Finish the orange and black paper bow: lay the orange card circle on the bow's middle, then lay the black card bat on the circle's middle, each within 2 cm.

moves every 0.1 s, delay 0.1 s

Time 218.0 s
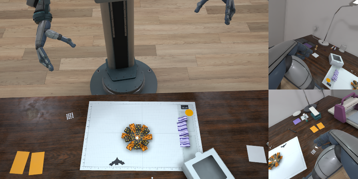C555 R434657398571559461439522424093t515490622i521603619m504605623r487605619l472601598e359645500 L570637429454557432420508560093t515510622i521397619m504395623r487394619l472398598e600653549

hold
Rt507504501i500503499m500501500
Rt534523501i501509496m500510498r500504498
Rt556553489i503523487m500522492r498514493l497504497
Rt550578469i505529479m500531485r497523486l494509493
Rt514585455i504525478m501534477r496528478l491515487
Rt485564462r497520483l492514485
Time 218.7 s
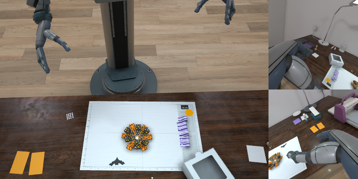C555 R434657398571559461439522424072t572539612i524626607m504627615r486619612l469606596e359645500 L570637429454557432420508560093t515510622i521397619m504395623r487394619l472398598e600653549

Rt480534479i501503497m500508492l495506494
Rt488511494i500498503m500499500r499505495l498502497
Rt494498505i501491509m500477517r500493507l500498502
Rt491489513i502485513m500424521r502450524l502481514
Rt484482516i503480515m501397492r507404505l511439516
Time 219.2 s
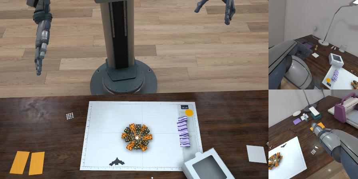C555 R434657398571559461439522424022t558601577i527635598m504642605r483639596l461618584e359645500 L570637429454557432420508560093t515510622i521397619m504395623r487394619l472398598e600653549

Rt478482513i502485510m501413461r508404470l517420490
Rt482490506i501491505m501456458r512441454l516435468
Rt491495502i500493504r505479465l512470465
Rt496497501m500497491r499495489l506493485
Rt500497502m500498493r500498493l502499493
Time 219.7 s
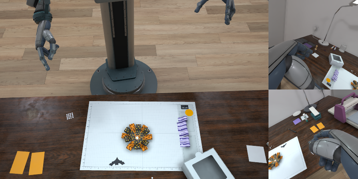C555 R434657398571559461439522424000t533581594i529614614m505531581r492528576l480530572e359645500 L570637429454557432420508560093t515510622i521397619m504395623r487394619l472398598e600653549

R507501499499497503500t500498500r500499497l501499497
R519503497498493508500
R532506494497490511500t500499499r500500498l501500498
R543510492496490512500
R548512492496490512500
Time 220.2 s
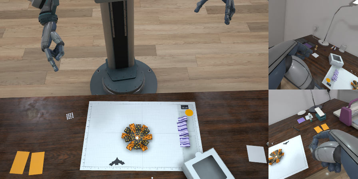C555 R441658396568565466445514418000t533579594i529611616m505529574r492526569l481528565e360638493 L570637429454557432420508560093t515510622i521397619m504395623r487394619l472398598e600653549

R549513492496489512500
R549513492496489512500
R549514492496490512500
R549515492496490512500
R548515492496490512500e544482462
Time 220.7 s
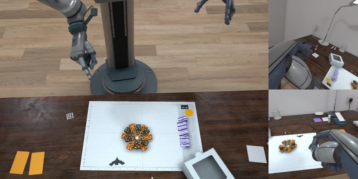C555 R468666391557578473461496408000t533578594i529611616m505529574r492526568l481528564e375615468 L570637429454557432420508560093t515510622i521397619m504395623r487394619l472398598e600653549

R548515492496490512500
R548517493497490512500
R547517493497489511500
R547517492496489511500
R547518492496490512500
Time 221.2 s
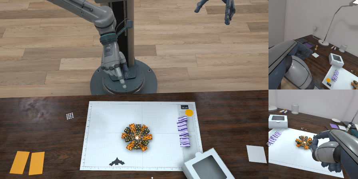C555 R494675387542588478482484403000t533578594i529611616m505529574r492526568l481528564e401607450 L570637428454557432420508560093t515510622i521397619m504395623r487394619l472398598e600653549

R547518492496490512500
R547519492496489512500e551510488
R547520492495489512500e551515491
R546522493495490511500
R545523493496490511500
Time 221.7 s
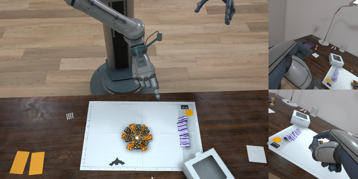C555 R520686383526594478507476403000t533578594i529611616m505529574r492526568l481528564e430611442 L570637429454557432420508560093t515510622i521397619m504395623r487394619l472398598e600653549

R541522493496490512500
R535521493496490512500
R526519495496489512500
R517517496495489512500
R508511497496492508500
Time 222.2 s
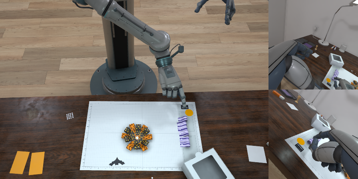C555 R540698379508597476531474409000t533578594i529611616m505529574r492526568l481528564e455621443 L571637428454557432420508560093t515510622i521397619m504395623r487394619l472398598e600653549

hold
R499500499
hold
hold
hold
hold
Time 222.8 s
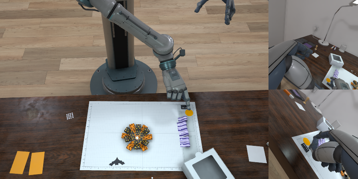C555 R542701379503596473539474412000t533578594i529611616m505529574r492526568l481528564e458624444 L570637429454557432420508560093t515510622i521397619m504395623r487394619l472398598e600653549

R499500499500500501500
hold
hold
hold
R502505501
R506512501
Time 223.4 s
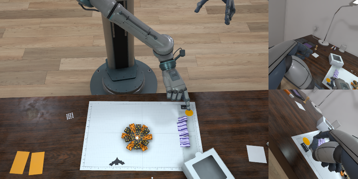C555 R542701378502596473540474412000t533578594i529611616m505529574r492526568l481528564e458624444 L570637429454557432420508560093t515510622i521397619m504395623r487394619l472398598e600653549

R507516501
R506516501
R503509501
R501504501
R500502500i500501499
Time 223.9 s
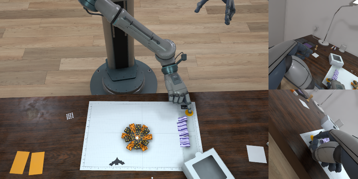C555 R545708379502596473540474412000t533578594i529611616m505529574r492526568l481528564e462629445 L570637428454557432420508560093t515510622i521397619m504395623r487394619l472398598e600653549

R500502500i500499500
hold
hold
hold
Ri499498501
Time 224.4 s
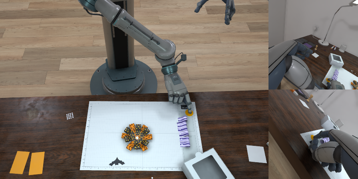C555 R545708379502596473540474412000t533578594i529611615m505529574r492526568l481528564e462629445 L570637429454557432420508560093t515510622i521397619m504395623r487394619l472398598e600653549

hold
R500501503
R499501507i500497501
R499501510
R499500513
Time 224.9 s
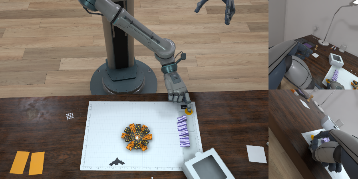C555 R545709381503596472540474412000t533578594i528611615m505529574r492526568l481528564e462628445 L570637429454557432420508560093t515510622i521397619m504395623r487394619l472398598e600653549

R500500517
R500501520
R499501521i500497501
R499500521
R499500521i500497502
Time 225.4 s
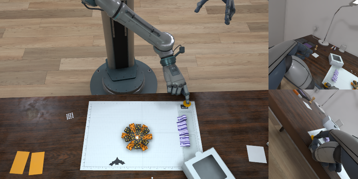C555 R544708391503596472540473412000t533578594i529610615m505529574r492526568l481528564e461624445 L570637429454557432420508560093t515510622i521397619m504395623r487394619l472398598e600653549

R499501521
R499501518
R499501514i501498501
R500500511i500496501
R500500508
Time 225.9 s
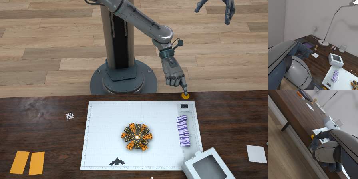C555 R544708401503596472540474412000t533578594i529611616m505529574r492526568l481528564e462619446 L570637429454557432420508560093t515510622i521397619m504395623r487394619l472398598e600653549

R500501506i500497501
R500501504i500499500
hold
hold
hold
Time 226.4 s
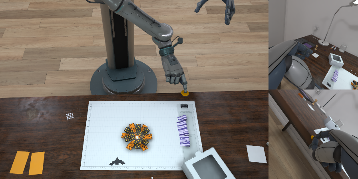C555 R544708403503596472540474412000t533578594i529609616m505529574r492526568l481528564e462618447 L570637429454557432420508560093t515510622i521397619m504395623r487394619l472398598e600653549

R500497500
R499493500500501500500i500498501
R498490500500504500500i500500501
R498490500501508500500i500502500
R497491501501509500500i500502499
R497491501500508500500
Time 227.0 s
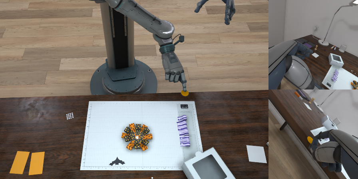C555 R543705403501596473534474409000t533578594i529609617m505529574r492526568l481528564e463616448 L570637429454557432420508560093t515510622i521397619m504395623r487394619l472398598e600653549

R498494500500505500500
hold
hold
hold
Rt500498502i499500500
Rt499484515i496499501m500501502r499500501
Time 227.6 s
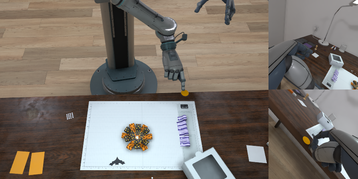C555 R542702403499596473527475407000t533578594i529610616m505529574r492526568l481528564e464614449 L570637428454557432420508560093t515510622i521397619m504395623r487394619l472398598e600653549

Rt493454527i492496502m501503506r500501502l501501501
Rt489430526i489494503m501505509r499503506l501502503
Rt488435513m501503507l501502503
Rt489462503i495497501m500504506r500502504l500503505
Rt492476497m500503504r500501502
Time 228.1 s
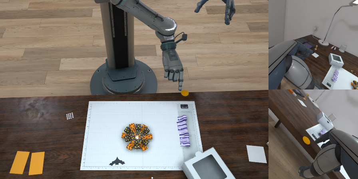C555 R542702403499596473527475407047t521506625i517604618m506533583r491529574l481530567e464614449 L570637429454557432420508560093t515510622i521397619m504395623r487394619l472398598e600653549

Rm500503503r500501502l501502503
Rr500501502
R501499500499501500500t499502500i500496501r500502502
R501498500498501499500t500517502i500485504m500499497r500501499l502500498
R501498499496500497500t500505500i500497501m499500500r499501501l501500500
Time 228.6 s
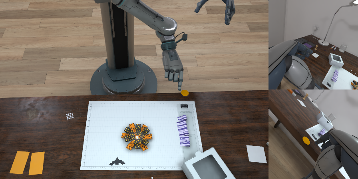C555 R543702403499596472526474407061t515493622i516601619m506536587r492531577l481532571e464614449 L570637428454557432420508560093t515510622i521397619m504395623r487394619l472398598e600653549

R502500499493500495500i499500500m500500501e501502500
R503502499490500494500t500507499i500493501m501500500r500500499l501500500e502509498
R503503498488501492500t500501499i500498500m500500501r500500501l501501501e502513497
R504503497487501491500t500503500i500497501r500500501e504515498
R505504497486500490500t500510500i500491502m500500499r500500499l501500500e506517499
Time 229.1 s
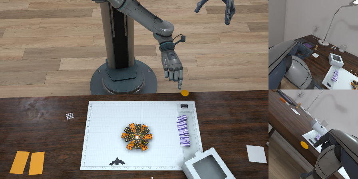C555 R544702402509590457521456413047t515502622i515593621m506536586r491531578l482532570e465617448 L570637429454557432420508560093t515510622i521397619m504395623r487394619l472398598e600653549

R506504497485500490500t500510500i500490502m500500499e508520500
R506504496485501490500t500505500i500495501r500500499e509523501
R506504496485501490500t500499500i500501500m500500501l500500501e509525502
R507504496486500491500t500499500i500497500m500500501l500501500e510527503
R507504496487500492500i500498500l500501501e507526503
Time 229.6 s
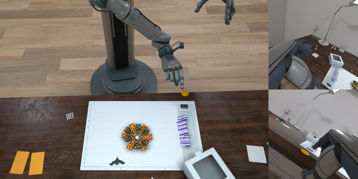C555 R548704399524571434510431429036t515509623i515585623m506536586r491531578l482532570e469628449 L570637429454557432420508560093t515510622i521397619m504395623r487394619l472398598e600653549

R506504496489500492500t500506499i500492500e506525503 Le500500501
R506503495492500494500t501519497i501480499m500499497r500499496l501499498e504522503
R506503496495500496500t500504500i499499500m500501500r500499500l501500501e501518502
R505502496497500498500i499502500m500501501r500500501e500514501
R504501496t499495501e499510500
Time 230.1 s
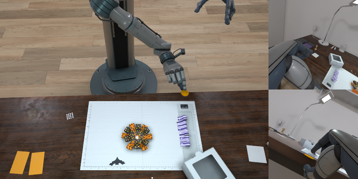C555 R551705396530557424502420440021t515519622i515574623m506536586r491531577l482532570e471641450 L570637429454557432420508560093t515510622i521397619m504395623r487394619l472398598e600653549

R503501497t499500500i500498500e498509499
R502501499t500504500e498506499
R501500499t501508499i501492500m500499499r500500498l500500499e499505499
Rt502516497i502484498m500498496r500499496l501499497
Rt500501500i500501500m499500500r500500499l500500501
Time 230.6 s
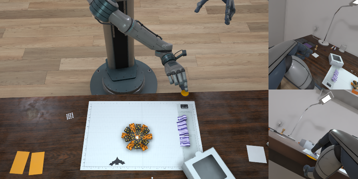C555 R553705395530557423501419441017t515522622i516571623m506536586r491531578l482532570e470645450 L570637429454557432420508560093t515510622i521397619m504395623r487394619l472398598e600653549

Ri499507500m500501501r500500501l500501501
Rt499496501i499506500m500501502l500501502
Ri499501500e499503499
R500500500t500504499i500497500e496505498
Rt502517495i502484497m500499497r500499497l501500498e496506498
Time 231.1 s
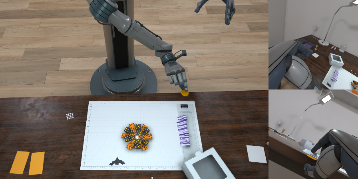C555 R553705395530557423502419441016t515523622i515572623m506537587r491531578l481532570e470645450 L570637429454557432420508560093t515510622i521397619m504395623r487394619l472398598e600653549

Rt500502500i500497500m500499500r500500499l501500500
Rt501514496i502486497m500499498r500499497l501500498
Rt499494502i499506501m500501502r500500501l500500502
Rt500507499i500494499m500500499r500500499l501500500
Rt499495503i499506501m500501502r500501501l500500502
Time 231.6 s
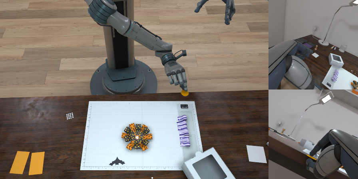C555 R553705395530557423502419441001t516533620i516562622m506536586r492531577l482532570e469647449 L570637429454557432420508560093t515510622i521397619m504395623r487394619l472398598e600653549

Rm500500501e496506498
Rt501508498i501495499m500500499r500500499l501500499
Rt500498501i500502501m500500501r499500500l501501501
Ri499503501m500500501
Ri499505501m500500501
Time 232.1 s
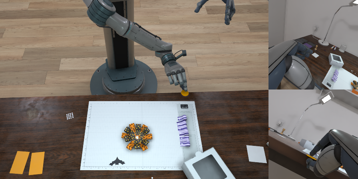C555 R553705395530557423502419441000t516535621i516562622m506536586r491532578l482532570e467648449 L570637428454557432420508560093t515510622i521397619m504395623r487394619l472398598e600653549

R500501500t500501500i500501500
Rt501510497i501492498m500500498r500499498l501500499e497505499
Rt500502500i500497500m500501500r500499500l501500500
Rt501510496i501492498m500500499r501499498l501500499
Rt502521490i503480493m500498496r501499496l501499497
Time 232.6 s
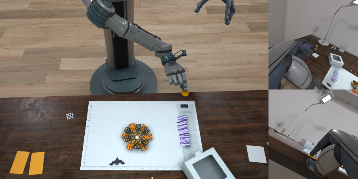C555 R553706395530557423502419441000t516536621i516561622m506537586r491531578l482532570e467650448 L570637428454557432420508560093t515510622i521397619m504395623r487394619l472398598e600653549

Rt505533480i507467484l502499496
Rt504526484m500498496r500499496l502499496
Rt504524486i506472485m500498496r500499496l502500496
Rt499495505i500502501m500501503r499501504l499501505
Rt499496505i500501501
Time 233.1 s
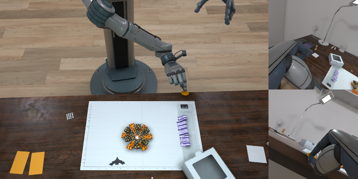C555 R553706395530557423502419441000t516544618i517553620m506535583r492530573l483531564e467649448 L570637429454557432420508560093t515510622i521397619m504395623r487394619l472398598e600653549

Rt499500503i500499500
Rt499501500i500499500l500501502
Rt500508497i501494498m500499499r500500498l501501499
Rt501512495i502490496m500498496r500499496l501500497
Rt501512495i502489496l502499496
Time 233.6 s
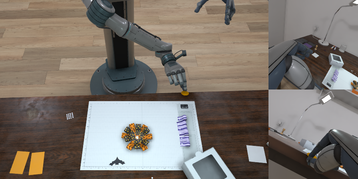C555 R553705395530557423502419441000t516542621i518551620m506537586r491531578l482532569e467649448 L570637429454557432420508560093t515510622i521397619m504395623r487394619l472398598e600653549

Rm501498496r500499496l502499496
Ri501492497m501498496r500499496l502499496
Rt500510497i500494498m500498496r500499496l501499496
Rt500510497i500496498m500498496r500499496l500500497
R501500501t501510497i501497499m500498496r500499496l500501499
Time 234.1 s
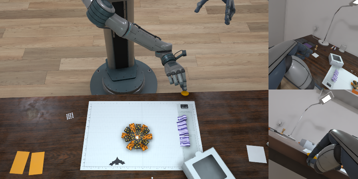C555 R553705395530557423502419441000t515540622i518550619m506536583r491530573l484530562e467649448 L570637429454557432420508560093t515510622i521397619m504395623r487394619l472398598e600653549

Rt501514495i501492497r500500497l500501501
Rt501512496i501493497m500499496r500499496l500500498
Rt500507498i500497499m500499496r500500496l500500499
Rt501506498i501499499r500500499l500500502
Rt501507498i501497499m501498498
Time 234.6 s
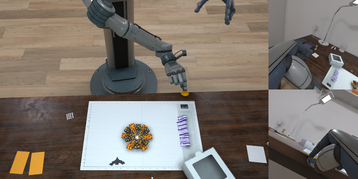C555 R553706395530557423502419441000t515541623i517552620m506535580r491529569l483531560e467650449 L570637429454557432420508560093t515510622i521397619m504395623r487394619l472398598e600653549

hold
Rt500506498l501500502
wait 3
Rm500499499
hold
Ri500497498
hold
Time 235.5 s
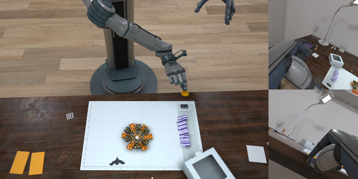C555 R553706395530557423502419441000t515541623i518552620m506535580r492529571l483531562e467650449 L570637429454557432420508560093t515510622i521397619m504395623r487394619l472398598e600653549

hold
Ri501497499
Rt499501499i499507502m500501507r500502507l499502509
Ri498515503
Ri498513503m500501506
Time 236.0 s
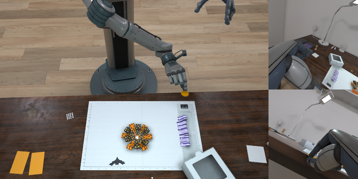C555 R553705395530557423502419441000t515541623i518554620m506535581r492530573l483531564e467650449 L570637429454557432420508560093t515510622i521397619m504395623r487394619l472398598e600653549

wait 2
Ri500497499
Rt499503499i500496499
Ri500498500
Rt499499500i500502501
Ri500502500
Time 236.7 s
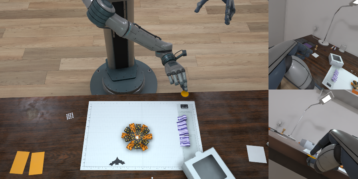C555 R553706395530557423502419441000t516541622i516564622m506536585r492531578l482532571e467650449 L570637429454557432420508560093t515510622i521397619m504395623r487394619l472398598e600653549

Ri500498500
Ri500498500
Rt499501499i500499500
Ri500498500
Rt499500499i500496499
Ri500495499
Rt499499500
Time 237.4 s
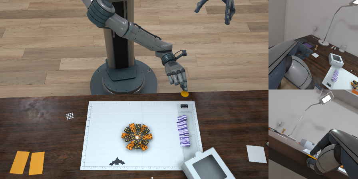C555 R553706395530557423502419441000t515539622i516562622m506536586r492531578l482532571e467650449 L570637429454557432420508560093t515510622i521397619m504395623r487394619l472398598e600653549

Ri499503501
Ri500499500
Ri500497500
hold
Rt501500500i501496499
Rt501494500i499507501
R500500499
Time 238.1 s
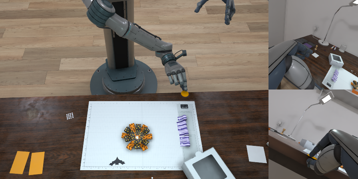C555 R553706395530557423502419441000t515537622i517556621m506536586r492531578l482532571e467650449 L570637429454557432420508560093t515510622i521397619m504395623r487394619l472398598e600653549

R500500498t500495500
R499500497
R498500496
R498499495
R498499496
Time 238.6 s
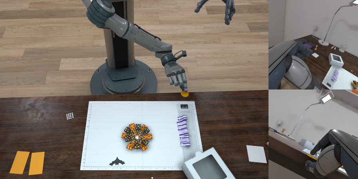C555 R552705394530557423502419441004t515532622i516564622m506536587r492531578l482532571e466650448 L570637429454557432420508560093t515510622i521397619m504395623r487394619l472398598e600653549

R499500497
R500501497
hold
R500500498
hold
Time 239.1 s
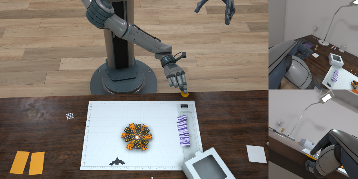C555 R552705392530557423502419441004t515531622i516564622m506536587r492531578l482532571e466650448 L570637429454557432420508560093t515510622i521397619m504395623r487394619l472398598e600653549

R500500498
R500500498
R500500498
R500500498
R500500500
hold
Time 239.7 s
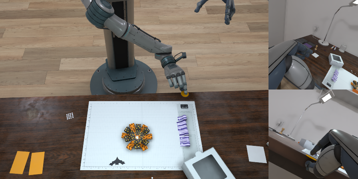C555 R552705391530557423502419441004t515531622i516564622m506536587r492531578l482532571e466650448 L570637429454557432420508560093t515510622i521397619m504395623r487394619l472398598e600653549

hold
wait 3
Rt500498500i500502501
R500501501t500497500
R500503502
R500504501t500499500
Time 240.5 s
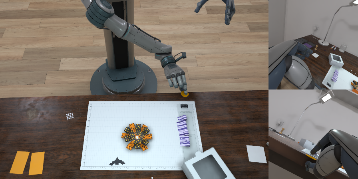C555 R552706392530557423502419441007t515529622i516566623m506536587r492531578l482532571e466650448 L570637429454557432420508560093t515510622i521397619m504395623r487394619l472398598e600653549

R500504500
R500504500
R500503501
R500502500
R500502500
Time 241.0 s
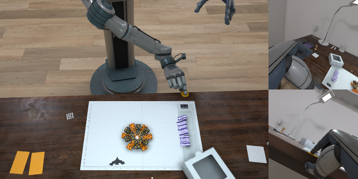C555 R552707392530557423502419441008t515528622i516567623m506536587r492531578l482532571e466651449 L570637429454557432420508560093t515510622i521397619m504395623r487394619l472398598e600653549

Ri499499500
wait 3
R500500501i500498500
hold
R500501501i500497500
R500501502
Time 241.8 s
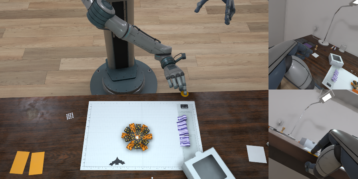C555 R552708392530557423502419441008t515528622i515568623m506536587r492531578l482532571e467651449 L570637429454557432420508560093t515510622i521397619m504395623r487394619l472398598e600653549

hold
R500500500
Ri500497500
Ri500496500
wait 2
R500499500
R500497500
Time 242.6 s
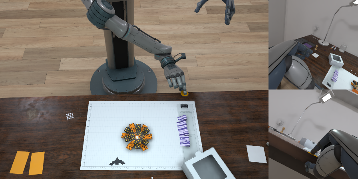C555 R552708393530557423502419441008t515528622i515567623m506536587r492531578l482532571e467651449 L570637429454557432420508560093t515510622i521397619m504395623r487394619l472398598e600653549

R500496502500500499500
R500496502
R500497501i500501500
Ri500502500
Ri500502500
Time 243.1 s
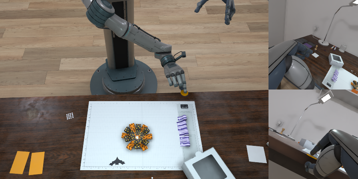C555 R552706393531556423501419441007t515528622i515565623m506536587r492531578l482532571e466650448 L570637429454557432420508560093t515510622i521397619m504395623r487394619l472398598e600653549

Rt500505500i501495499
hold
Rt500505500i500497500
Rt500505500i499503501
Rt500504500i499503501
Rt500504500i501497500
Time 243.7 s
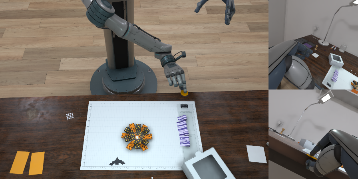C555 R552706393531556423501419441000t515534622i516562622m506536587r492531578l482532571e466650448 L570637429454557432420508560093t515510622i521397619m504395623r487394619l472398598e600653549

Rt500505500
Rt500505500i501495499
Rt500505500i500495499
Rt500505499
Rt500503498i500499500l501500500
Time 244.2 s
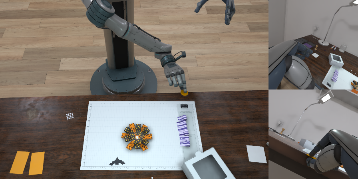C555 R552706393531556423501419441000t515539623i517558621m506537587r492531578l482532571e466650448 L570637429454557432420508560093t515510622i521397619m504395623r487394619l472398598e600653549

Rt500507497i500496499m500498497r500499497l501499498
Ri501496499m500498496r500499496l501499496
Rm500498496r500499496l501499496
Ri501496499m500498496r500499496l501499496
Rt500506498m500498496r500499496l501500497
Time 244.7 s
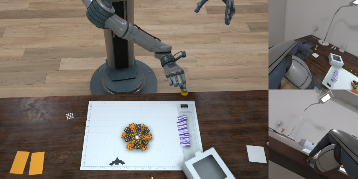C555 R552706393531556423501419441000t516541622i517557621m506536585r492530575l482531567e466650448 L570637429454557432420508560093t515510622i521397619m504395623r487394619l472398598e600653549

R500500500t500507498i500495499m500498496r500499496l501500497
Rt500506498m500498496r500499496
R500499500m501498496
Rt500505498i501497499m501499496r500500497
R500498500m501499496r500501498
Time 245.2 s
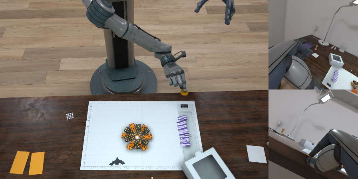C555 R552705393531556423501419441000t516542622i517556621m506535581r492529570l483531562e466649448 L570637429454557432420508560093t515510622i521397619m504395623r487394619l472398598e600653549

R500497500r500501499
R500495500t499504499i500497499l501500501
R499493500
R499490499r499500500
R500488499m500498498l500500501
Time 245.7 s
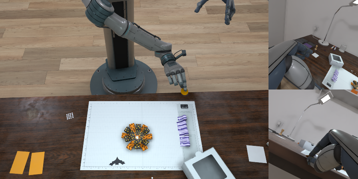C555 R552703394531556423501419441000t516543622i517555621m507535580r492530570l483531562e466647447 L570637429454557432420508560093t515510622i521397619m504395623r487394619l472398598e600653549

R498485497503502500500
R495482494506504499500t500505499
R488481487508504499500
R481481479508503499500m500499498
R473482471508504499500e467489486
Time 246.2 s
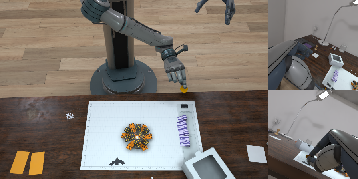C555 R549695391528562427498424435000t516542622i517555621m506535580r492530570l482531563e461641444 L571637429454557432420508560093t515510622i521397619m504395623r487394619l472398598e600653549

R468484467508504499500e465491487
R467487465508504499500e466491489
R466489463508504499500e467494491
R465492463508504499500
R465494463508504499500t499505498
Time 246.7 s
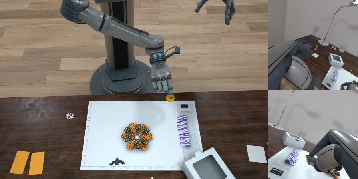C555 R532687373525572435491435425000t516543622i517555621m506535580r492530570l482531563e443635438 L570637429454557432420508560093t515510622i521397619m504395623r487394619l472398598e600653549

R465496463508504499500
R465497463508504499500
R465500463508504500500
R466503464508504499500e485507500
R470506468508504499500e490510500
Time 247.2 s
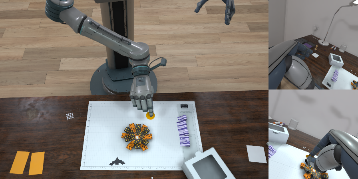C555 R512685353521581445484448416000t516543622i517555621m506535580r492530570l482531563e431634437 L570637429454557432420508560093t515510622i521397619m504395623r487394619l472398598e600653549

R475508474508503499500
R483510481508503499500
R490512488507504499500
R496508495504503500500
hold
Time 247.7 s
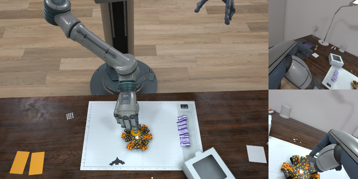C555 R500691341520588457477461411000t516543622i517555621m506535580r492530570l482531563e429639437 L570637429454557432420508560093t515510622i521397619m504395623r487394619l472398598e600653549

R500500500500500500500
hold
hold
R504505498
R507510497
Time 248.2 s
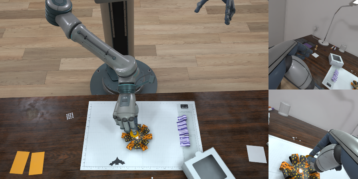C555 R499692340519588458476462411000t516543622i517555621m506535580r492530570l482531563e430639437 L570637428454557432420508560093t515510622i521397619m504395623r487394619l472398598e600653549

R506513497
R502514497500500501500
R499512498
R499510499
R500507500501500499500
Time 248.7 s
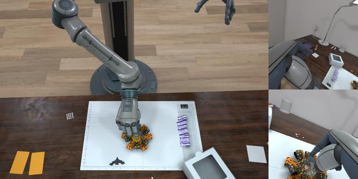C555 R501698339519589458476462410000t516543622i517555621m506535580r492530570l482531563e435643438 L570637429454557432420508560093t515510622i521397619m504395623r487394619l472398598e600653549

R500505500503500499500
R500502500506500498500
R500500500509500498500
R500500500512500498500
R500500500513500497500
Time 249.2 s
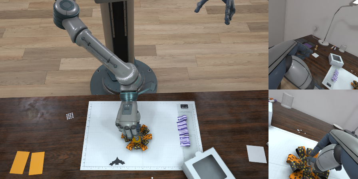C555 R501700339521592468475473407000t516543622i517555621m506535580r492530570l482531563e436644438 L570637429454557432420508560093t515510622i521397619m504395623r487394619l472398598e600653549

R500500500513500496500
R500500500513500497500
R500500500514500497500
R501500501513500497500
R500501501508500498500
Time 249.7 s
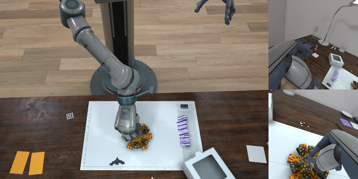C555 R501700340528596492474499403000t516543622i517556621m506535580r492530570l482531563e442643438 L570637429454557432420508560093t515510622i521397619m504395623r487394619l472398598e600653549

hold
hold
hold
Rt500505498i500499500m500499499
R500503502502500500500t500502499
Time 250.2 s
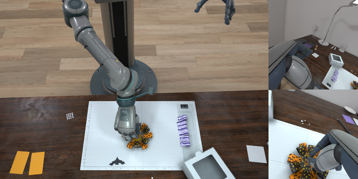C555 R501700341529596496474503403000t516542622i517556621m506535580r492530570l482531563e445644439 L570637429454557432420508560093t515510622i521397619m504395623r487394619l472398598e600653549

R500505503504500499500t500499500i500501500m501500500
R501505503505500499500t500497500i499503501m501500500
R501504503505500499500t500497499i499505501m500500499
R502503503505500499500t501493499i499509502m499501503r500501503l500500502
R501502503504501499500t501493499i499510502m499501505r500500505l500501506
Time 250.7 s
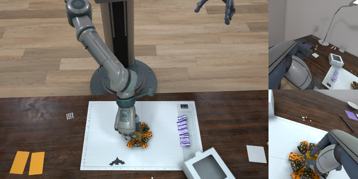C555 R502702342531595503475511404000t515536623i516559622m507535580r492530570l482531563e448644440 L570637429454557432420508560093t515510622i521397619m504395623r487394619l472398598e600653549

Ri499509501m500501506r500500505
Rt500497499r500501503l500502505
Ri499505500r500501502l500501502
Rr500501502l500501502
Rm500500501
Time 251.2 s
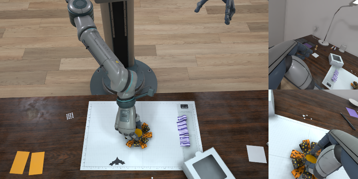C555 R502702343531595505474513404007t516530621i515568623m506536586r492531577l482532569e449644440 L570637429454557432420508560093t515510622i521397619m504395623r487394619l472398598e600653549

Rt499501500i499502500
Rt499501501
Rt499502501i499501500
hold
Ri499500500
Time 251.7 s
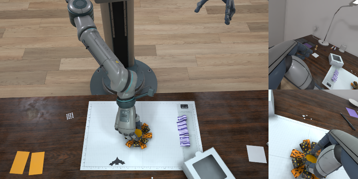C555 R502702343531595505474513404006t515531622i515568623m506536587r492531578l482532570e449644440 L570637429454557432420508560093t515510622i521397619m504395623r487394619l472398598e600653549

Rt500501500
hold
Ri500499500
R500500500499500500500
R500499500498499500500
R499498499497499501500t501501500i500499500
R499496497495500501500i500498500
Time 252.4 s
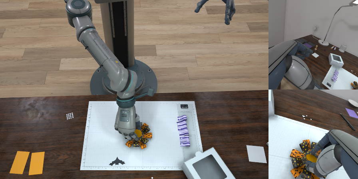C555 R502702343531595503474512404005t515532622i515567623m506536587r492531578l482532570e447644440 L570637429454557432420508560093t515510622i521397619m504395623r487394619l472398598e600653549

R499496496495500501500i501496499
R499498496496500501500
R500499497i500498500
R500500498
Rt500503499i500505500
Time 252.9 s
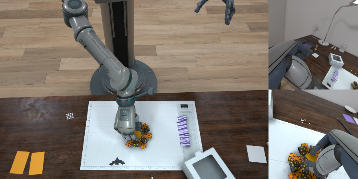C555 R501700341529596497474504403002t515533622i516563622m506536587r492531578l482532570e445643439 L570637429454557432420508560093t515510622i521397619m504395623r487394619l472398598e600653549

Rt500507498i500501500m500499497r500499496l501499498
Rt500504499i500501500m500498496l501499496
Rt500505499i500496499m500498496r500499496l502499496
Rm500498496r500499496l501499496
Rm500499496r500499496l501500497
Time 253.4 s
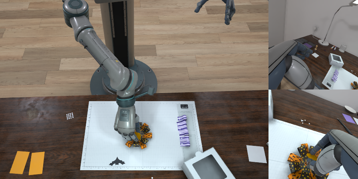C555 R501700341529596497474504403000t516538621i516564622m506534583r492531575l482531566e445644439 L570637429454557432420508560093t515510622i521397619m504395623r487394619l472398598e600653549

Rm500499496r500499496
Rr500500496l501500499
Rm500500497
Rm500500497
hold
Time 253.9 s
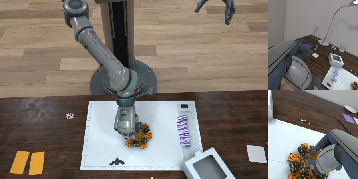C555 R501700341529596497474504403000t516540620i516562622m506534579r492530570l483531563e445644439 L570637429454557432420508560093t515510622i521397619m504395623r487394619l472398598e600653549

hold
hold
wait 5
Lt503498501i500498499
Lt528483502i501491496m500493498r500498499
Lt553453492i503476486m500480494r499492497l498496498
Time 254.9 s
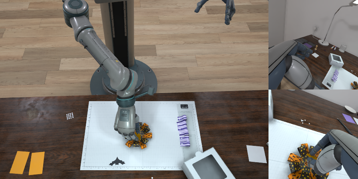C555 R501700341529596497474504403000t516540620i516562622m506534577r492530570l483531562e445644439 L570637429454557432420508560093t518508623i521395619m504395623r487394619l472398598e600653549

Lt554426473i505470479m500470487r497475485l494490493
Lt523414456i504475479m500466478r496473481l491485487
Lt491431459i503486486m501476482r496476480l491486485
Lt480460475r498487487
Lt483483490i500501501m500499498r499497497l498498498
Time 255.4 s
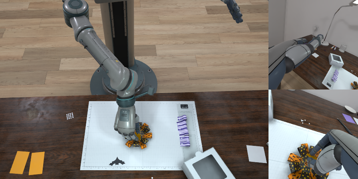C555 R501700341529596497474504403000t516540620i516562622m506534577r492530570l483531562e445644439 L570637429454557432420508560034t569406579i527361594m504353601r483363598l462382584e600653549

Lt493500504i501508509m500519515r500503504
Lt492510513i502512512m500568523r502537522l502517514
Lt486517517i502521516m501604494r506588511l509555519
Lt479518513i502516512m501593459r508601474l517579496
Lt481513507r506571452l516568470
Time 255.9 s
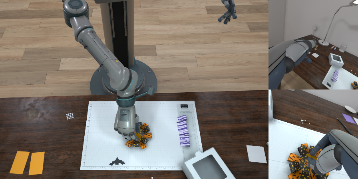C555 R501700341529596497474504403000t516540620i516562622m506534577r492530570l483531562e445644439 L570637429454557432420508560000t548411590i529378609m505442615r487426618l466418603e600653549

Lt489505500i500509505r503526465l515535464
Lt496503501i500505502m500503491r501506483l507510479
Lt500503501m500501495r500501493l502502492
R500498498499498500500 L499505498500503498500i500502500m500500497l501500496
R499496493498496501500t500496501i500502501m500501503r499500502l500500502 L497516494500509493500t500502501r500500497l501500498
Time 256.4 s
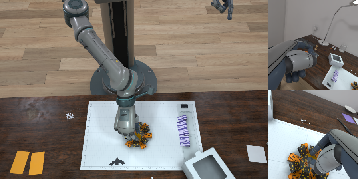C555 R501700341529596497475504403000t516540620i516562622m506534577r492530570l483531562e445644439 L570637428454557432421508560000t533420594i529388615m506471575r491474571l481471566e600653549

R499495491496493502500t499489501i499505501m500502507r499501503l500500505 L493527487501513490500t500501500
R502496494494490503500t499487502i499506501m500502506r499502505l499502508 L489535479501514489500t499500500
R501496495493488503500t500486501i500507500m500502507r500501503 L485539472501514489500
R501497496492486503500t500489500i500505500r500501503 L482538468500514489500
R502499497492485503500t501489500i500506500 L480535465500515488500
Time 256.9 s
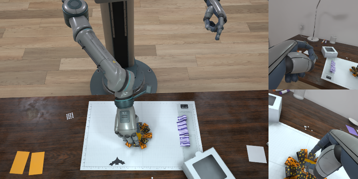C555 R501698337526596492492494401012t515525622i515569623m506536585r491531576l481532569e445644439 L564654418451567445440520578000t532422594i529390615m506471574r492474569l481471564e602649546

R503500497492485503500t500492500r500500501 L479531463501515488500
R503500497492486503500t500491500i500506500 L478529460501514489500
R503500497492486503500i500504500 L477528459501514489500
R502501498493486503500 L476526459500514489500
R503502500494488502500t500499500 L475524459500514489500
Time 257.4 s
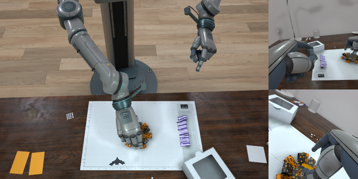C555 R503698335522596484520479404029t515513622i515577623m506536587r491532578l481532570e439646438 L553671398453579459470529591000t532422594i529390615m506471574r492474569l481471564e604625520

R503503501495491502500t500502500 L473523458501514489500
R501504501497494501500t500503500 L473522458501514489500
R500504500498496500500t500503500 L472522458500514489500
R500503500t500503500 L471522458500514489500
Rt500503500 L472522459501514489500
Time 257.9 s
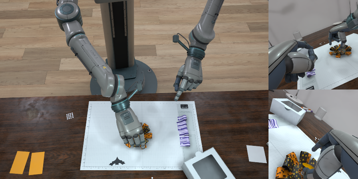C555 R503699335522595480533473410027t515515622i515577623m506536587r491532578l481532570e437648439 L538685376461588472502531595000t532422594i529390615m506471574r492474569l481471564e589613487

L471521459500514488500
Rt500502500 L471520463500514488500
R500500500 L473520468500514489500
L476517475500514489500
Rt500501500 L481514482500514489500
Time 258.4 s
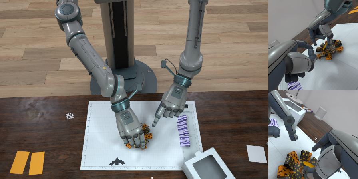C555 R504700335522595480533474410024t515518622i515577623m506536587r491532578l481532570e437648439 L524697357475595482535526590000t532422594i529390615m506471574r492474569l481471564e556615462

L487509489500511491500
L493504495500506495500
hold
hold
hold
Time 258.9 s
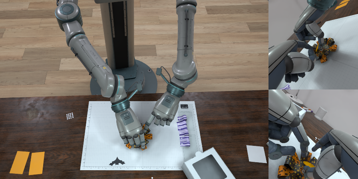C555 R504699335522595480533473410023t515519622i515577623m506536587r491532578l481532570e437648439 L519700353484598486549521584000t532422594i529390615m506471574r492474569l481471564e545624457

hold
L497504495
L493507490
Rt500499500 L491509490
L492509491
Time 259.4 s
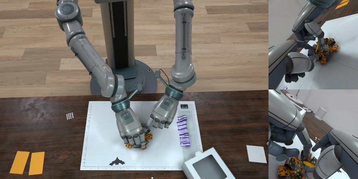C555 R504699335522595480533474410023t515519622i515577623m506536587r491532578l481532570e437648439 L517702351483598486549521585000t532422594i529390615m506471574r492474569l481471564e543628457

L494508495
L496507498
L498505499
L499503500
Rt499500500 L500502500
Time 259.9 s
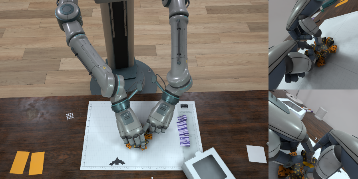C555 R504699335522595480533473410024t515518622i515577623m506536587r491532578l481532570e437648439 L515706349484598485549521585000t532422594i529390615m506471574r492474569l481471564e539636456

hold
hold
hold
L500501500
L499502500
L499504501
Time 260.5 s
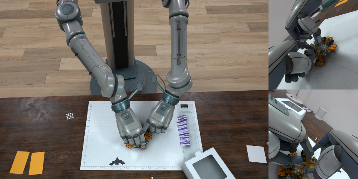C555 R504699335522595480533473410024t514518622i515577623m506536587r491532578l481532570e437648439 L515706349483598485549521585000t532421594i529390615m506471574r492474569l481471564e539637456

Rt501500500 Lt500501501
L500503500
hold
Lt501503502
Lt501503503
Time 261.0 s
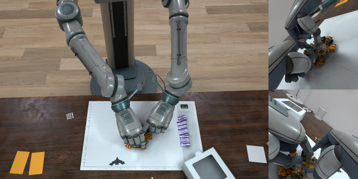C555 R504699335522595480533473410024t515518622i515577623m506536587r491532578l481532570e437648439 L515707349483597485549521585000t532420593i529390615m506471574r492474569l481471564e539637456

hold
hold
Lt500503504
Rt500501500 L499500501502499497500t500504504
L497497502505497492500
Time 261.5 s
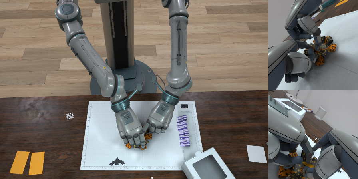C555 R504699335522595480533473410024t515518622i515577623m506536587r491532578l481532570e437648439 L515707349484598486549521585000t533421593i529390615m506471574r492474569l481471564e539637456

L496496502507494488500
L496496503507493487500t500500501
L497498503505494489500t500498498
L499501501i500500501
L500504500i500500501
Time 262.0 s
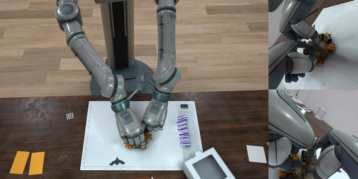C555 R504699335522595480533473410024t515518622i515577623m506536587r491532578l481532570e437648439 L514705350503600495542503591000t533423596i529388614m506471574r492474569l481471564e530632456

Li500502501
L500502501i500504502
hold
hold
Li501505502
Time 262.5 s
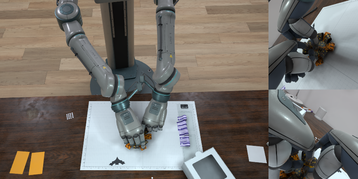C555 R504699335522595480533473410024t515518622i515577623m506536587r491532578l481532570e437648439 L514705350504600495542503591000t533423595i528387615m506471574r492474569l481471564e529632456

hold
hold
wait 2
R499500500
R499499501 Li501505501
R498499501
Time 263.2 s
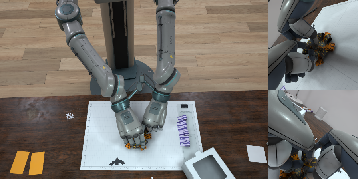C555 R503699335522595480533474410024t515518622i515577623m506536587r491532578l481532570e437648439 L514705350503600495542503591000t533423595i529388615m506471574r492474569l481471564e529632456

R498499502 Li501504501
R498498502t499501500
R498498501
R498499502
R498499502 L500501500
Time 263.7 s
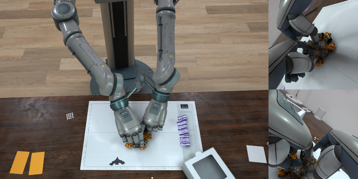C555 R502698336522595480533473410023t515519622i515577623m506536587r491532578l481532570e434647438 L514706351504600495542503591000t533423595i530391616m506471574r492474569l481471564e529632456

R497499502
R497499502 Li499502501
R497498502
R496498502t501499500
R496498502
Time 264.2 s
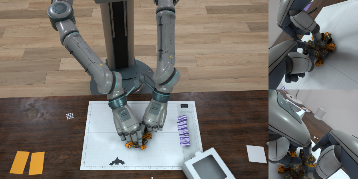C555 R501697337522595480533473410023t514519622i515577623m506536587r491532578l481532570e430647438 L514706350503600495542503591000t533423595i529391616m506471574r492474569l481471564e529633456

R496498502
R497499501
hold
hold
hold
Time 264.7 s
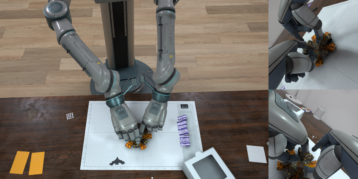C555 R499697338522595480533473410024t515518622i515577623m506536587r491532578l481532570e427646438 L514706350503600495542503591000t533423595i529391616m506471574r492474569l481471564e529633456

hold
Rt500500499 Li499502501
hold
hold
Li499501501
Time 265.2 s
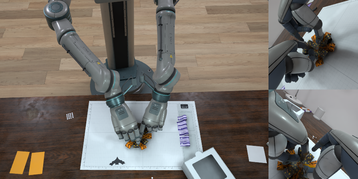C555 R499697338522595480533473410023t515518621i515577623m506536587r491532578l481532570e428646438 L514706351503600495542503591000t533423595i529391616m506471574r492474569l481471564e529633456

Rt499499501
Li500500501
hold
Li500503501
Rt500501500 Li499505502
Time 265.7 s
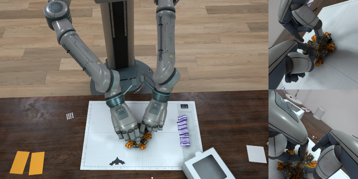C555 R499697338522595480533473410025t515517622i515577623m506536587r491532578l481532570e428646438 L514705351503600495542503591000t533423595i529391617m506471574r492474569l481471564e529632456

Li500500499
Li500499499
hold
Li500499500
hold
Rt501501500 L500501500
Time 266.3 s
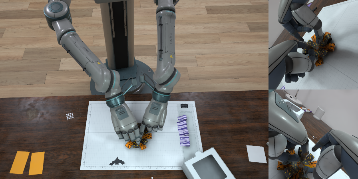C555 R499697338522595480533473410024t515518622i515577623m506536587r491532578l481532570e428646438 L514706351503600495542503591000t533423595i529390616m506471574r492474569l481471564e529633456

hold
Li499501500
hold
Li500500499
hold
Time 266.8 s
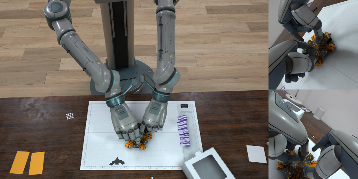C555 R499697338522595480533473410023t515519622i515577623m506536587r491532578l481532570e428646438 L514706351503600495542503591000t533423595i529390616m506471574r492474569l481471564e529633456

hold
Rt500499500 Li500501500
L500501500
hold
hold
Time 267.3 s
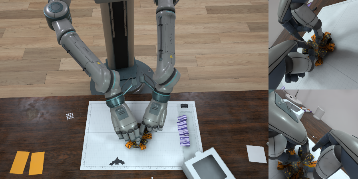C555 R499697338522595480533473410024t515518622i515577623m506536587r491532578l481532570e428646438 L514706351504600495542503591000t533423595i529390615m506471574r492474569l481471564e529633456

Li500502501
hold
L501501500i500502502
Rt499500500 Li500501501
hold
L500502500
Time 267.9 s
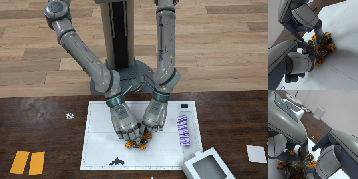C555 R499697338522595480533473410024t515518622i515577623m506536587r491532578l481532570e428646438 L514706350503600495542503591000t533423595i529390616m506471574r492474569l481471564e529633456

hold
hold
hold
hold
Rt501501499
Li499500501
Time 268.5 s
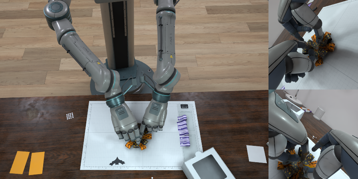C555 R499697338522595480533473410024t514518622i515577623m506536587r491532578l481532570e428646438 L514706350503600495542504591000t533423595i529390615m506471574r492474569l481471564e529633456

hold
hold
hold
Rt500500501 Li499501501
Li499500500
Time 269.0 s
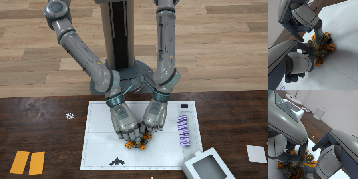C555 R499697338522595480533473410023t515519621i515577623m506536587r491532578l481532570e428646438 L514706350503600494542504590000t533423595i529389616m506471574r492474569l481471564e529633456

hold
Li500500499
Li500501500
Rt500499500 Li500500499
hold
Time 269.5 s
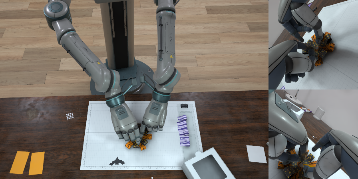C555 R499697338522595480533473410023t515519622i515577623m506536587r491532578l481532570e428646438 L514706350503600494542504590000t533423595i529389616m506471574r492474569l481471564e529633456

hold
L500501501i500501500
Li500502500
hold
Li501500500
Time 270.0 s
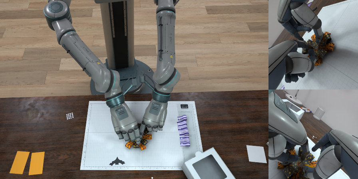C555 R499697338522595480533473410024t515518622i515577623m506536587r491532578l481532570e428646438 L514706351503600495542503591000t533423595i529389614m506471574r492474569l481471564e529633456

L500501500i500502501
hold
Li500503502
hold
Li500501501
Li500503501
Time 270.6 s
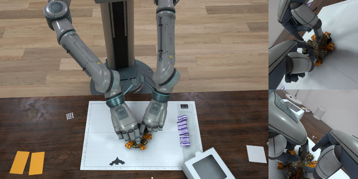C555 R499697338522595480533473410024t515518622i515577623m506536587r491532578l481532570e428646438 L514706350503600495542503591000t533423595i529389615m506471574r492474569l481471564e529633456

hold
hold
Li500504502
hold
hold
Li500503502
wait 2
Li500503501
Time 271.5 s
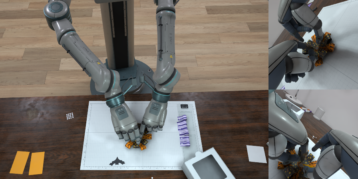C555 R499697338522595480533473410024t515518622i515577623m506536587r491532578l481532570e428646438 L514706350503600494542504591000t533423595i529390616m506471574r492474569l481471564e529633456

Li499506502
hold
L501500501i500503501
Rt499500500 L501497502i500501500
R501501500 L501493503
R502503500 L501489503500502500500
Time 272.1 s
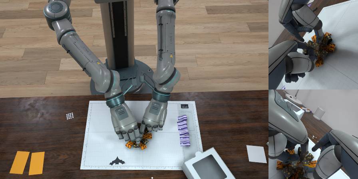C555 R499697338522595480533473410024t515518622i515577623m506536587r491532578l481532570e428646438 L514705351503600495542503591000t533423595i529392617m506471574r492474569l481471564e529631456

R504504501 L500490503500503500500i500498499
R505505501 L499495504500504500500
R505506500 L498500503500505500500
R504505500t501500500 L498502502500504500500i500499500
R503504501 L498503502501503500500
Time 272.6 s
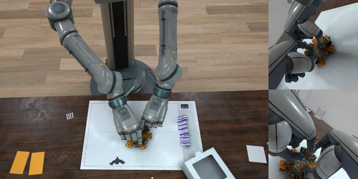C555 R501699338522595480533473410024t514518622i515577623m506536587r491532578l481532570e430647438 L514702352503600494548503588000t533423595i529390616m506471574r492474569l481471564e530626456

L499502501
hold
hold
hold
L499500501
L498501502
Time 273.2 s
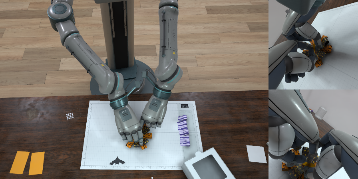C555 R502700339522595480533473410024t515518622i515577623m506536587r491532578l481532570e430647438 L513703353503600495550503587000t533423595i529390616m506471574r492474569l481471564e531627456

L498501502
L498503501
L499503500
Li501499499
L500502500500500500500
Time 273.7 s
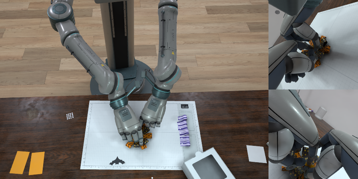C555 R502700339522595480533473410024t515518622i515577623m506536587r491532578l481532570e430647438 L513703354503600495550503587000t533423595i528389616m506471574r492474569l481471564e530627456

Li501500500
Rt500501500
Li500501501
Li500502501
Li501501500
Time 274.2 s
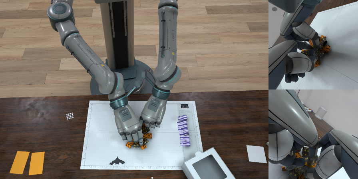C555 R502700339522595480533473410024t515518622i515577623m506536587r491532578l481532570e430647438 L513704353503600495550503587000t533423595i529388615m506471574r492474569l481471564e531627456

Li501502500
Li501501500
Li500502501
R500500501 L500502501
hold
R499500502t500502499 L500502500
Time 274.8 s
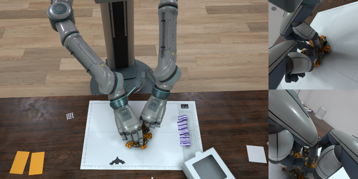C555 R502700339522595480533473410024t515518622i515577623m506536587r491532578l481532570e430647438 L513704354503600495550503587000t533423595i529389615m506471574r492474569l481471564e531627456

R499500502 Li500503501
R499499502 L500502500
R499499502t500500501 L500502500
R499499502t500500501 L500502500i501502501
R499499502 L500502500
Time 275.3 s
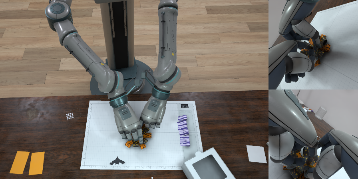C555 R502700340522595480533473410023t515519622i515577623m506536587r491532578l481532570e428647438 L513705354503600495550503587000t533423595i529391616m506471574r492474569l481471564e531628456

R499499502 L500502500
R499499502 L500502500
R498499502 Li500499500
R498499502t501499500 L500501500
R498499502
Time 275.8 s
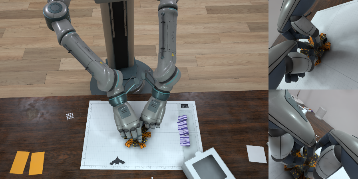C555 R501699341522595480533473410023t515519622i515577623m506536587r491532578l481532570e426646438 L513705354503600495550503587000t533423595i530391616m506471574r492474569l481471564e531628456

R498499502t500499499
R497498503 Li499499499
R497498503
R497499502
hold
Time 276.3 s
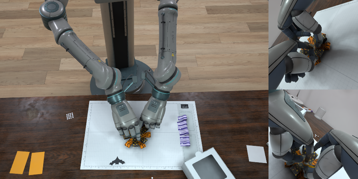C555 R500698343522595480533473410024t515518621i515577623m506536587r491532578l481532570e423645438 L513706354503600495550503587000t533423595i529390616m506471574r492474569l481471564e531628456

hold
hold
Li500501500
Rt500501501
hold
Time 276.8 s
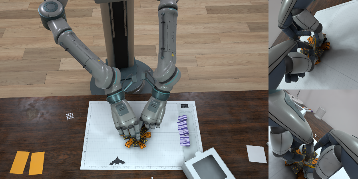C555 R499698343522595480533473410024t515518621i515577623m506536587r491532578l481532570e423645438 L513706354503600495550503587000t533423595i529390615m506471574r492474569l481471564e531628456

hold
hold
Rt499500500
hold
Li500500501
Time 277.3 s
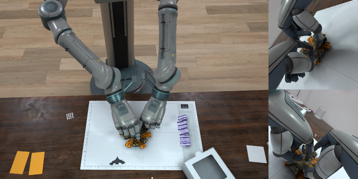C555 R499698343522595480533473410023t515518622i515577623m506536587r491532578l481532570e423645438 L513706354503600495550503587000t533423595i529390615m506471574r492474569l481471564e531628456

hold
Li500502501
Li500501500
hold
hold
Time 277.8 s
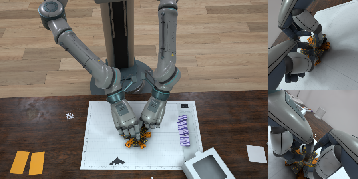C555 R499698343522595480533473410023t514518622i515577623m506536587r491532578l481532570e423645438 L513706353503600495550503587000t533423595i529390616m506471574r492474569l481471564e531628456

Rt501499499
hold
hold
hold
hold
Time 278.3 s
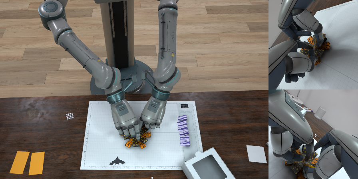C555 R499698343522595480533473410024t515518621i515577623m506536587r491532578l481532570e423645438 L513706354503600495550503587000t533423595i529390616m506471574r492474569l481471564e531628456

Li501500501
hold
Rt500500501
hold
hold
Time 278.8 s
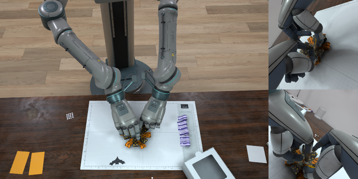C555 R499698343522595480533473410024t515517622i515577623m506536587r491532578l481532570e423645438 L513706354503600495550503587000t533423595i529390616m506471574r492474569l481471564e531628456

Li500499499
hold
hold
Rt500501500
Li499501500
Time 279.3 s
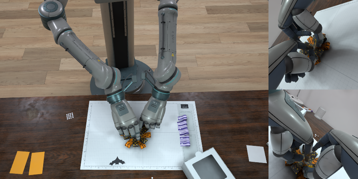C555 R499698343522595480533473410024t515518622i515577623m506536587r491532578l481532570e423645438 L513706354503600495550503587000t533423595i530389616m506471574r492474569l481471564e531628456

Rt499501500 Li499500499
hold
Rt499500499 Li500500499
hold
Li500501500
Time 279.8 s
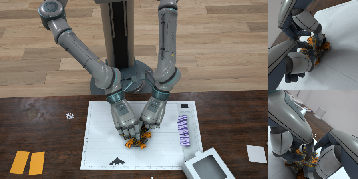C555 R499698343522595480533473410023t514519622i515577623m506536587r491532578l481532570e423645438 L513706354503600495550503587000t533423595i529389615m506471574r492474569l481471564e531628456

Li500501501
Rt501500500
Li500499500
Li500501501
Rt500500501 L500499500
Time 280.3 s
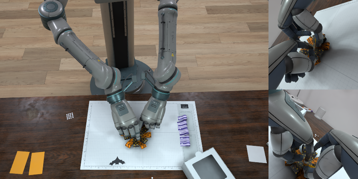C555 R499698343522595480533473410023t515518621i515577623m506536587r491532578l481532570e423645438 L513706354503600495550503587000t533423595i529389615m506471574r492474569l481471564e531628456

L500495500
L500492500
R502500498 L500491500
R503502496 L500493501
R503504494
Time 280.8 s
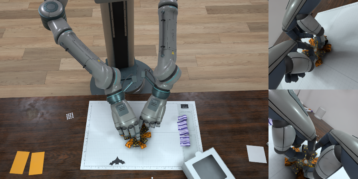C555 R500698343522595480533473410024t515518622i515577623m506536587r491532578l481532570e423645438 L512703354503600495550503587000t533423595i529390616m506471574r492474569l481471564e530626456

R503504493 L499500501
R503503494 L499502501
R503502496 L499502500
R502502498 L500503500
Rt500500499 L500503501
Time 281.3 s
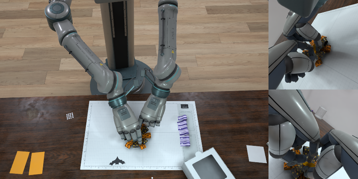C555 R501700340522595480533473410023t515518622i515577623m506536587r491532578l481532570e428647438 L512702354503600495550503587000t533423595i529390616m506471574r492474569l481471564e530625456

hold
Li500499499
Rt500499500
hold
hold
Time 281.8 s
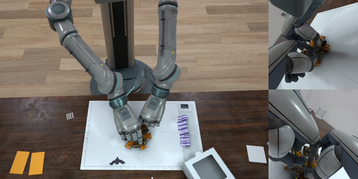C555 R501700339522595480533473410023t515518621i515577623m506536587r491532578l481532570e429647438 L512703354503600495550503587000t533423595i529390615m506471574r492474569l481471564e530625456

hold
hold
Rt500499501
hold
hold
hold
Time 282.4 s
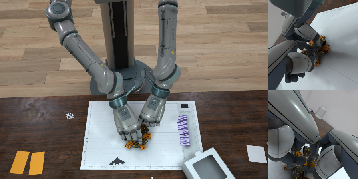C555 R501700339522595480533473410023t515519622i515577623m506536587r491532578l481532570e429647438 L512703354503600495550503587000t533423595i529389615m506471574r492474569l481471564e530625456

L500501499
Rt500498500 L500503499
L500505500
L500505500i500501501
L500505500
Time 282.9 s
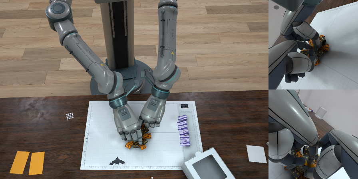C555 R501700339522595480533473410023t515518622i515577623m506536587r491532578l481532570e429647438 L512704354503600495550503587000t533423595i529389615m506471574r492474569l481471564e530626456

hold
L499504501i501502501
hold
hold
hold
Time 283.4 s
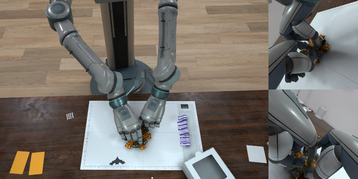C555 R501700340522595480533473410024t515518622i515577623m506536587r491532578l481532570e429647438 L512705354503600494550504587000t533423595i529388615m506471574r492474569l481471564e531627456

L500503501i501502501
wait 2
Li501503501
L500504501
R500500500
Li501505502
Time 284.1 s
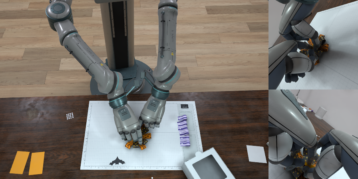C555 R501700340522595480533473410024t515517622i515577623m506536587r491532578l481532570e429647438 L512705354503600494550504587000t533423595i529387615m506471574r492474569l481471564e531627456

R500500500 Li501506502
L500504501i501507502
R499500501
Li500506502
Rt499500500 Li500504502
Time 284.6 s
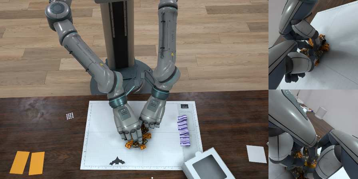C555 R501700340522595480533473410024t515517622i515577623m506536587r491532578l481532570e428647438 L512705354502600494549504587000t533423595i530389615m506471574r492474569l481471564e531627456

R500499501 L500504501
Rt499501500 Li500504502
L500504501i499506502
R500500501
R499499502e497503499
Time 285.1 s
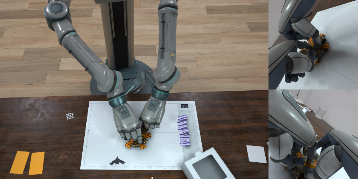C555 R501700340522595480533473410025t514517622i515577623m506536587r491532578l481532570e427647438 L512705354502600494550504587000t533423595i529390616m506471574r492474569l481471564e531628456

Rt501502500 Li500506502
R499500501 L500503501
hold
R499500501 Li500504502
R499500501
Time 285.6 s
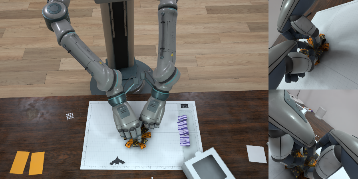C555 R501699341522595480533473410023t515519622i515577623m506536587r491532578l481532570e426647438 L512706354503600494550504587000t533423595i528393616m506471574r492474569l481471564e531628456

R499500501 L500504501i501503502
R499500501 Li501501501
R499500501 Li501500500
R499501500 Li500501500
hold
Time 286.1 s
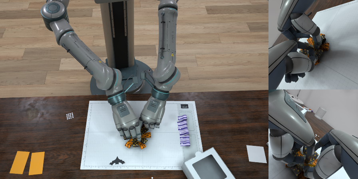C555 R500699342522595480533473410023t515519622i515577623m506536587r491532578l481532570e424647438 L512706354502600494550504587000t533423595i529392617m506471574r492474569l481471564e531628456

Rt500499500 L500504501i501500500
Li501499500
hold
hold
hold
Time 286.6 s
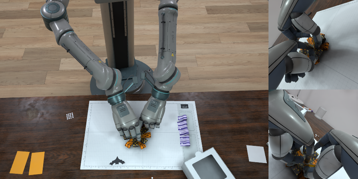C555 R500699342522595480533473410024t515518622i515577623m506536587r491532578l481532570e424647438 L512706354502600494550504587000t533423595i529391617m506471574r492474569l481471564e531628456

R500502499 Li501499499
Rt500500499
R500501499
hold
hold
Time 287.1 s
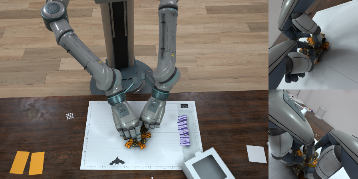C555 R500699342522595480533473410024t515518621i515577623m506536587r491532578l481532570e424647438 L512706354502600494550504587000t533423595i529390616m506471574r492474569l481471564e531628456

L499504501
R500500499501500501500 L500501501502500500500
Rt501500501 L501495501503500502500
R500499499 L504491500504500504500
R501498499 L506488499504499507500
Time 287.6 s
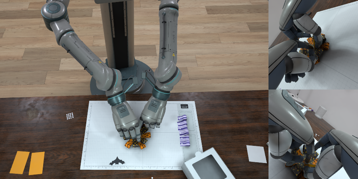C555 R500699342521596481533475409024t515518622i515577623m506536587r491532578l481532570e425647438 L512705354500600497550503587000t533423595i530390615m506471574r492474569l481471564e531628456

R502498498t500501500 L506490500504499510500i499500500
R503499495 L506493500505499511500
R503500493 L504497500505499509500
R503501493t499500500 L503500500503499506500
R503501494 L500500500501500504500
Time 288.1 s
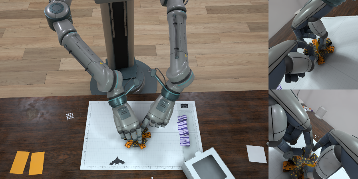C555 R501699339521596481534475409023t516518622i515577623m506536587r491532578l481532570e428647438 L515701354484599505547504588000t533423595i529390615m506471574r492474569l481471564e536634456

R503502495
R502502496501501500500t500497500i500503500
R500502496502503499500t500496500 L501500500
R500501497502503498500t500493500i500505500
R499501498502503498500
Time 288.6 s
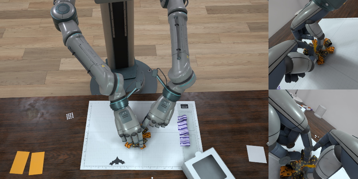C555 R502699337522596482531476408027t515515622i515579623m506536587r491532578l481532570e434647438 L515701354482598505547504588000t533423595i529390615m506471574r492474569l481471564e537637456

R499500498502504498500t500493501i500504500
R499500497502504498500t500494501i500503500
R499500497502504498500t500495500i500504500
R499500498502504498500
R498500498502503498500t500496499i500505499
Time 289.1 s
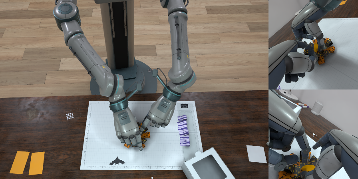C555 R501700336525596485523479405039t515507623i515585623m506536587r491532578l481532570e436648438 L515701354482598505547504588000t533423595i529390615m506471574r492474569l481471564e537637456

R498500497502503498500
R498500497502504498500t500494499i500505499
R499500498502504498500
R499500498501504498500t500494499i500504499
R498500498501504497500
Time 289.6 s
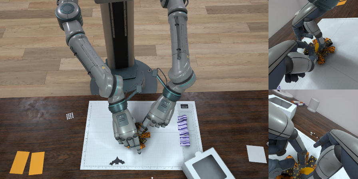C555 R501700335528595486516481403049t515500621i515592622m506536587r491532578l481532570e438647438 L515701354482598505547504588000t533423595i529390615m506471574r492474569l481471564e537637456

R498500497502503497500t500494500i500505499
R498501497502503498500 L499500500
R499501498502504498500t500494500i500505499 L498500501
R498500498501504498500t500496500 L498500501
R497500498501504498500t500495500i500504499 L498500501
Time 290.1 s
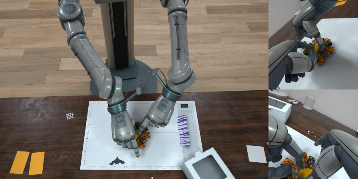C555 R500700333531594487508484402060t515492621i515598620m506536587r491532578l481532570e440648439 L514701355482598505547504588000t533423595i529390615m506471574r492474569l481471564e537636456

R497500498502504497500 L498500501
R498500498502504497500t500495500i500504499 L498500501
R498501498502503498500 L498500501
R498501498501502498500t500498500 L498500501
Rt500501500 L498499501
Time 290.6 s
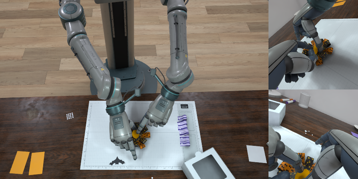C555 R499700332535593488501487401069t515486621i515603619m506536587r491532578l481532570e441648439 L513701355482598505547504588000t533423595i529390615m506471574r492474569l481471564e537634456

R499500500500501500500
Rt500502500
Rt500502501 L500500500
Rt500502501
Rt500503501
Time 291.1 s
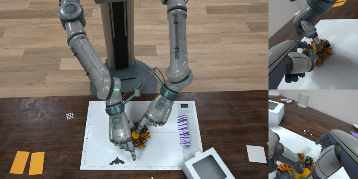C555 R498700332535593488500487401067t515488622i515603619m506536587r491532578l481532570e440648439 L513701355482598505547504588000t533423595i529390615m506471574r492474569l481471564e537633456

hold
hold
R500499500
Rt500501499
hold
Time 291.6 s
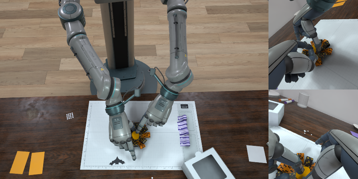C555 R498700332535593488500487401065t515490622i515603619m506536587r491532578l481532570e440648439 L513701355482598505547504588000t533423595i529390615m506471574r492474569l481471564e537633456

hold
hold
Rt500499500
hold
L498501498
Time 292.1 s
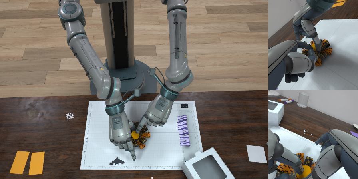C555 R498700332535593488500487401064t515491622i515603619m506536587r491532578l481532570e440648439 L513701355482598505547504588000t533423595i529390615m506471574r492474569l481471564e537633456

L495502495
L494505495
L495506497
L498506499
L499505500
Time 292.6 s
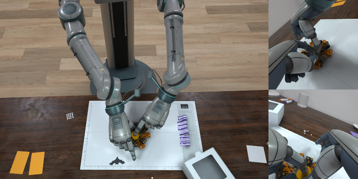C555 R498700332535593488500487401064t515490622i515603619m506536587r491532578l481532570e440648439 L511703354482598505547504588000t533423595i529390615m506471574r492474569l481471564e535641456

L499505501
L500504501
L500501500500499500500
L500501500
hold
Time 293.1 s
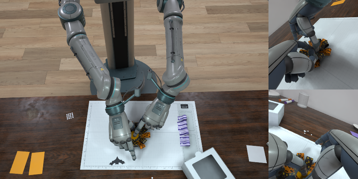C555 R498700332535593488500487401065t515490622i515603619m506536587r491532578l481532570e440648439 L510704354481598505547505588000t533422595i529389615m506471574r492474569l481471564e535642456

hold
Rt501501501 Li500501501
L499502501500497501500
L497503503499493501500
Rt501501500 L497503504499492501500
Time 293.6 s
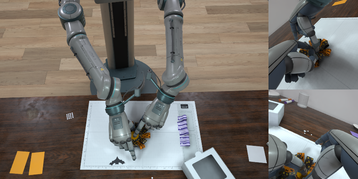C555 R498700332535593488500487401065t515490622i515603619m506536587r491532578l481532570e440648439 L510705354480598504544505590000t533422595i529389616m506471574r492474569l481471564e535639456

L497503504499494500500i501500500
L498504502500496500500
L499503500i500502501
Rt499500500 L500502500i499501500
L500503500
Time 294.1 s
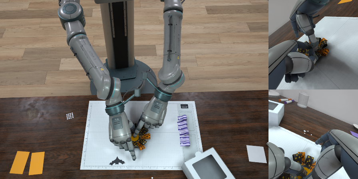C555 R498700332535593488500487401064t516491622i515603619m506536587r491532578l481532570e440648439 L509706355479598501536507593000t533422595i530390616m506471574r492474569l481471564e535630456

L500503500
L500504500
L500504500
L500504500
hold
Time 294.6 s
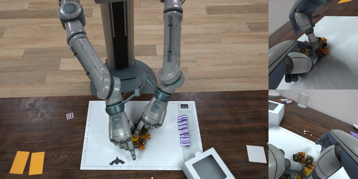C555 R498699332535593487500487401064t515490622i515603619m506536587r491532578l481532570e440648439 L509707355479598500536507593000t533422595i529389615m506471574r492474569l481471564e535631456

hold
Li499501501
L500505501
Lt500499500
hold
L500504500
hold
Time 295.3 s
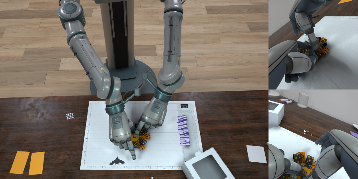C555 R498699332535593487500487401064t515490622i515603619m506536587r491532578l481532570e440648439 L509707355479598500536508593000t533422595i529389616m505471574r492474569l481471564e535631456

L500504501501500499500
hold
hold
R500500500 L500502500i498502500
R499498500 L500499500
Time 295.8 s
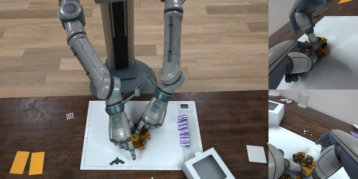C555 R498699332535593487500487401064t515490622i515603619m506536587r491532578l481532570e440648439 L509707355479598500536508593000t533421595i529389616m505471574r492474569l481471564e535630456

R499495500499499504500 L502494502500499500500i498501500
R499491501497498509500 L504489504498499500500i499502500
R496487502497499510500 L508484507497498500500i501500500
R492485501497499510500 L512480510497498500500
R486486500497499510500 L517476516497498500500
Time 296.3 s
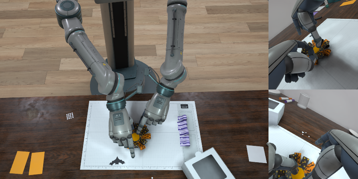C555 R496695333524596485503483401064t515490622i515603619m506536587r491532578l481532570e438644438 L512702357479598496533511594000t533421595i528390615m505471574r492474569l481471564e538622457

R482489500497498510500 L523474521497498500500
R479492499497498511500 L527474526497499500500
R478495499497499511500 L528476528497499500500
R478499499497499510500 L528479529497498500500
R477503498497499510500 L529481531497498500500
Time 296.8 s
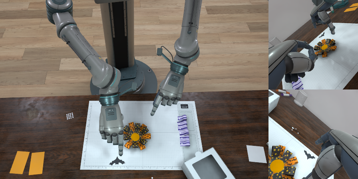C555 R485690332505598479510479403064t515490622i515603619m506536587r491532578l481532570e431638437 L525688369479597489530517594000t533421595i529390615m505471574r492474569l481471564e553602467

R480507498497498510500 L528483532498499500500
R482509499497498510500 L528485532498499500500
R487510499497499510500e498505500 L528487531498498500500
R492509499497499509500 L526488530497498500500
R497506500499499506500 L521491525497498500500
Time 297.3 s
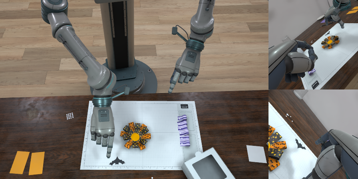C555 R475694331487596474516476404064t515490622i515603619m506536587r491532578l481532570e426638437 L541679386480596482527523594000t533421595i529390615m505471574r492474569l481471564e572593485

L515495519498499501500
L508497510
L502500503500500500500
R500501499
hold
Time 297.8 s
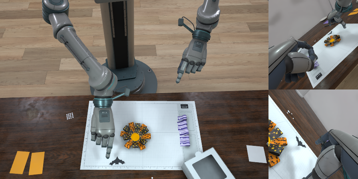C555 R474695331484595473518476405064t515490622i515603619m506536587r491532578l481532570e427638437 L546677393480596478525526593000t533421595i529390615m505471574r492474569l481471564e581592496

hold
hold
hold
Rt505502501i501503499m500500501
Rt531520502i503512495m499507514r500501506l500500502
Rt555550491i507526485m497547536r496523531l498505513
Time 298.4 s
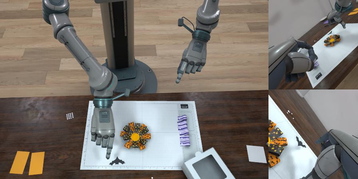C555 R474695331484595473518476405064t519492623i516605618m506537588r491532578l481532570e427639437 L546677393480596479525526593000t533421595i529390615m505471574r492474569l481471564e581592495

Rt553576471i509531477m497586526r493571537l487536531
Rt519586455i508521483m500595497r492596513l479573519
Rt486567461r495582484l479578494
Ri502503497r499539481l490548484
Rt485513494i501500500m500506495l498516489
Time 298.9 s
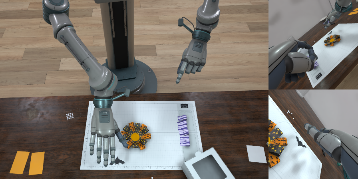C555 R474695331484595473518476405028t567595579i526637596m504640606r483632602l460609592e427639437 L546677393480596479525526593000t533421595i529390615m505471574r492474569l481471564e581592495

Rt495498505i501493507m500480513r501493506l501500499
Rt493489512i502488511m500430518r502455520l502481513
Rt485483516i502481515m501398486r506410502l510443513
Rt478482512i502483512m501414457r508406466l518423488
Rt482488506i501488507m501456453r505440456l517436467
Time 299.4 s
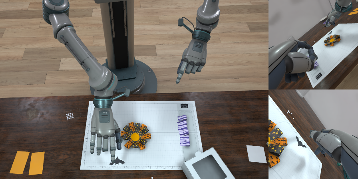C555 R474695331484595473518476405000t547588591i529622609m505553612r488565615l466576603e427639437 L546677393480596479525526593000t533421595i529390615m505471574r492474569l481471564e581592495

Rt491494502i500491504r503480468l513471469
Rt498497500r501496486
Rt500498501r500498493l502499496
R501503501t500498500m500500499r500498495l501499497
R505509502r500499497
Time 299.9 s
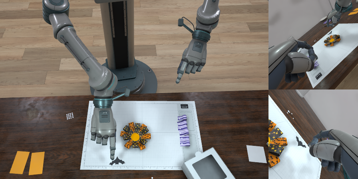C555 R474695331484595473518476405000t534579595i529610615m506529575r492526571l480529569e427639437 L546677393480596479525526593000t533421595i529390615m505471574r492474569l481471564e581592495

R508514502499500500500l501500497
R509515501t499500500
R508514501l501500498
R508514502500501500500
R506511502
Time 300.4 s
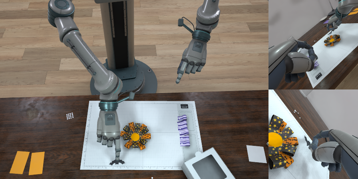C555 R478702332484595473518475405000t533578594i529610615m506529574r492526569l481529565e431642437 L546677393480596479525526593000t533421595i529390615m505471574r492474569l481471564e581592495

hold
hold
R499500500
hold
R500502500
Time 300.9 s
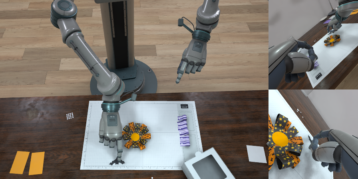C555 R480705332484595473517475405000t533578594i529610615m506529574r492526569l481528565e433643438 L546677393480596479525526593000t533421595i529390615m505471574r492474569l481471564e581592495

R500505500
R501507500
R501507500
R500506500
R500505500
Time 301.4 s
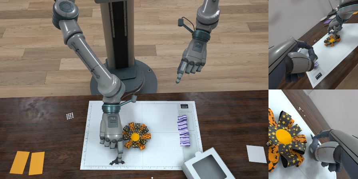C555 R480708332484595473517475405000t533578594i529610615m506529574r492526569l481528565e434645438 L546677393480596479525526593000t533421595i529390615m505471574r492474569l481471564e581592495

R500504500
Ri500500501
Ri500498501
hold
Ri500498501
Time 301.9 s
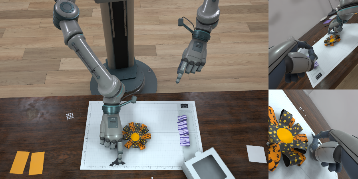C555 R480708332484595472517475405000t533578594i529612615m506529574r492526569l481528565e435646438 L546677393480596479525526593000t533421595i529390615m505471574r492474569l481471564e581592495

Ri500496502
hold
R498502501
R494502500
R490501500
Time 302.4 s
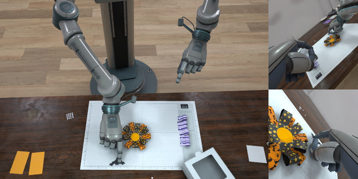C555 R479708332484595472517475405000t533578594i529612615m506529574r492526569l481528565e434646438 L546677393480596479525526593000t533421595i529390615m505471574r492474569l481471564e581592495

R486501500i500495502
R481502499
R475502499i500495502
R470502499
R467502499
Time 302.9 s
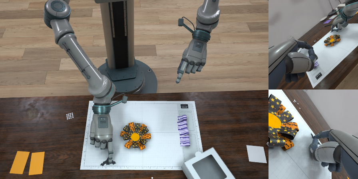C555 R470708332484595472517474405000t533578594i530611615m506529574r492526569l481528565e427644438 L546677393480596479525526593000t533421595i529390615m505471574r492474569l481471564e581592495

R467501499i499495502
R466501499
R466502500
R466502500i498497501
R466501502
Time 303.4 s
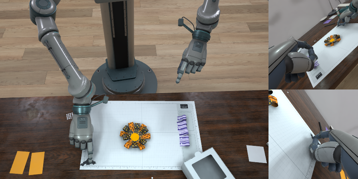C555 R452708332484595472517474405000t533578594i530609616m506529574r492526569l481528565e414642439 L546677393480596479525526593000t533421595i529390615m505471574r492474569l481471564e581592495

R467501505
R468501509
R470501513i500498501
R472501516
R473501519i500499501
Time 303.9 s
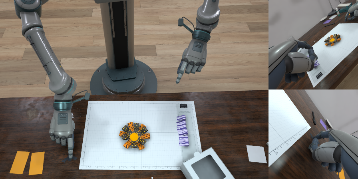C555 R435708337484595472517475405000t533578594i528609616m506529574r492526569l481528565e400639444 L546677393480596479525526593000t533421595i529390615m505471574r492474569l481471564e581592495

R475501521
R476500522
R477500522
R477501522i500497501
R477500522
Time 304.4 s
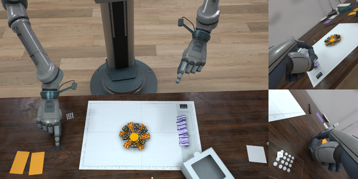C555 R422708348484595472517475405000t533578594i528609616m506529574r492526569l481528565e385637454 L546677393480596479525526593000t533421595i529390615m505471574r492474569l481471564e581592495

R478500522
R478501523i501499500
R480501524
R482500526i500500499
R485500528i500501499
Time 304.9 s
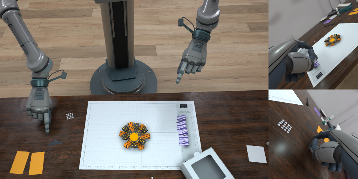C555 R410708362484595472517475405000t533578594i529609616m506529574r492526569l481528565e373636466 L546677393480596479525526593000t533421595i529390615m505471574r492474569l481471564e581592495

R488500529
R491500530
R494500531i500501500
R496501531
R497501530
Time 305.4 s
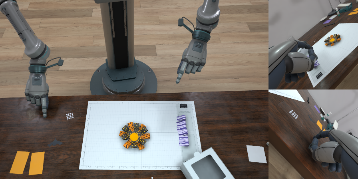C555 R405708378483595472517475405000t533578594i529610615m506529574r492526569l481528565e364637481 L546677393480596479525526593000t533421595i529390615m505471574r492474569l481471564e581592495

R498501528
R499501525
R499501520
R499501514
R499501511
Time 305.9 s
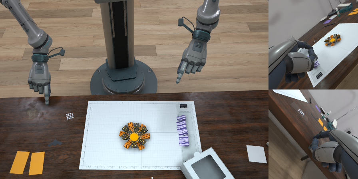C555 R404708392483595472517475405000t533578594i529610615m506529574r492526569l481528565e360639495 L546677393480596479525526593000t533421595i529390615m505471574r492474569l481471564e581592495

R499501507
hold
hold
hold
R500496500
R500492500500500499500
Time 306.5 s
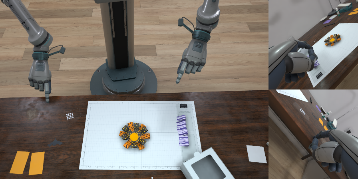C555 R404708394483595472517475405000t533578594i529611615m506529574r492526569l481528565e359640498 L546677393480596479525526593000t533421595i529390615m505471574r492474569l481471564e581592495

R499491498500503496500
R498491497501507494500
R497491496501508493500
R498492497500508493500
R498495499500505495500
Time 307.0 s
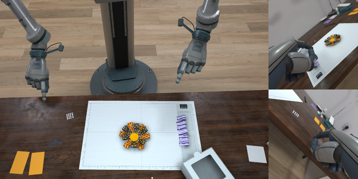C555 R404704393489596474508475404000t533578594i529610615m506529574r492526569l481528565e359640499 L546677393480596479525526593000t533421595i529390615m505471574r492474569l481471564e581592495

hold
hold
hold
R504499490
R508497479
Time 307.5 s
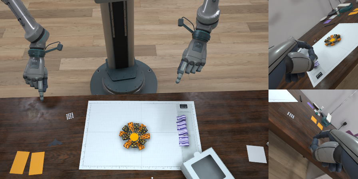C555 R403702393492596474502474403000t533578594i529610615m506529574r492526569l481528565e359640499 L546677393480596479525526593000t533421595i529390615m505471574r492474569l481471564e581592495

R513497470
R516497463
R517497460
R516497460
R517499460
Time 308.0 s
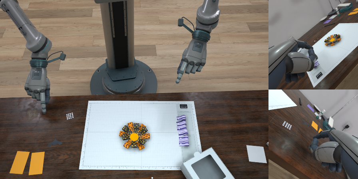C555 R410701376492596475502475403000t533578594i529610615m506529574r492526569l481528565e364636481 L546677393480596479525526593000t533421595i529390615m505471574r492474569l481471564e581592495

R516501461
R514503464
R512504469499499501500e521502474
R508504477
R504505484
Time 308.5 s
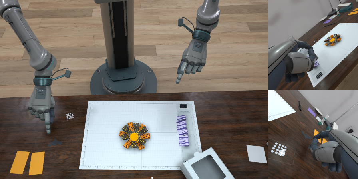C555 R418701356492596474503475403000t533578594i529610615m506529574r492526569l481528565e376633461 L546677393480596479525526593000t533421595i529390615m505471574r492474569l481471564e581592495

R502503491
hold
hold
hold
R503503499
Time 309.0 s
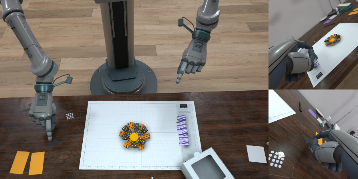C555 R419703351492596474503474403000t533578594i529610615m506529574r492526569l481528565e380633458 L546677393480596479525526593000t533421595i529390615m505471574r492474569l481471564e581592495

R508508497
R510512496
R507513497
R504511498
R501507500
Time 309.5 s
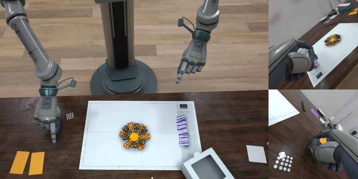C555 R423707350492596474503474403000t533578594i529610615m506529574r492526569l481528565e383635455 L546677393480596479525526593000t533421595i529390615m505471574r492474569l481471564e581592495

R500503500
hold
R500501500
Ri500498501
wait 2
R499501501i500497501
R497501504
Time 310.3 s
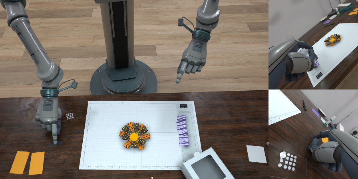C555 R423709350492596473503474404000t533578594i529612615m506529574r492526569l481528565e383636455 L546677393480596479525526593000t533421595i529390615m505471574r492474569l481471564e581592495

R495500508i500497502
R493500510
R490501514i499496502
R487501519i499496502
R485501525i499495502
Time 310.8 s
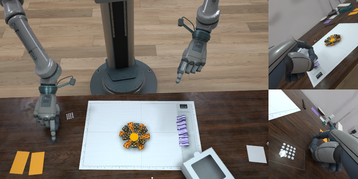C555 R420708354492596473503474404000t533578594i529611616m506529574r492526569l481528565e379635458 L546677393480596479525526593000t533421595i529390615m505471574r492474569l481471564e581592495

R483501531
R483501535i499494502
R485501538i499496501
R489501540
R494501541i500499500
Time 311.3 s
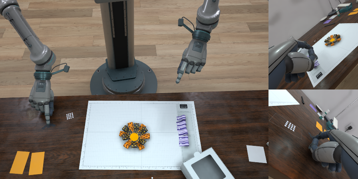C555 R412708371492596473503473404000t533578594i528608617m506529574r492526569l481528565e368636474 L546677393480596479525526593000t533421595i529390615m505471574r492474569l481471564e581592495

R496500537i501500500
R497501531i501501499
R499501524
R499501519
R499500514i500498501
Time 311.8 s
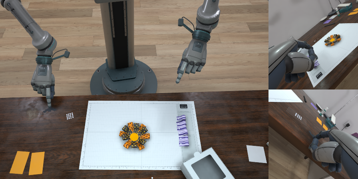C555 R410709390492596473503474404000t533578594i529610615m506529574r492526569l481528565e361639490 L546677393480596479525526593000t533421595i529390615m505471574r492474569l481471564e581592495

R499500510
R499500506
R500501503i500499500
Ri500501500
Ri500500501
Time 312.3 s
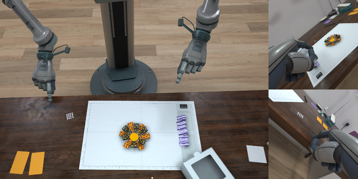C555 R409709395492596474503474404000t533578594i529609616m506529574r492526569l481528565e360640495 L546677393480596479525526593000t533421595i529390615m505471574r492474569l481471564e581592495

Ri500501500
R500498500
R500495500i500499500
R495489497i500500499
R487484493500500499500
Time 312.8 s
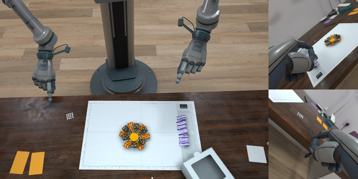C555 R409708395492596474503474403000t533578594i529610616m506529574r492526569l481528565e360640496 L546677393480596479525526593000t533421595i529390615m505471574r492474569l481471564e581592495

R487485493i500501500
R493493497
hold
hold
hold
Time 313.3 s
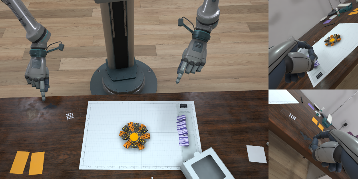C555 R405702393492596474503474403000t533578594i529610616m506529574r492526569l481528565e359640499 L546677393480596479525526593000t533421595i529390615m505471574r492474569l481471564e581592495

R505503497
R513509492
R515513490
R510514493
R504512498
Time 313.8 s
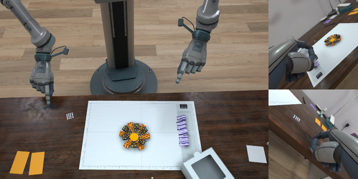C555 R410706390492596474503474403000t533578594i529610616m506529574r492526569l481528565e360639492 L546677393480596479525526593000t533421595i529390615m505471574r492474569l481471564e581592495

R501507500
R501504500i500501499
R500503500i500499500
R500502500501500500500i500499500
Ri500497501
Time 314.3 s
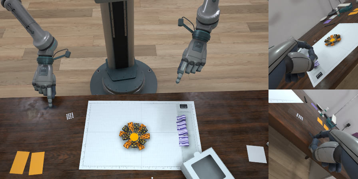C555 R411709389493596474503474404000t533578594i529613614m506529574r492526569l481528565e361638489 L546677393480596479525526593000t533421595i529390615m505471574r492474569l481471564e581592495

hold
hold
R499501501
R499501504i501497502
R500501508
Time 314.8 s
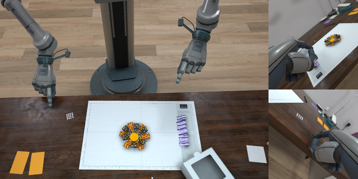C555 R411709390493596474503474403000t533578594i529612614m506529574r492526569l481528565e361638489 L546677393480596479525526593000t533421595i529390615m505471574r492474569l481471564e581592495

R500501510i500495502
R499501512i500496502
R499501514i500496502
R499501514i500495502
R500501513i499494502
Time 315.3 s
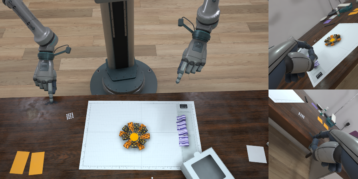C555 R410709396493596474503474404000t533578594i530612615m506529574r492526569l481528565e360640495 L546677393480596479525526593000t533421595i529390615m505471574r492474569l481471564e581592495

R500501511
R500501508
R499502506
R500501505
R500501503
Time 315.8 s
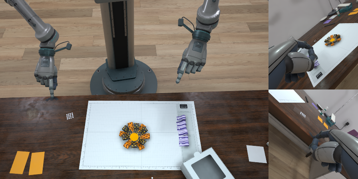C555 R410709401493596474503474404000t533578594i529610615m506529574r492526569l481528565e359641500 L546677393480596479525526593000t533421595i529390615m505471574r492474569l481471564e581592495

hold
hold
R500498500
R500497499
R499498495
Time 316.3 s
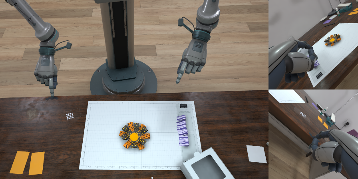C555 R410708401493596474503474403000t533578594i529608616m506529574r492526569l481528565e359641501 L546677393480596479525526593000t533421595i529390615m505471574r492474569l481471564e581592495

R499499492
R500501494
R500503498i500502500
R500504500i500501500
Ri500501500
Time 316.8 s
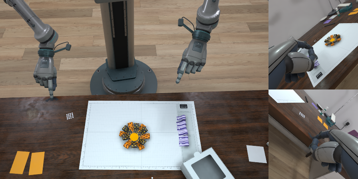C555 R410709399493596474503474403000t533578594i529609616m506529574r492526569l481528565e359641499 L546677393480596479525526593000t533421595i529390615m505471574r492474569l481471564e581592495

R500502501
R500502503i501501499
R500501504i501499500
R500501503
hold
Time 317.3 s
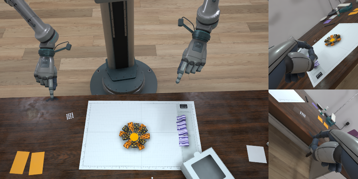C555 R410709400493596474503474403000t533578594i529612615m506529574r492526569l481528565e359641499 L546677393480596479525526593000t533421595i529390615m505471574r492474569l481471564e581592495

Ri500497501
hold
hold
R499497501i499497502
R500494500i499497502
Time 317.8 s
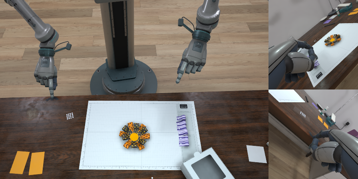C555 R410709400493596474503474403000t533578594i530611615m506529574r492526569l481528565e359641500 L546677393480596479525526593000t533421595i529390615m505471574r492474569l481471564e581592495

R500494500i499497501
R500495499i500500499
R500497496i500502499
R500499494
R500500495
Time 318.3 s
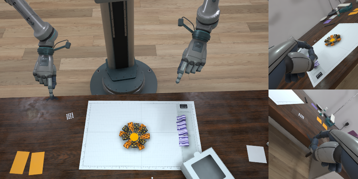C555 R410706399493596474503475403000t533578594i529610616m506529574r492526569l481528565e359641500 L546677393480596479525526593000t533421595i529390615m505471574r492474569l481471564e581592495

hold
hold
hold
R501501501
R501504501
R501505501
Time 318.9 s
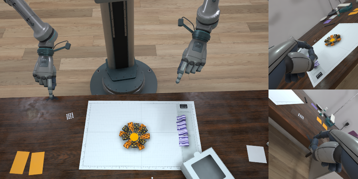C555 R410707399493596474503475403000t533578594i529610616m506529574r492526569l481528565e359641499 L546677393480596479525526593000t533421595i529390615m505471574r492474569l481471564e581592495

R500504501
R500504500
R500505500
R500504500
R500503500
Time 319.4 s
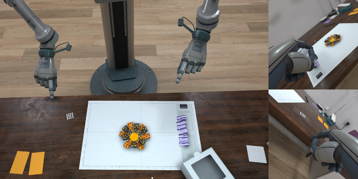C555 R410709399493596474503474403000t533578594i529612615m506529574r492526569l481528565e359640498 L546677393480596479525526593000t533421595i529390615m505471574r492474569l481471564e581592495

Ri500498501
hold
Ri501496501
hold
Ri501496502
R500502501
R500501502
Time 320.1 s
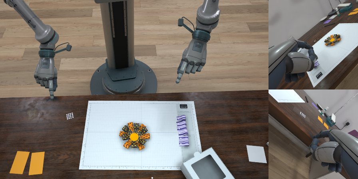C555 R410709399493596474503474404000t533578594i529612615m506529574r492526569l481528565e359640498 L546677393480596479525526593000t533421595i529390615m505471574r492474569l481471564e581592495

R499501503i500495502
R499501503i500496502
R500501503i500496502
R500502503i500496502
Ri500497501
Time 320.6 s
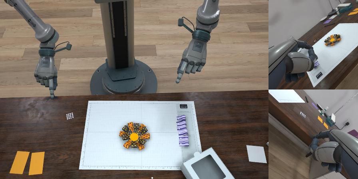C555 R410709400493596474503474404000t533578594i530612615m506529574r492526569l481528565e359641499 L546677393480596479525526593000t533421595i529390615m505471574r492474569l481471564e581592495

hold
hold
R500496499i499495502
R499492499i499494502
R492487500
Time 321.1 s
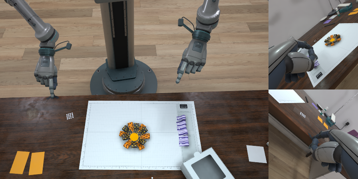C555 R410708400493596474503474403000t533578594i529609616m506529574r492526569l481528565e359641500 L546677393480596479525526593000t533421595i529390615m505471574r492474569l481471564e581592495

R486484501i500501499
R490489501i500504499
R497496501
R500499500500500501500
hold
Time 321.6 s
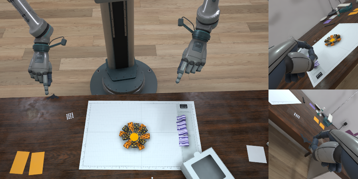C555 R406703401492596474503475403000t533578594i529610616m506529574r492526569l481528565e358642505 L546677393480596479525526593000t533421595i529390615m505471574r492474569l481471564e581592495

hold
R500501500
Rt500493507i498499500m500500501
Rt497476520i493497501m500502504r500501501
Rt491439529i491495502m501504508r500502504l501501502
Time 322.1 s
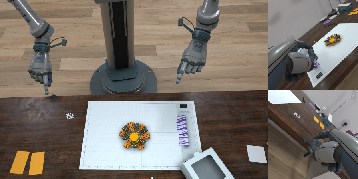C555 R406703401492596474503475403000t533574598i527610616m506529575r492526569l481528565e358642505 L546677393480596479525526593000t533421595i529390615m505471574r492474569l481471564e581592495

Rt486428521i493494503m501504508r499504508l502501502
Rt488441508i493495502m501504507l501503505
Rt490466498i495498500m500504505r500502504
Rt494484497i497500500r500501501
Rt497493498r500501501
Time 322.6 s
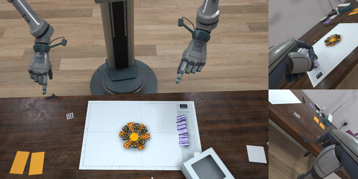C555 R406703401492596474503475403060t517495623i516603619m507535586r491530577l481531569e358642505 L546677393480596479525526593000t533421595i529390615m505471574r492474569l481471564e581592495

R500499500t499499499i500499500r500501501l501501501
R500498499499500499500t500505501i500495502r500501499l501501500
R500497499497499498500t500504500i500496501r500501500l501501501
R501499498495498497500t500504500
R502500497493497496500t500503499i500497501
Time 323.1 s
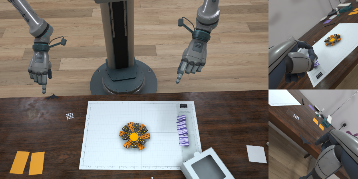C555 R406702400494596471504472404058t515495622i515600620m506536586r491532578l482532570e358642506 L546677393480596479525526593000t533421595i529390615m505471574r492474569l481471564e581592495

R502501496491497495500t500504500i500496501
R502502496489497494500t500504500i500495501r500499499l500500499
R503503495487496493500t500504500r500499500l500500501
R503503495486495492500t500504500i500494501l500500501
R503503495486495492500t500504500
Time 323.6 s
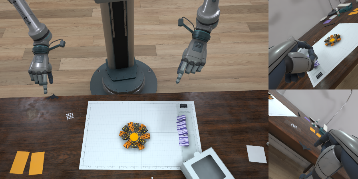C555 R408703397506588453506452412049t515501622i515594621m506536586r491531578l482532570e359645510 L546677393480596479525526593000t533421595i529390615m505471574r492474569l481471564e581592495

R503503495486496492500t500504500i500494501
R503503494486495492500t500504500r500500499
R504504494486495492500t500503500i500494501
R505504494487496493500t500503500
R506503493488496494500t500508500i500494501
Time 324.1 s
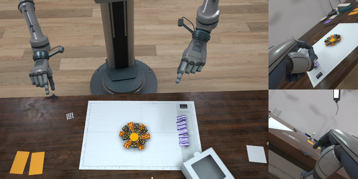C555 R411705393523571433505431428040t515506622i515585623m506536586r491531578l482532571e366667521 L546677393480596479525526593000t533421595i529390615m505471574r492474569l481471564e581592495

R504502494491496495500t500501500i500492500r500500499l501500500
R504503496494497496500t500504500i500489500m500499497r500499497l501500497e531531505
R502502497495498497500t500504500i500497500m500500501r500500499l501500500e517515500
R501501497495499498500t500502500i500499500m500500501e507507498
R501501497496500498500t500507499i500493499m500499499r500500498l501500499
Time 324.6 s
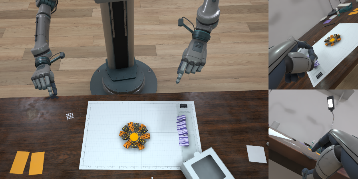C555 R413705390531559425503421439028t515513622i516576623m506536586r492531577l482532569e385689525 L546677393480596479525526593000t533421595i529390615m505471574r492474569l481471564e581592495

R501501497498500499500t500503500i500498500m500500501r500500501l500501501e502503497
R501500497t500504500r500500501
Rt500503500
R500501500t500503500
Rt500501500i500497500
Rt500505499i500491499m500500498r500500498l501499499
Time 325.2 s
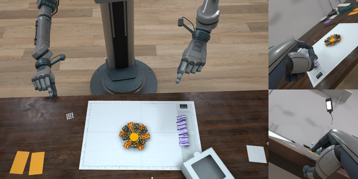C555 R414706389532556424502419441021t515519622i516574623m506536587r492531578l482533570e386691524 L546677393480596479525526593000t533421595i529390615m505471574r492474569l481471564e581592495

Rt500502500i500499500m500501500r500500499l501500500
Rt500505499i500496499m500500499r500500499
Rt499501500i499503500m500500501
Rt500501500i500499500l500500501
Rt500505499i500495499m500499498r500499498l500500499
Rt501510498i501489499m500498496r500499496l501499496
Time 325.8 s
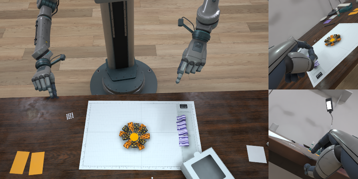C555 R414706389532556424502419441014t515523621i515569623m506536587r492531578l482532570e386691524 L546677393480596479525526593000t533421595i529390615m505471574r492474569l481471564e581592495

Rt500500501i500503500m500501500r499500500l500500501
Rt500503500i500501500m500501500r499500500l501500501
Rt499497501i499504500m500501502r500501502l500501503
Rt500503500i500496500m500499500r500500499l501500500
Rt500502501i500502501m500500501r500500501l500501502
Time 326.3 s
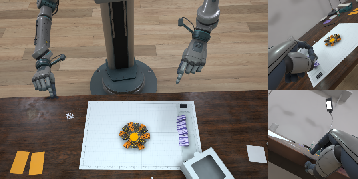C555 R414706389532556424502419441008t515528621i515566622m507536586r491531578l482532570e386691524 L546677393480596479525526593000t533421595i529390615m505471574r492474569l481471564e581592495

Ri500500501
Rt500502500i500499500l500501501
Rt499500500i500499500
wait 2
R501501500
R501502498
R500503497
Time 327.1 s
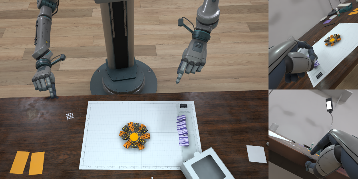C555 R414706389532556424502419441006t515530622i515565623m506536586r491531579l481533570e386691524 L546677393480596479525526593000t533421595i529390615m505471574r492474569l481471564e581592495

R500502497
R500500497
R500499497
R500500498
R500500500
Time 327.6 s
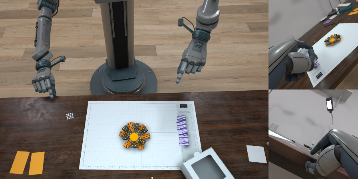C555 R414706387532556424502419441006t515530622i515565623m506536586r491531579l481533570e386692522 L546677393480596479525526593000t533421595i529390615m505471574r492474569l481471564e581592495

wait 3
Rt501501500
hold
hold
R500500502
R500500504
R500500505
R500500504
hold
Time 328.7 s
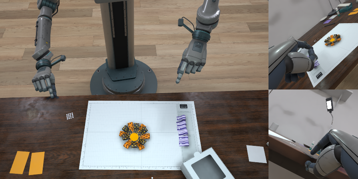C555 R414707389532556424502419441005t515530622i515565623m506536586r491531579l481533570e386691524 L546677393480596479525526593000t533421595i529390615m505471574r492474569l481471564e581592495

hold
Rt499503500i500496499
Rt500505500i501495499
Ri500498500
Rt500504500i500502501
Rt500504500
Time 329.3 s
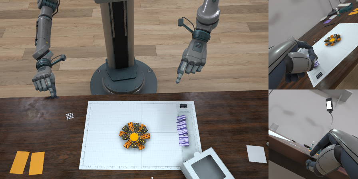C555 R414707389532556424502419441000t515534622i516561622m506536586r491531579l481533570e386691524 L546677393480596479525526593000t533421595i529390615m505471574r492474569l481471564e581592495

Rt500504500i501497499
Rt500504500
Rt500504500i500499500
Rt500504500i499505501
Rt500505500i499504501
Ri500498500
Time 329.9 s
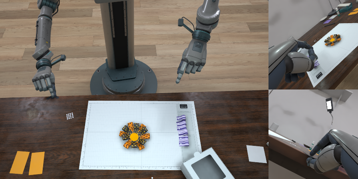C555 R414707389532556424502419441000t516540623i516563622m506537587r491531579l481533570e386691524 L546677393480596479525526593000t533421595i529390615m505471574r492474569l481471564e581592495

Rt499504499i500496499
Ri500495499m500499500
hold
Ri499503501
Ri500499500
Ri500498500
Ri500496499
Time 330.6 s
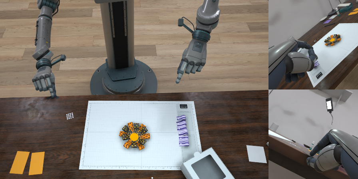C555 R414707389532556424502419441000t516541623i516561622m506537587r491531579l481533570e386691524 L546677393480596479525526593000t533421595i529390615m505471574r492474569l481471564e581592495

Ri500496499
hold
Rt500505498i500499500r500500499l501500500
Rt500510496i501495499m500498497r500499497l501499498
Rt501514494i502490497m500498496r500499496l502499496
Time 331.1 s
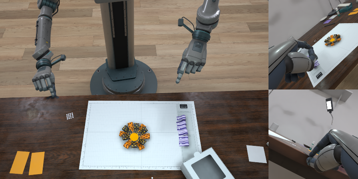C555 R414707389532556424502419441000t516541623i517557621m506537587r491531579l482533570e386691524 L546677393480596479525526593000t533421595i529390615m505471574r492474569l481471564e581592495

Rt500512495i501491497m500498496r500499496
R500500500t500511496m500498496r500499496l502499496
R500499500t500509497i501493498m500498496r500499496l501499496
R500498500i501494498m500498496r500499496l501499496
R500497500t500508497m500498496r500499496l501500496
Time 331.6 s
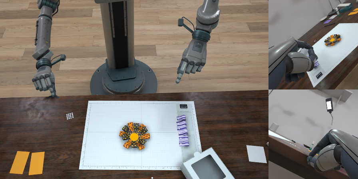C555 R414706389532556424502419441000t516543622i517556621m506537584r491530573l483531564e386691524 L546677393480596479525526593000t533421595i529390615m505471574r492474569l481471564e581592495

R500496500t500507498m501498496r500499496
R500494500i501495499m501499496r500499496
R500491500m501499496
R500488500m500499496r500500497
R500484499502498500500r500501498l500500501
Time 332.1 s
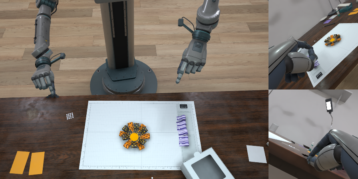C555 R414703389532556424502419441000t516544622i517555621m507536581r492528569l484531560e384690524 L546677393480596479525526593000t533421595i529390615m505471574r492474569l481471564e581592495

R501480499505496501500i500496499
R504474498507496502500m500498497r500501498
R507467496508496502500t499506498
R515461493508495501500
R523457490508495501500
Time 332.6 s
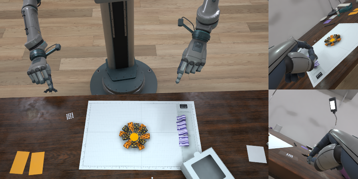C555 R415691389535564431507425434000t516543622i517555621m506536579r492529568l483531560e369672518 L546677393480596479525526593000t533421595i529390615m505471574r492474569l481471564e581592495

R531462486507496502500e482446459
R538467483507495502500e492451453
R541474480507495502500
R544482478508496502500
R545487476507496502500
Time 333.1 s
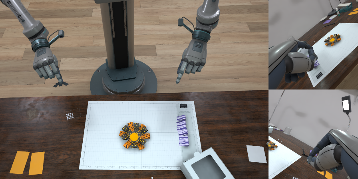C555 R433672381539574445515436425000t516543622i517555621m506535578r492529568l483531560e360642495 L546677393480596479525526593000t533421595i529390615m505471574r492474569l481471564e581592495

R545493476507496502500
R547498476507496501500
R547503475507495501500
R546508475507495502500
R545511475507496502500
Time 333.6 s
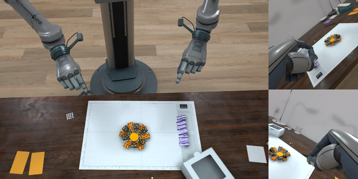C555 R459669367542581459523447418000t516543622i517555621m506535578r492529568l483531560e376617466 L546677393480596479525526593000t533421595i529390615m505471574r492474569l481471564e581592495

R544514475504497501500
R542518476
R540523476
R537526476
R531527478
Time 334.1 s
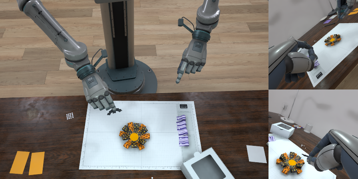C555 R483678354542584467528453416000t516543622i517555621m506535578r492529568l483531560e399617447 L546677393480596479525526593000t533421595i529390615m505471574r492474569l481471564e581592495

R525526481
R517523485
R510519489
R504511494
R501504498
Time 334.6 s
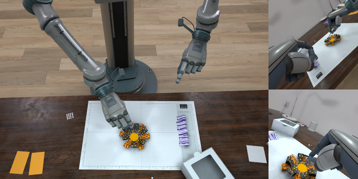C555 R496691345542584467528453416000t516543622i517555621m506535578r492529568l483531560e414629439 L546677393480596479525526593000t533421595i529390615m505471574r492474569l481471564e581592495

hold
hold
R501503497503500501500
R502506495505500502500
R503508493505500503500
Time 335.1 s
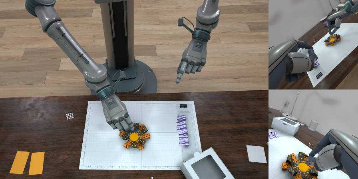C555 R496692344542585468528455415000t516543622i517555621m506535578r492529568l483531560e416630439 L546677393480596479525526593000t533421595i529390615m505471574r492474569l481471564e581592495

R503510492506500503500
R503509493506501502500
R503509495505501502500
R501508497505500502500
R500505498505500502500
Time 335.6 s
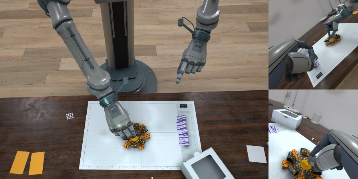C555 R498697341538590477529465411000t516543622i517555621m506535578r492529568l483531560e430626438 L546677393480596479525526593000t533421595i529390615m505471574r492474569l481471564e581592495

R500504498505501502500
R500503498505501502500
R501501499503500502500
hold
hold
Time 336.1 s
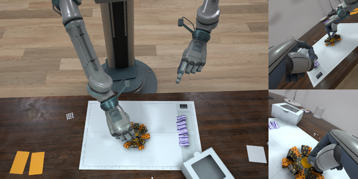C555 R498700340535592485530474408000t516543622i517555621m506535578r492529568l483531560e440625439 L546677393480596479525526593000t533421595i529390615m505471574r492474569l481471564e581592495

R499500500
Rt500505498i500498499r500500499
Rt500502500i500499500m500500499r500500499
R500501500t500499500i500501500m500500501r499500500l499500500
R499500501t500497500i500503501m500499500r499500500l500500499
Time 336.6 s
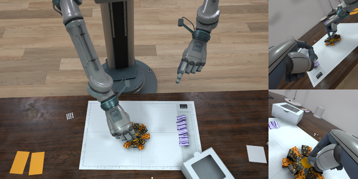C555 R498699340535592485530474408000t516543623i517555621m506536579r492529568l483531560e440625439 L546677393480596479525526593000t533421595i529390615m505471574r492474569l481471564e581592495

R499499504t500495500i499505501m500500499r500500499l501500500
R498497505t499485499i498510502m500500502r500501503l500501504
R498496506t499484499m500501506r500501507l500501505
R498494504t499486498r500501507
R499493504m500501505l500500506
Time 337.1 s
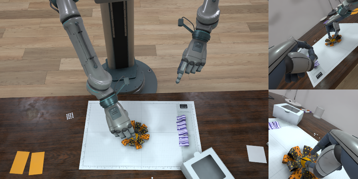C555 R497698342535592485530474408008t515528622i515565623m506536583r492530573l482531563e438622439 L546677393480596479525526593000t533421595i529390615m505471574r492474569l481471564e581592495

R499490504499500500500m500500502r500501503l500501506
R498486503498500499500m500500502r500501503l500501506
R495480505496500499500t500501501l500501502
R493474507494501499500t500502501l500501502
R490468510491501499500t500504501e462485506
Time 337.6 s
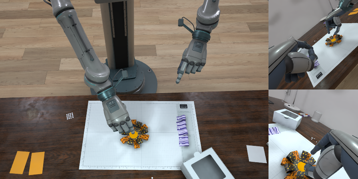C555 R496690344536591480529469410013t515523621i515566623m506536587r492531578l482532569e432616440 L546677393480596479525526593000t533421595i529390615m505471574r492474569l481471564e581592495

R487467512490500499500t500504501e455490508
R485470513491500499500t500504500l500500501e456495509
R486477512492500499500e463499509
R492487507495500499500t500502500
R497496502t500502500
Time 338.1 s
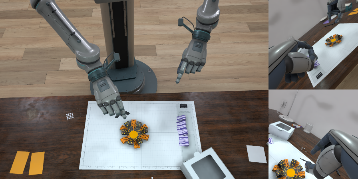C555 R489674350537586465528454416008t515528622i515566623m506536587r492531579l482532570e411611445 L546677393480596479525526593000t533421595i529390615m505471574r492474569l481471564e581592495

hold
hold
R500501500
Rt499500500
hold
R501501500
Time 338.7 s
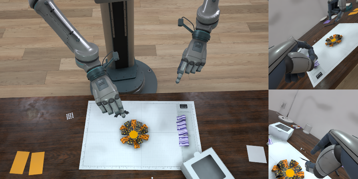C555 R488674350537586465527453416006t515530622i515566623m506536587r492531579l482532570e409611445 L546677393480596479525526593000t533421595i529390615m505471574r492474569l481471564e581592495

hold
hold
Rt500499501
hold
R502502498501502500500t501499500 L497501495501501500500
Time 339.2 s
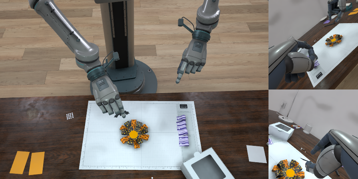C555 R489674350537586465527453416007t514530622i515566623m506536587r492531579l482532570e409611445 L546677393480596479525526593000t533421595i529390615m505471574r492474569l481471564e581592495

R507506494502506499500 L492502487503502500500
R512512490503508498500 L486504478505502500500
R514519487504509497500 L480506471506502500500
R514523487504509497500 L476509468506502500500
R513526489504509498500 L474511467505503501500
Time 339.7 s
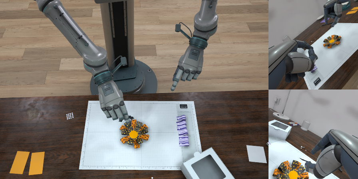C555 R493679346536586465517457411008t515529622i515566623m506536587r492531579l482532570e418613442 L540679384479597486528520594000t533421595i529390615m505471574r492474569l481471564e570591485

R510527491504509498500 L475512468504503501500
R508526493503509498500 L476514469505502500500
R505524496503509498500 L475516470505502500500
R502519498504509497500 L473518471505503500500
R501514499503506498500t500501500 L477517475504503500500
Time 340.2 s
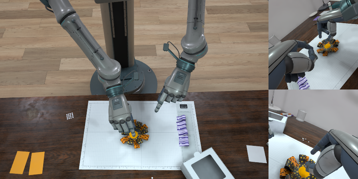C555 R498694342534587465500463407008t515529622i515566623m506536587r492531579l482532570e430622439 L526686368478598498533510594000t533421595i529390615m505471574r492474569l481471564e551602466

R501510499501503500500 L481516480504502500500
R501508500 L485513485504502501500
R500506500500500500500 L488511489505502501500
L493507493504502500500
R500501500 L497503497
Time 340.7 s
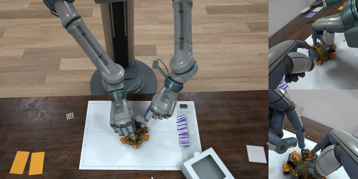C555 R498699341533588466494466406007t515529622i515566623m506536587r492531579l482532570e433625438 L516694358477597508538501592000t533421595i529390615m505471574r492474569l481471564e540622457

hold
hold
Rt499499500
hold
hold
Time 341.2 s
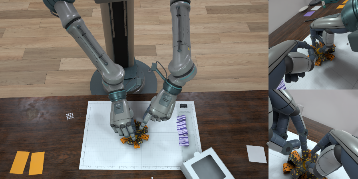C555 R499700341534588466494466406007t515529622i515566623m506536587r492531579l482532570e433626438 L515695358478597510539500592000t533421595i529390615m505471574r492474569l481471564e539625457

hold
hold
hold
hold
Rt501500500
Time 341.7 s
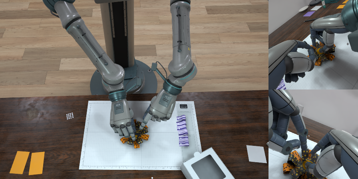C555 R499700341534588466494466406007t514529622i515566623m506536587r492531579l482532570e433626438 L515695358478597510539500592000t533421595i529390615m505471574r492474569l481471564e539625457

hold
hold
hold
hold
hold
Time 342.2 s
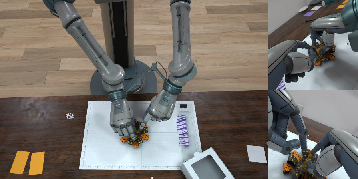C555 R499700341534588466494466406008t515529622i515566623m506536587r492531579l482532570e433626438 L515695358478597510539500592000t533421595i529390615m505471574r492474569l481471564e539625457

hold
hold
R499500498t500498499i500503500
R499500496501500499500t500494499i500505500 L500499500
R500500496502500499500t500494499
R500499497t500492500i500506500
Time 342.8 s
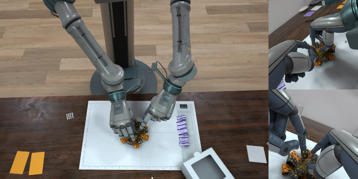C555 R498700341534588466493467406011t515527621i515569623m506536587r492531579l482532570e433626438 L515695358478597510539500592000t533421595i529390615m505471574r492474569l481471564e539625457

R500499497502500499500t500493500
R500499497502499499500t500491500i500506500
R500499498
R500499497502500499500t500493500i500505500
R500500497 L500500500499499500500
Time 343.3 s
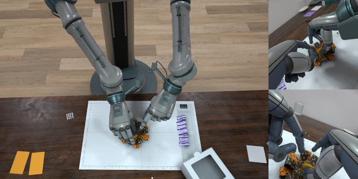C555 R498699339536588469494470405026t515515621i515576623m506536587r492531579l482532570e435626438 L515695358478597510539500592000t533421595i529390615m505471574r492474569l481471564e539625457

R499500497502500500500t500494500i500505500
R499500498502499500500 L500500500500500500500
R500500497502499499500t499494501i499506500
R500500497
R499500497501500499500t499494500i500505499
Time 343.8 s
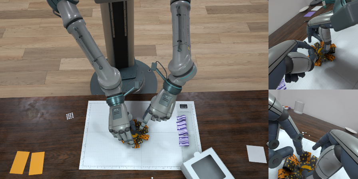C555 R498699338537589473494473404037t515507621i515583623m506536587r492531579l482532570e437626438 L515695358478597509539500592000t533421595i529390615m505471574r492474569l481471564e539624457

R499500497502500499500
R500500497t499494499i500504499
R501500497502500500500t499496500 L499500499
R500500497502500499500t500496500i500505499 L499501499
R500500497501499499500t500498500 L498502500
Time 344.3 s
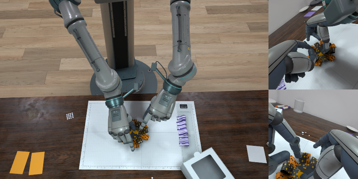C555 R498699336538589476494477403048t514500621i515590622m506536587r492531579l482532570e438627438 L515695357478597509539500592000t533421595i529390615m505471574r492474569l481471564e539624457

R499500497501499499500t500497501i500505499 L497502499
R500500497502500499500t500499500 L496502499
R500500497502500499500t500497501i500505499 L496504499
R500500497502500500500 L496504498
R499500496t501496500i501505499 L495504498
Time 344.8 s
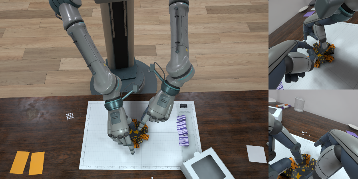C555 R498699335540589480494480402054t514497622i515596621m506536587r492531579l482532570e438630438 L513696357478597509539500592000t533421595i529390615m505471574r492474569l481471564e538626456

R500500497501500499500i500503499 L495503499
R500500496502500499500t500495499i500505498 L496503499
R500500496502499499500t500496500i500503499 L497503499
R500500497 L497503499
R500501498501500500500 L498502499
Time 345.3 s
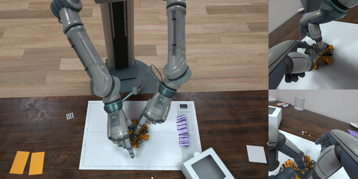C555 R498699333541589483495483402064t515491622i515603619m506536587r492531579l482532570e438635438 L511698356478597509539500592000t533421595i529390615m505471574r492474569l481471564e536629456

R500500499 L499501500
L499500500
hold
hold
hold
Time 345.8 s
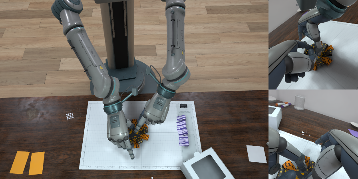C555 R498699333541590484495484401065t515490622i516603619m506536587r492531579l482532570e438636438 L510699356478597509539500592000t533421595i529390615m505471574r492474569l481471564e536630456

hold
hold
R500499500
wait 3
R499498500 L505495501
R499494500 L510488502
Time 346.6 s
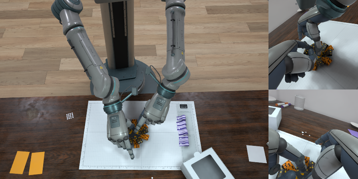C555 R498699333541590484495484401065t515490622i516603619m506536587r492531579l482532570e438636438 L510698356478597509539500592000t533421595i529390615m505471574r492474569l481471564e536630456

R499487500 L514481506497499500500
R498481500 L517476511495497500500
R494477502497498501500 L522471520494496500500
R490475506493496503500 L528470528494497500500e525445526
R482473512492495504500 L531474533494497500500
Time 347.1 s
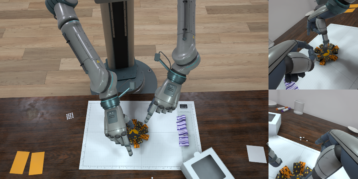C555 R495690333540590481497481402065t515490622i516603619m506536587r492531579l482532570e435630438 L520686362478597500534508594000t533421595i529390615m505471574r492474569l481471564e543610461

R473472518493495504500 L533480537494497500500
R468478522494495503500 L531487538495498500500
R467485525494495503500 L529491538495498500500
R465491527494494503500 L527495537495497499500
R465493527493494503500 L525498535495497499500
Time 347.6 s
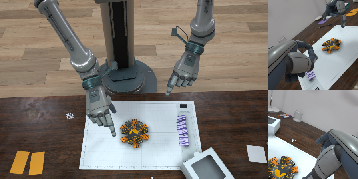C555 R480678344536589472508467406065t515490622i516603619m506536587r492531579l482532570e417610443 L538677381478597487529519594000t533421595i529390615m505471574r492474569l481471564e564591480

R466496526492495504500 L521500530495497500500
R469499525492495504500 L516501524494497500500
R476500520493494503500 L509502513
R481502515493494503500 L503501504499500500500
R489503508495496503500
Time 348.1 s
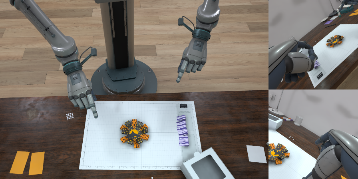C555 R464676357533587463520455413065t515490622i516603619m506536587r492531579l482532570e389614454 L546676393479595477525528593000t533421595i529390615m505471574r492474569l481471564e582593496

R496502502
L501501500
hold
hold
R499500500
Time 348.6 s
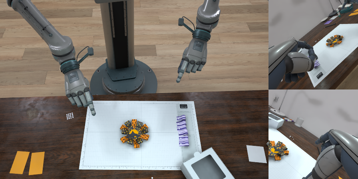C555 R462677358532586461523453415065t515490622i516603619m506536587r492531579l482532570e385617456 L546677393479595477525528593000t533421595i529390615m505471574r492474569l481471564e583593497

hold
hold
hold
hold
hold
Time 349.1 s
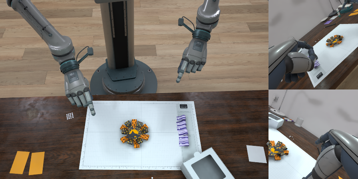C555 R462677358532586461523453415065t515490622i516603619m506536587r492531579l482532570e385616456 L546677393479595477525528593000t533421595i529390615m505471574r492474569l481471564e582593497

hold
hold
hold
hold
hold
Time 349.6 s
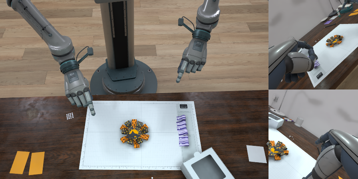C555 R462677358532586461523453415065t515490622i516603619m506536587r492531579l482532570e385616456 L546677393479595477525528593000t533421595i529390615m505471574r492474569l481471564e582593497

done
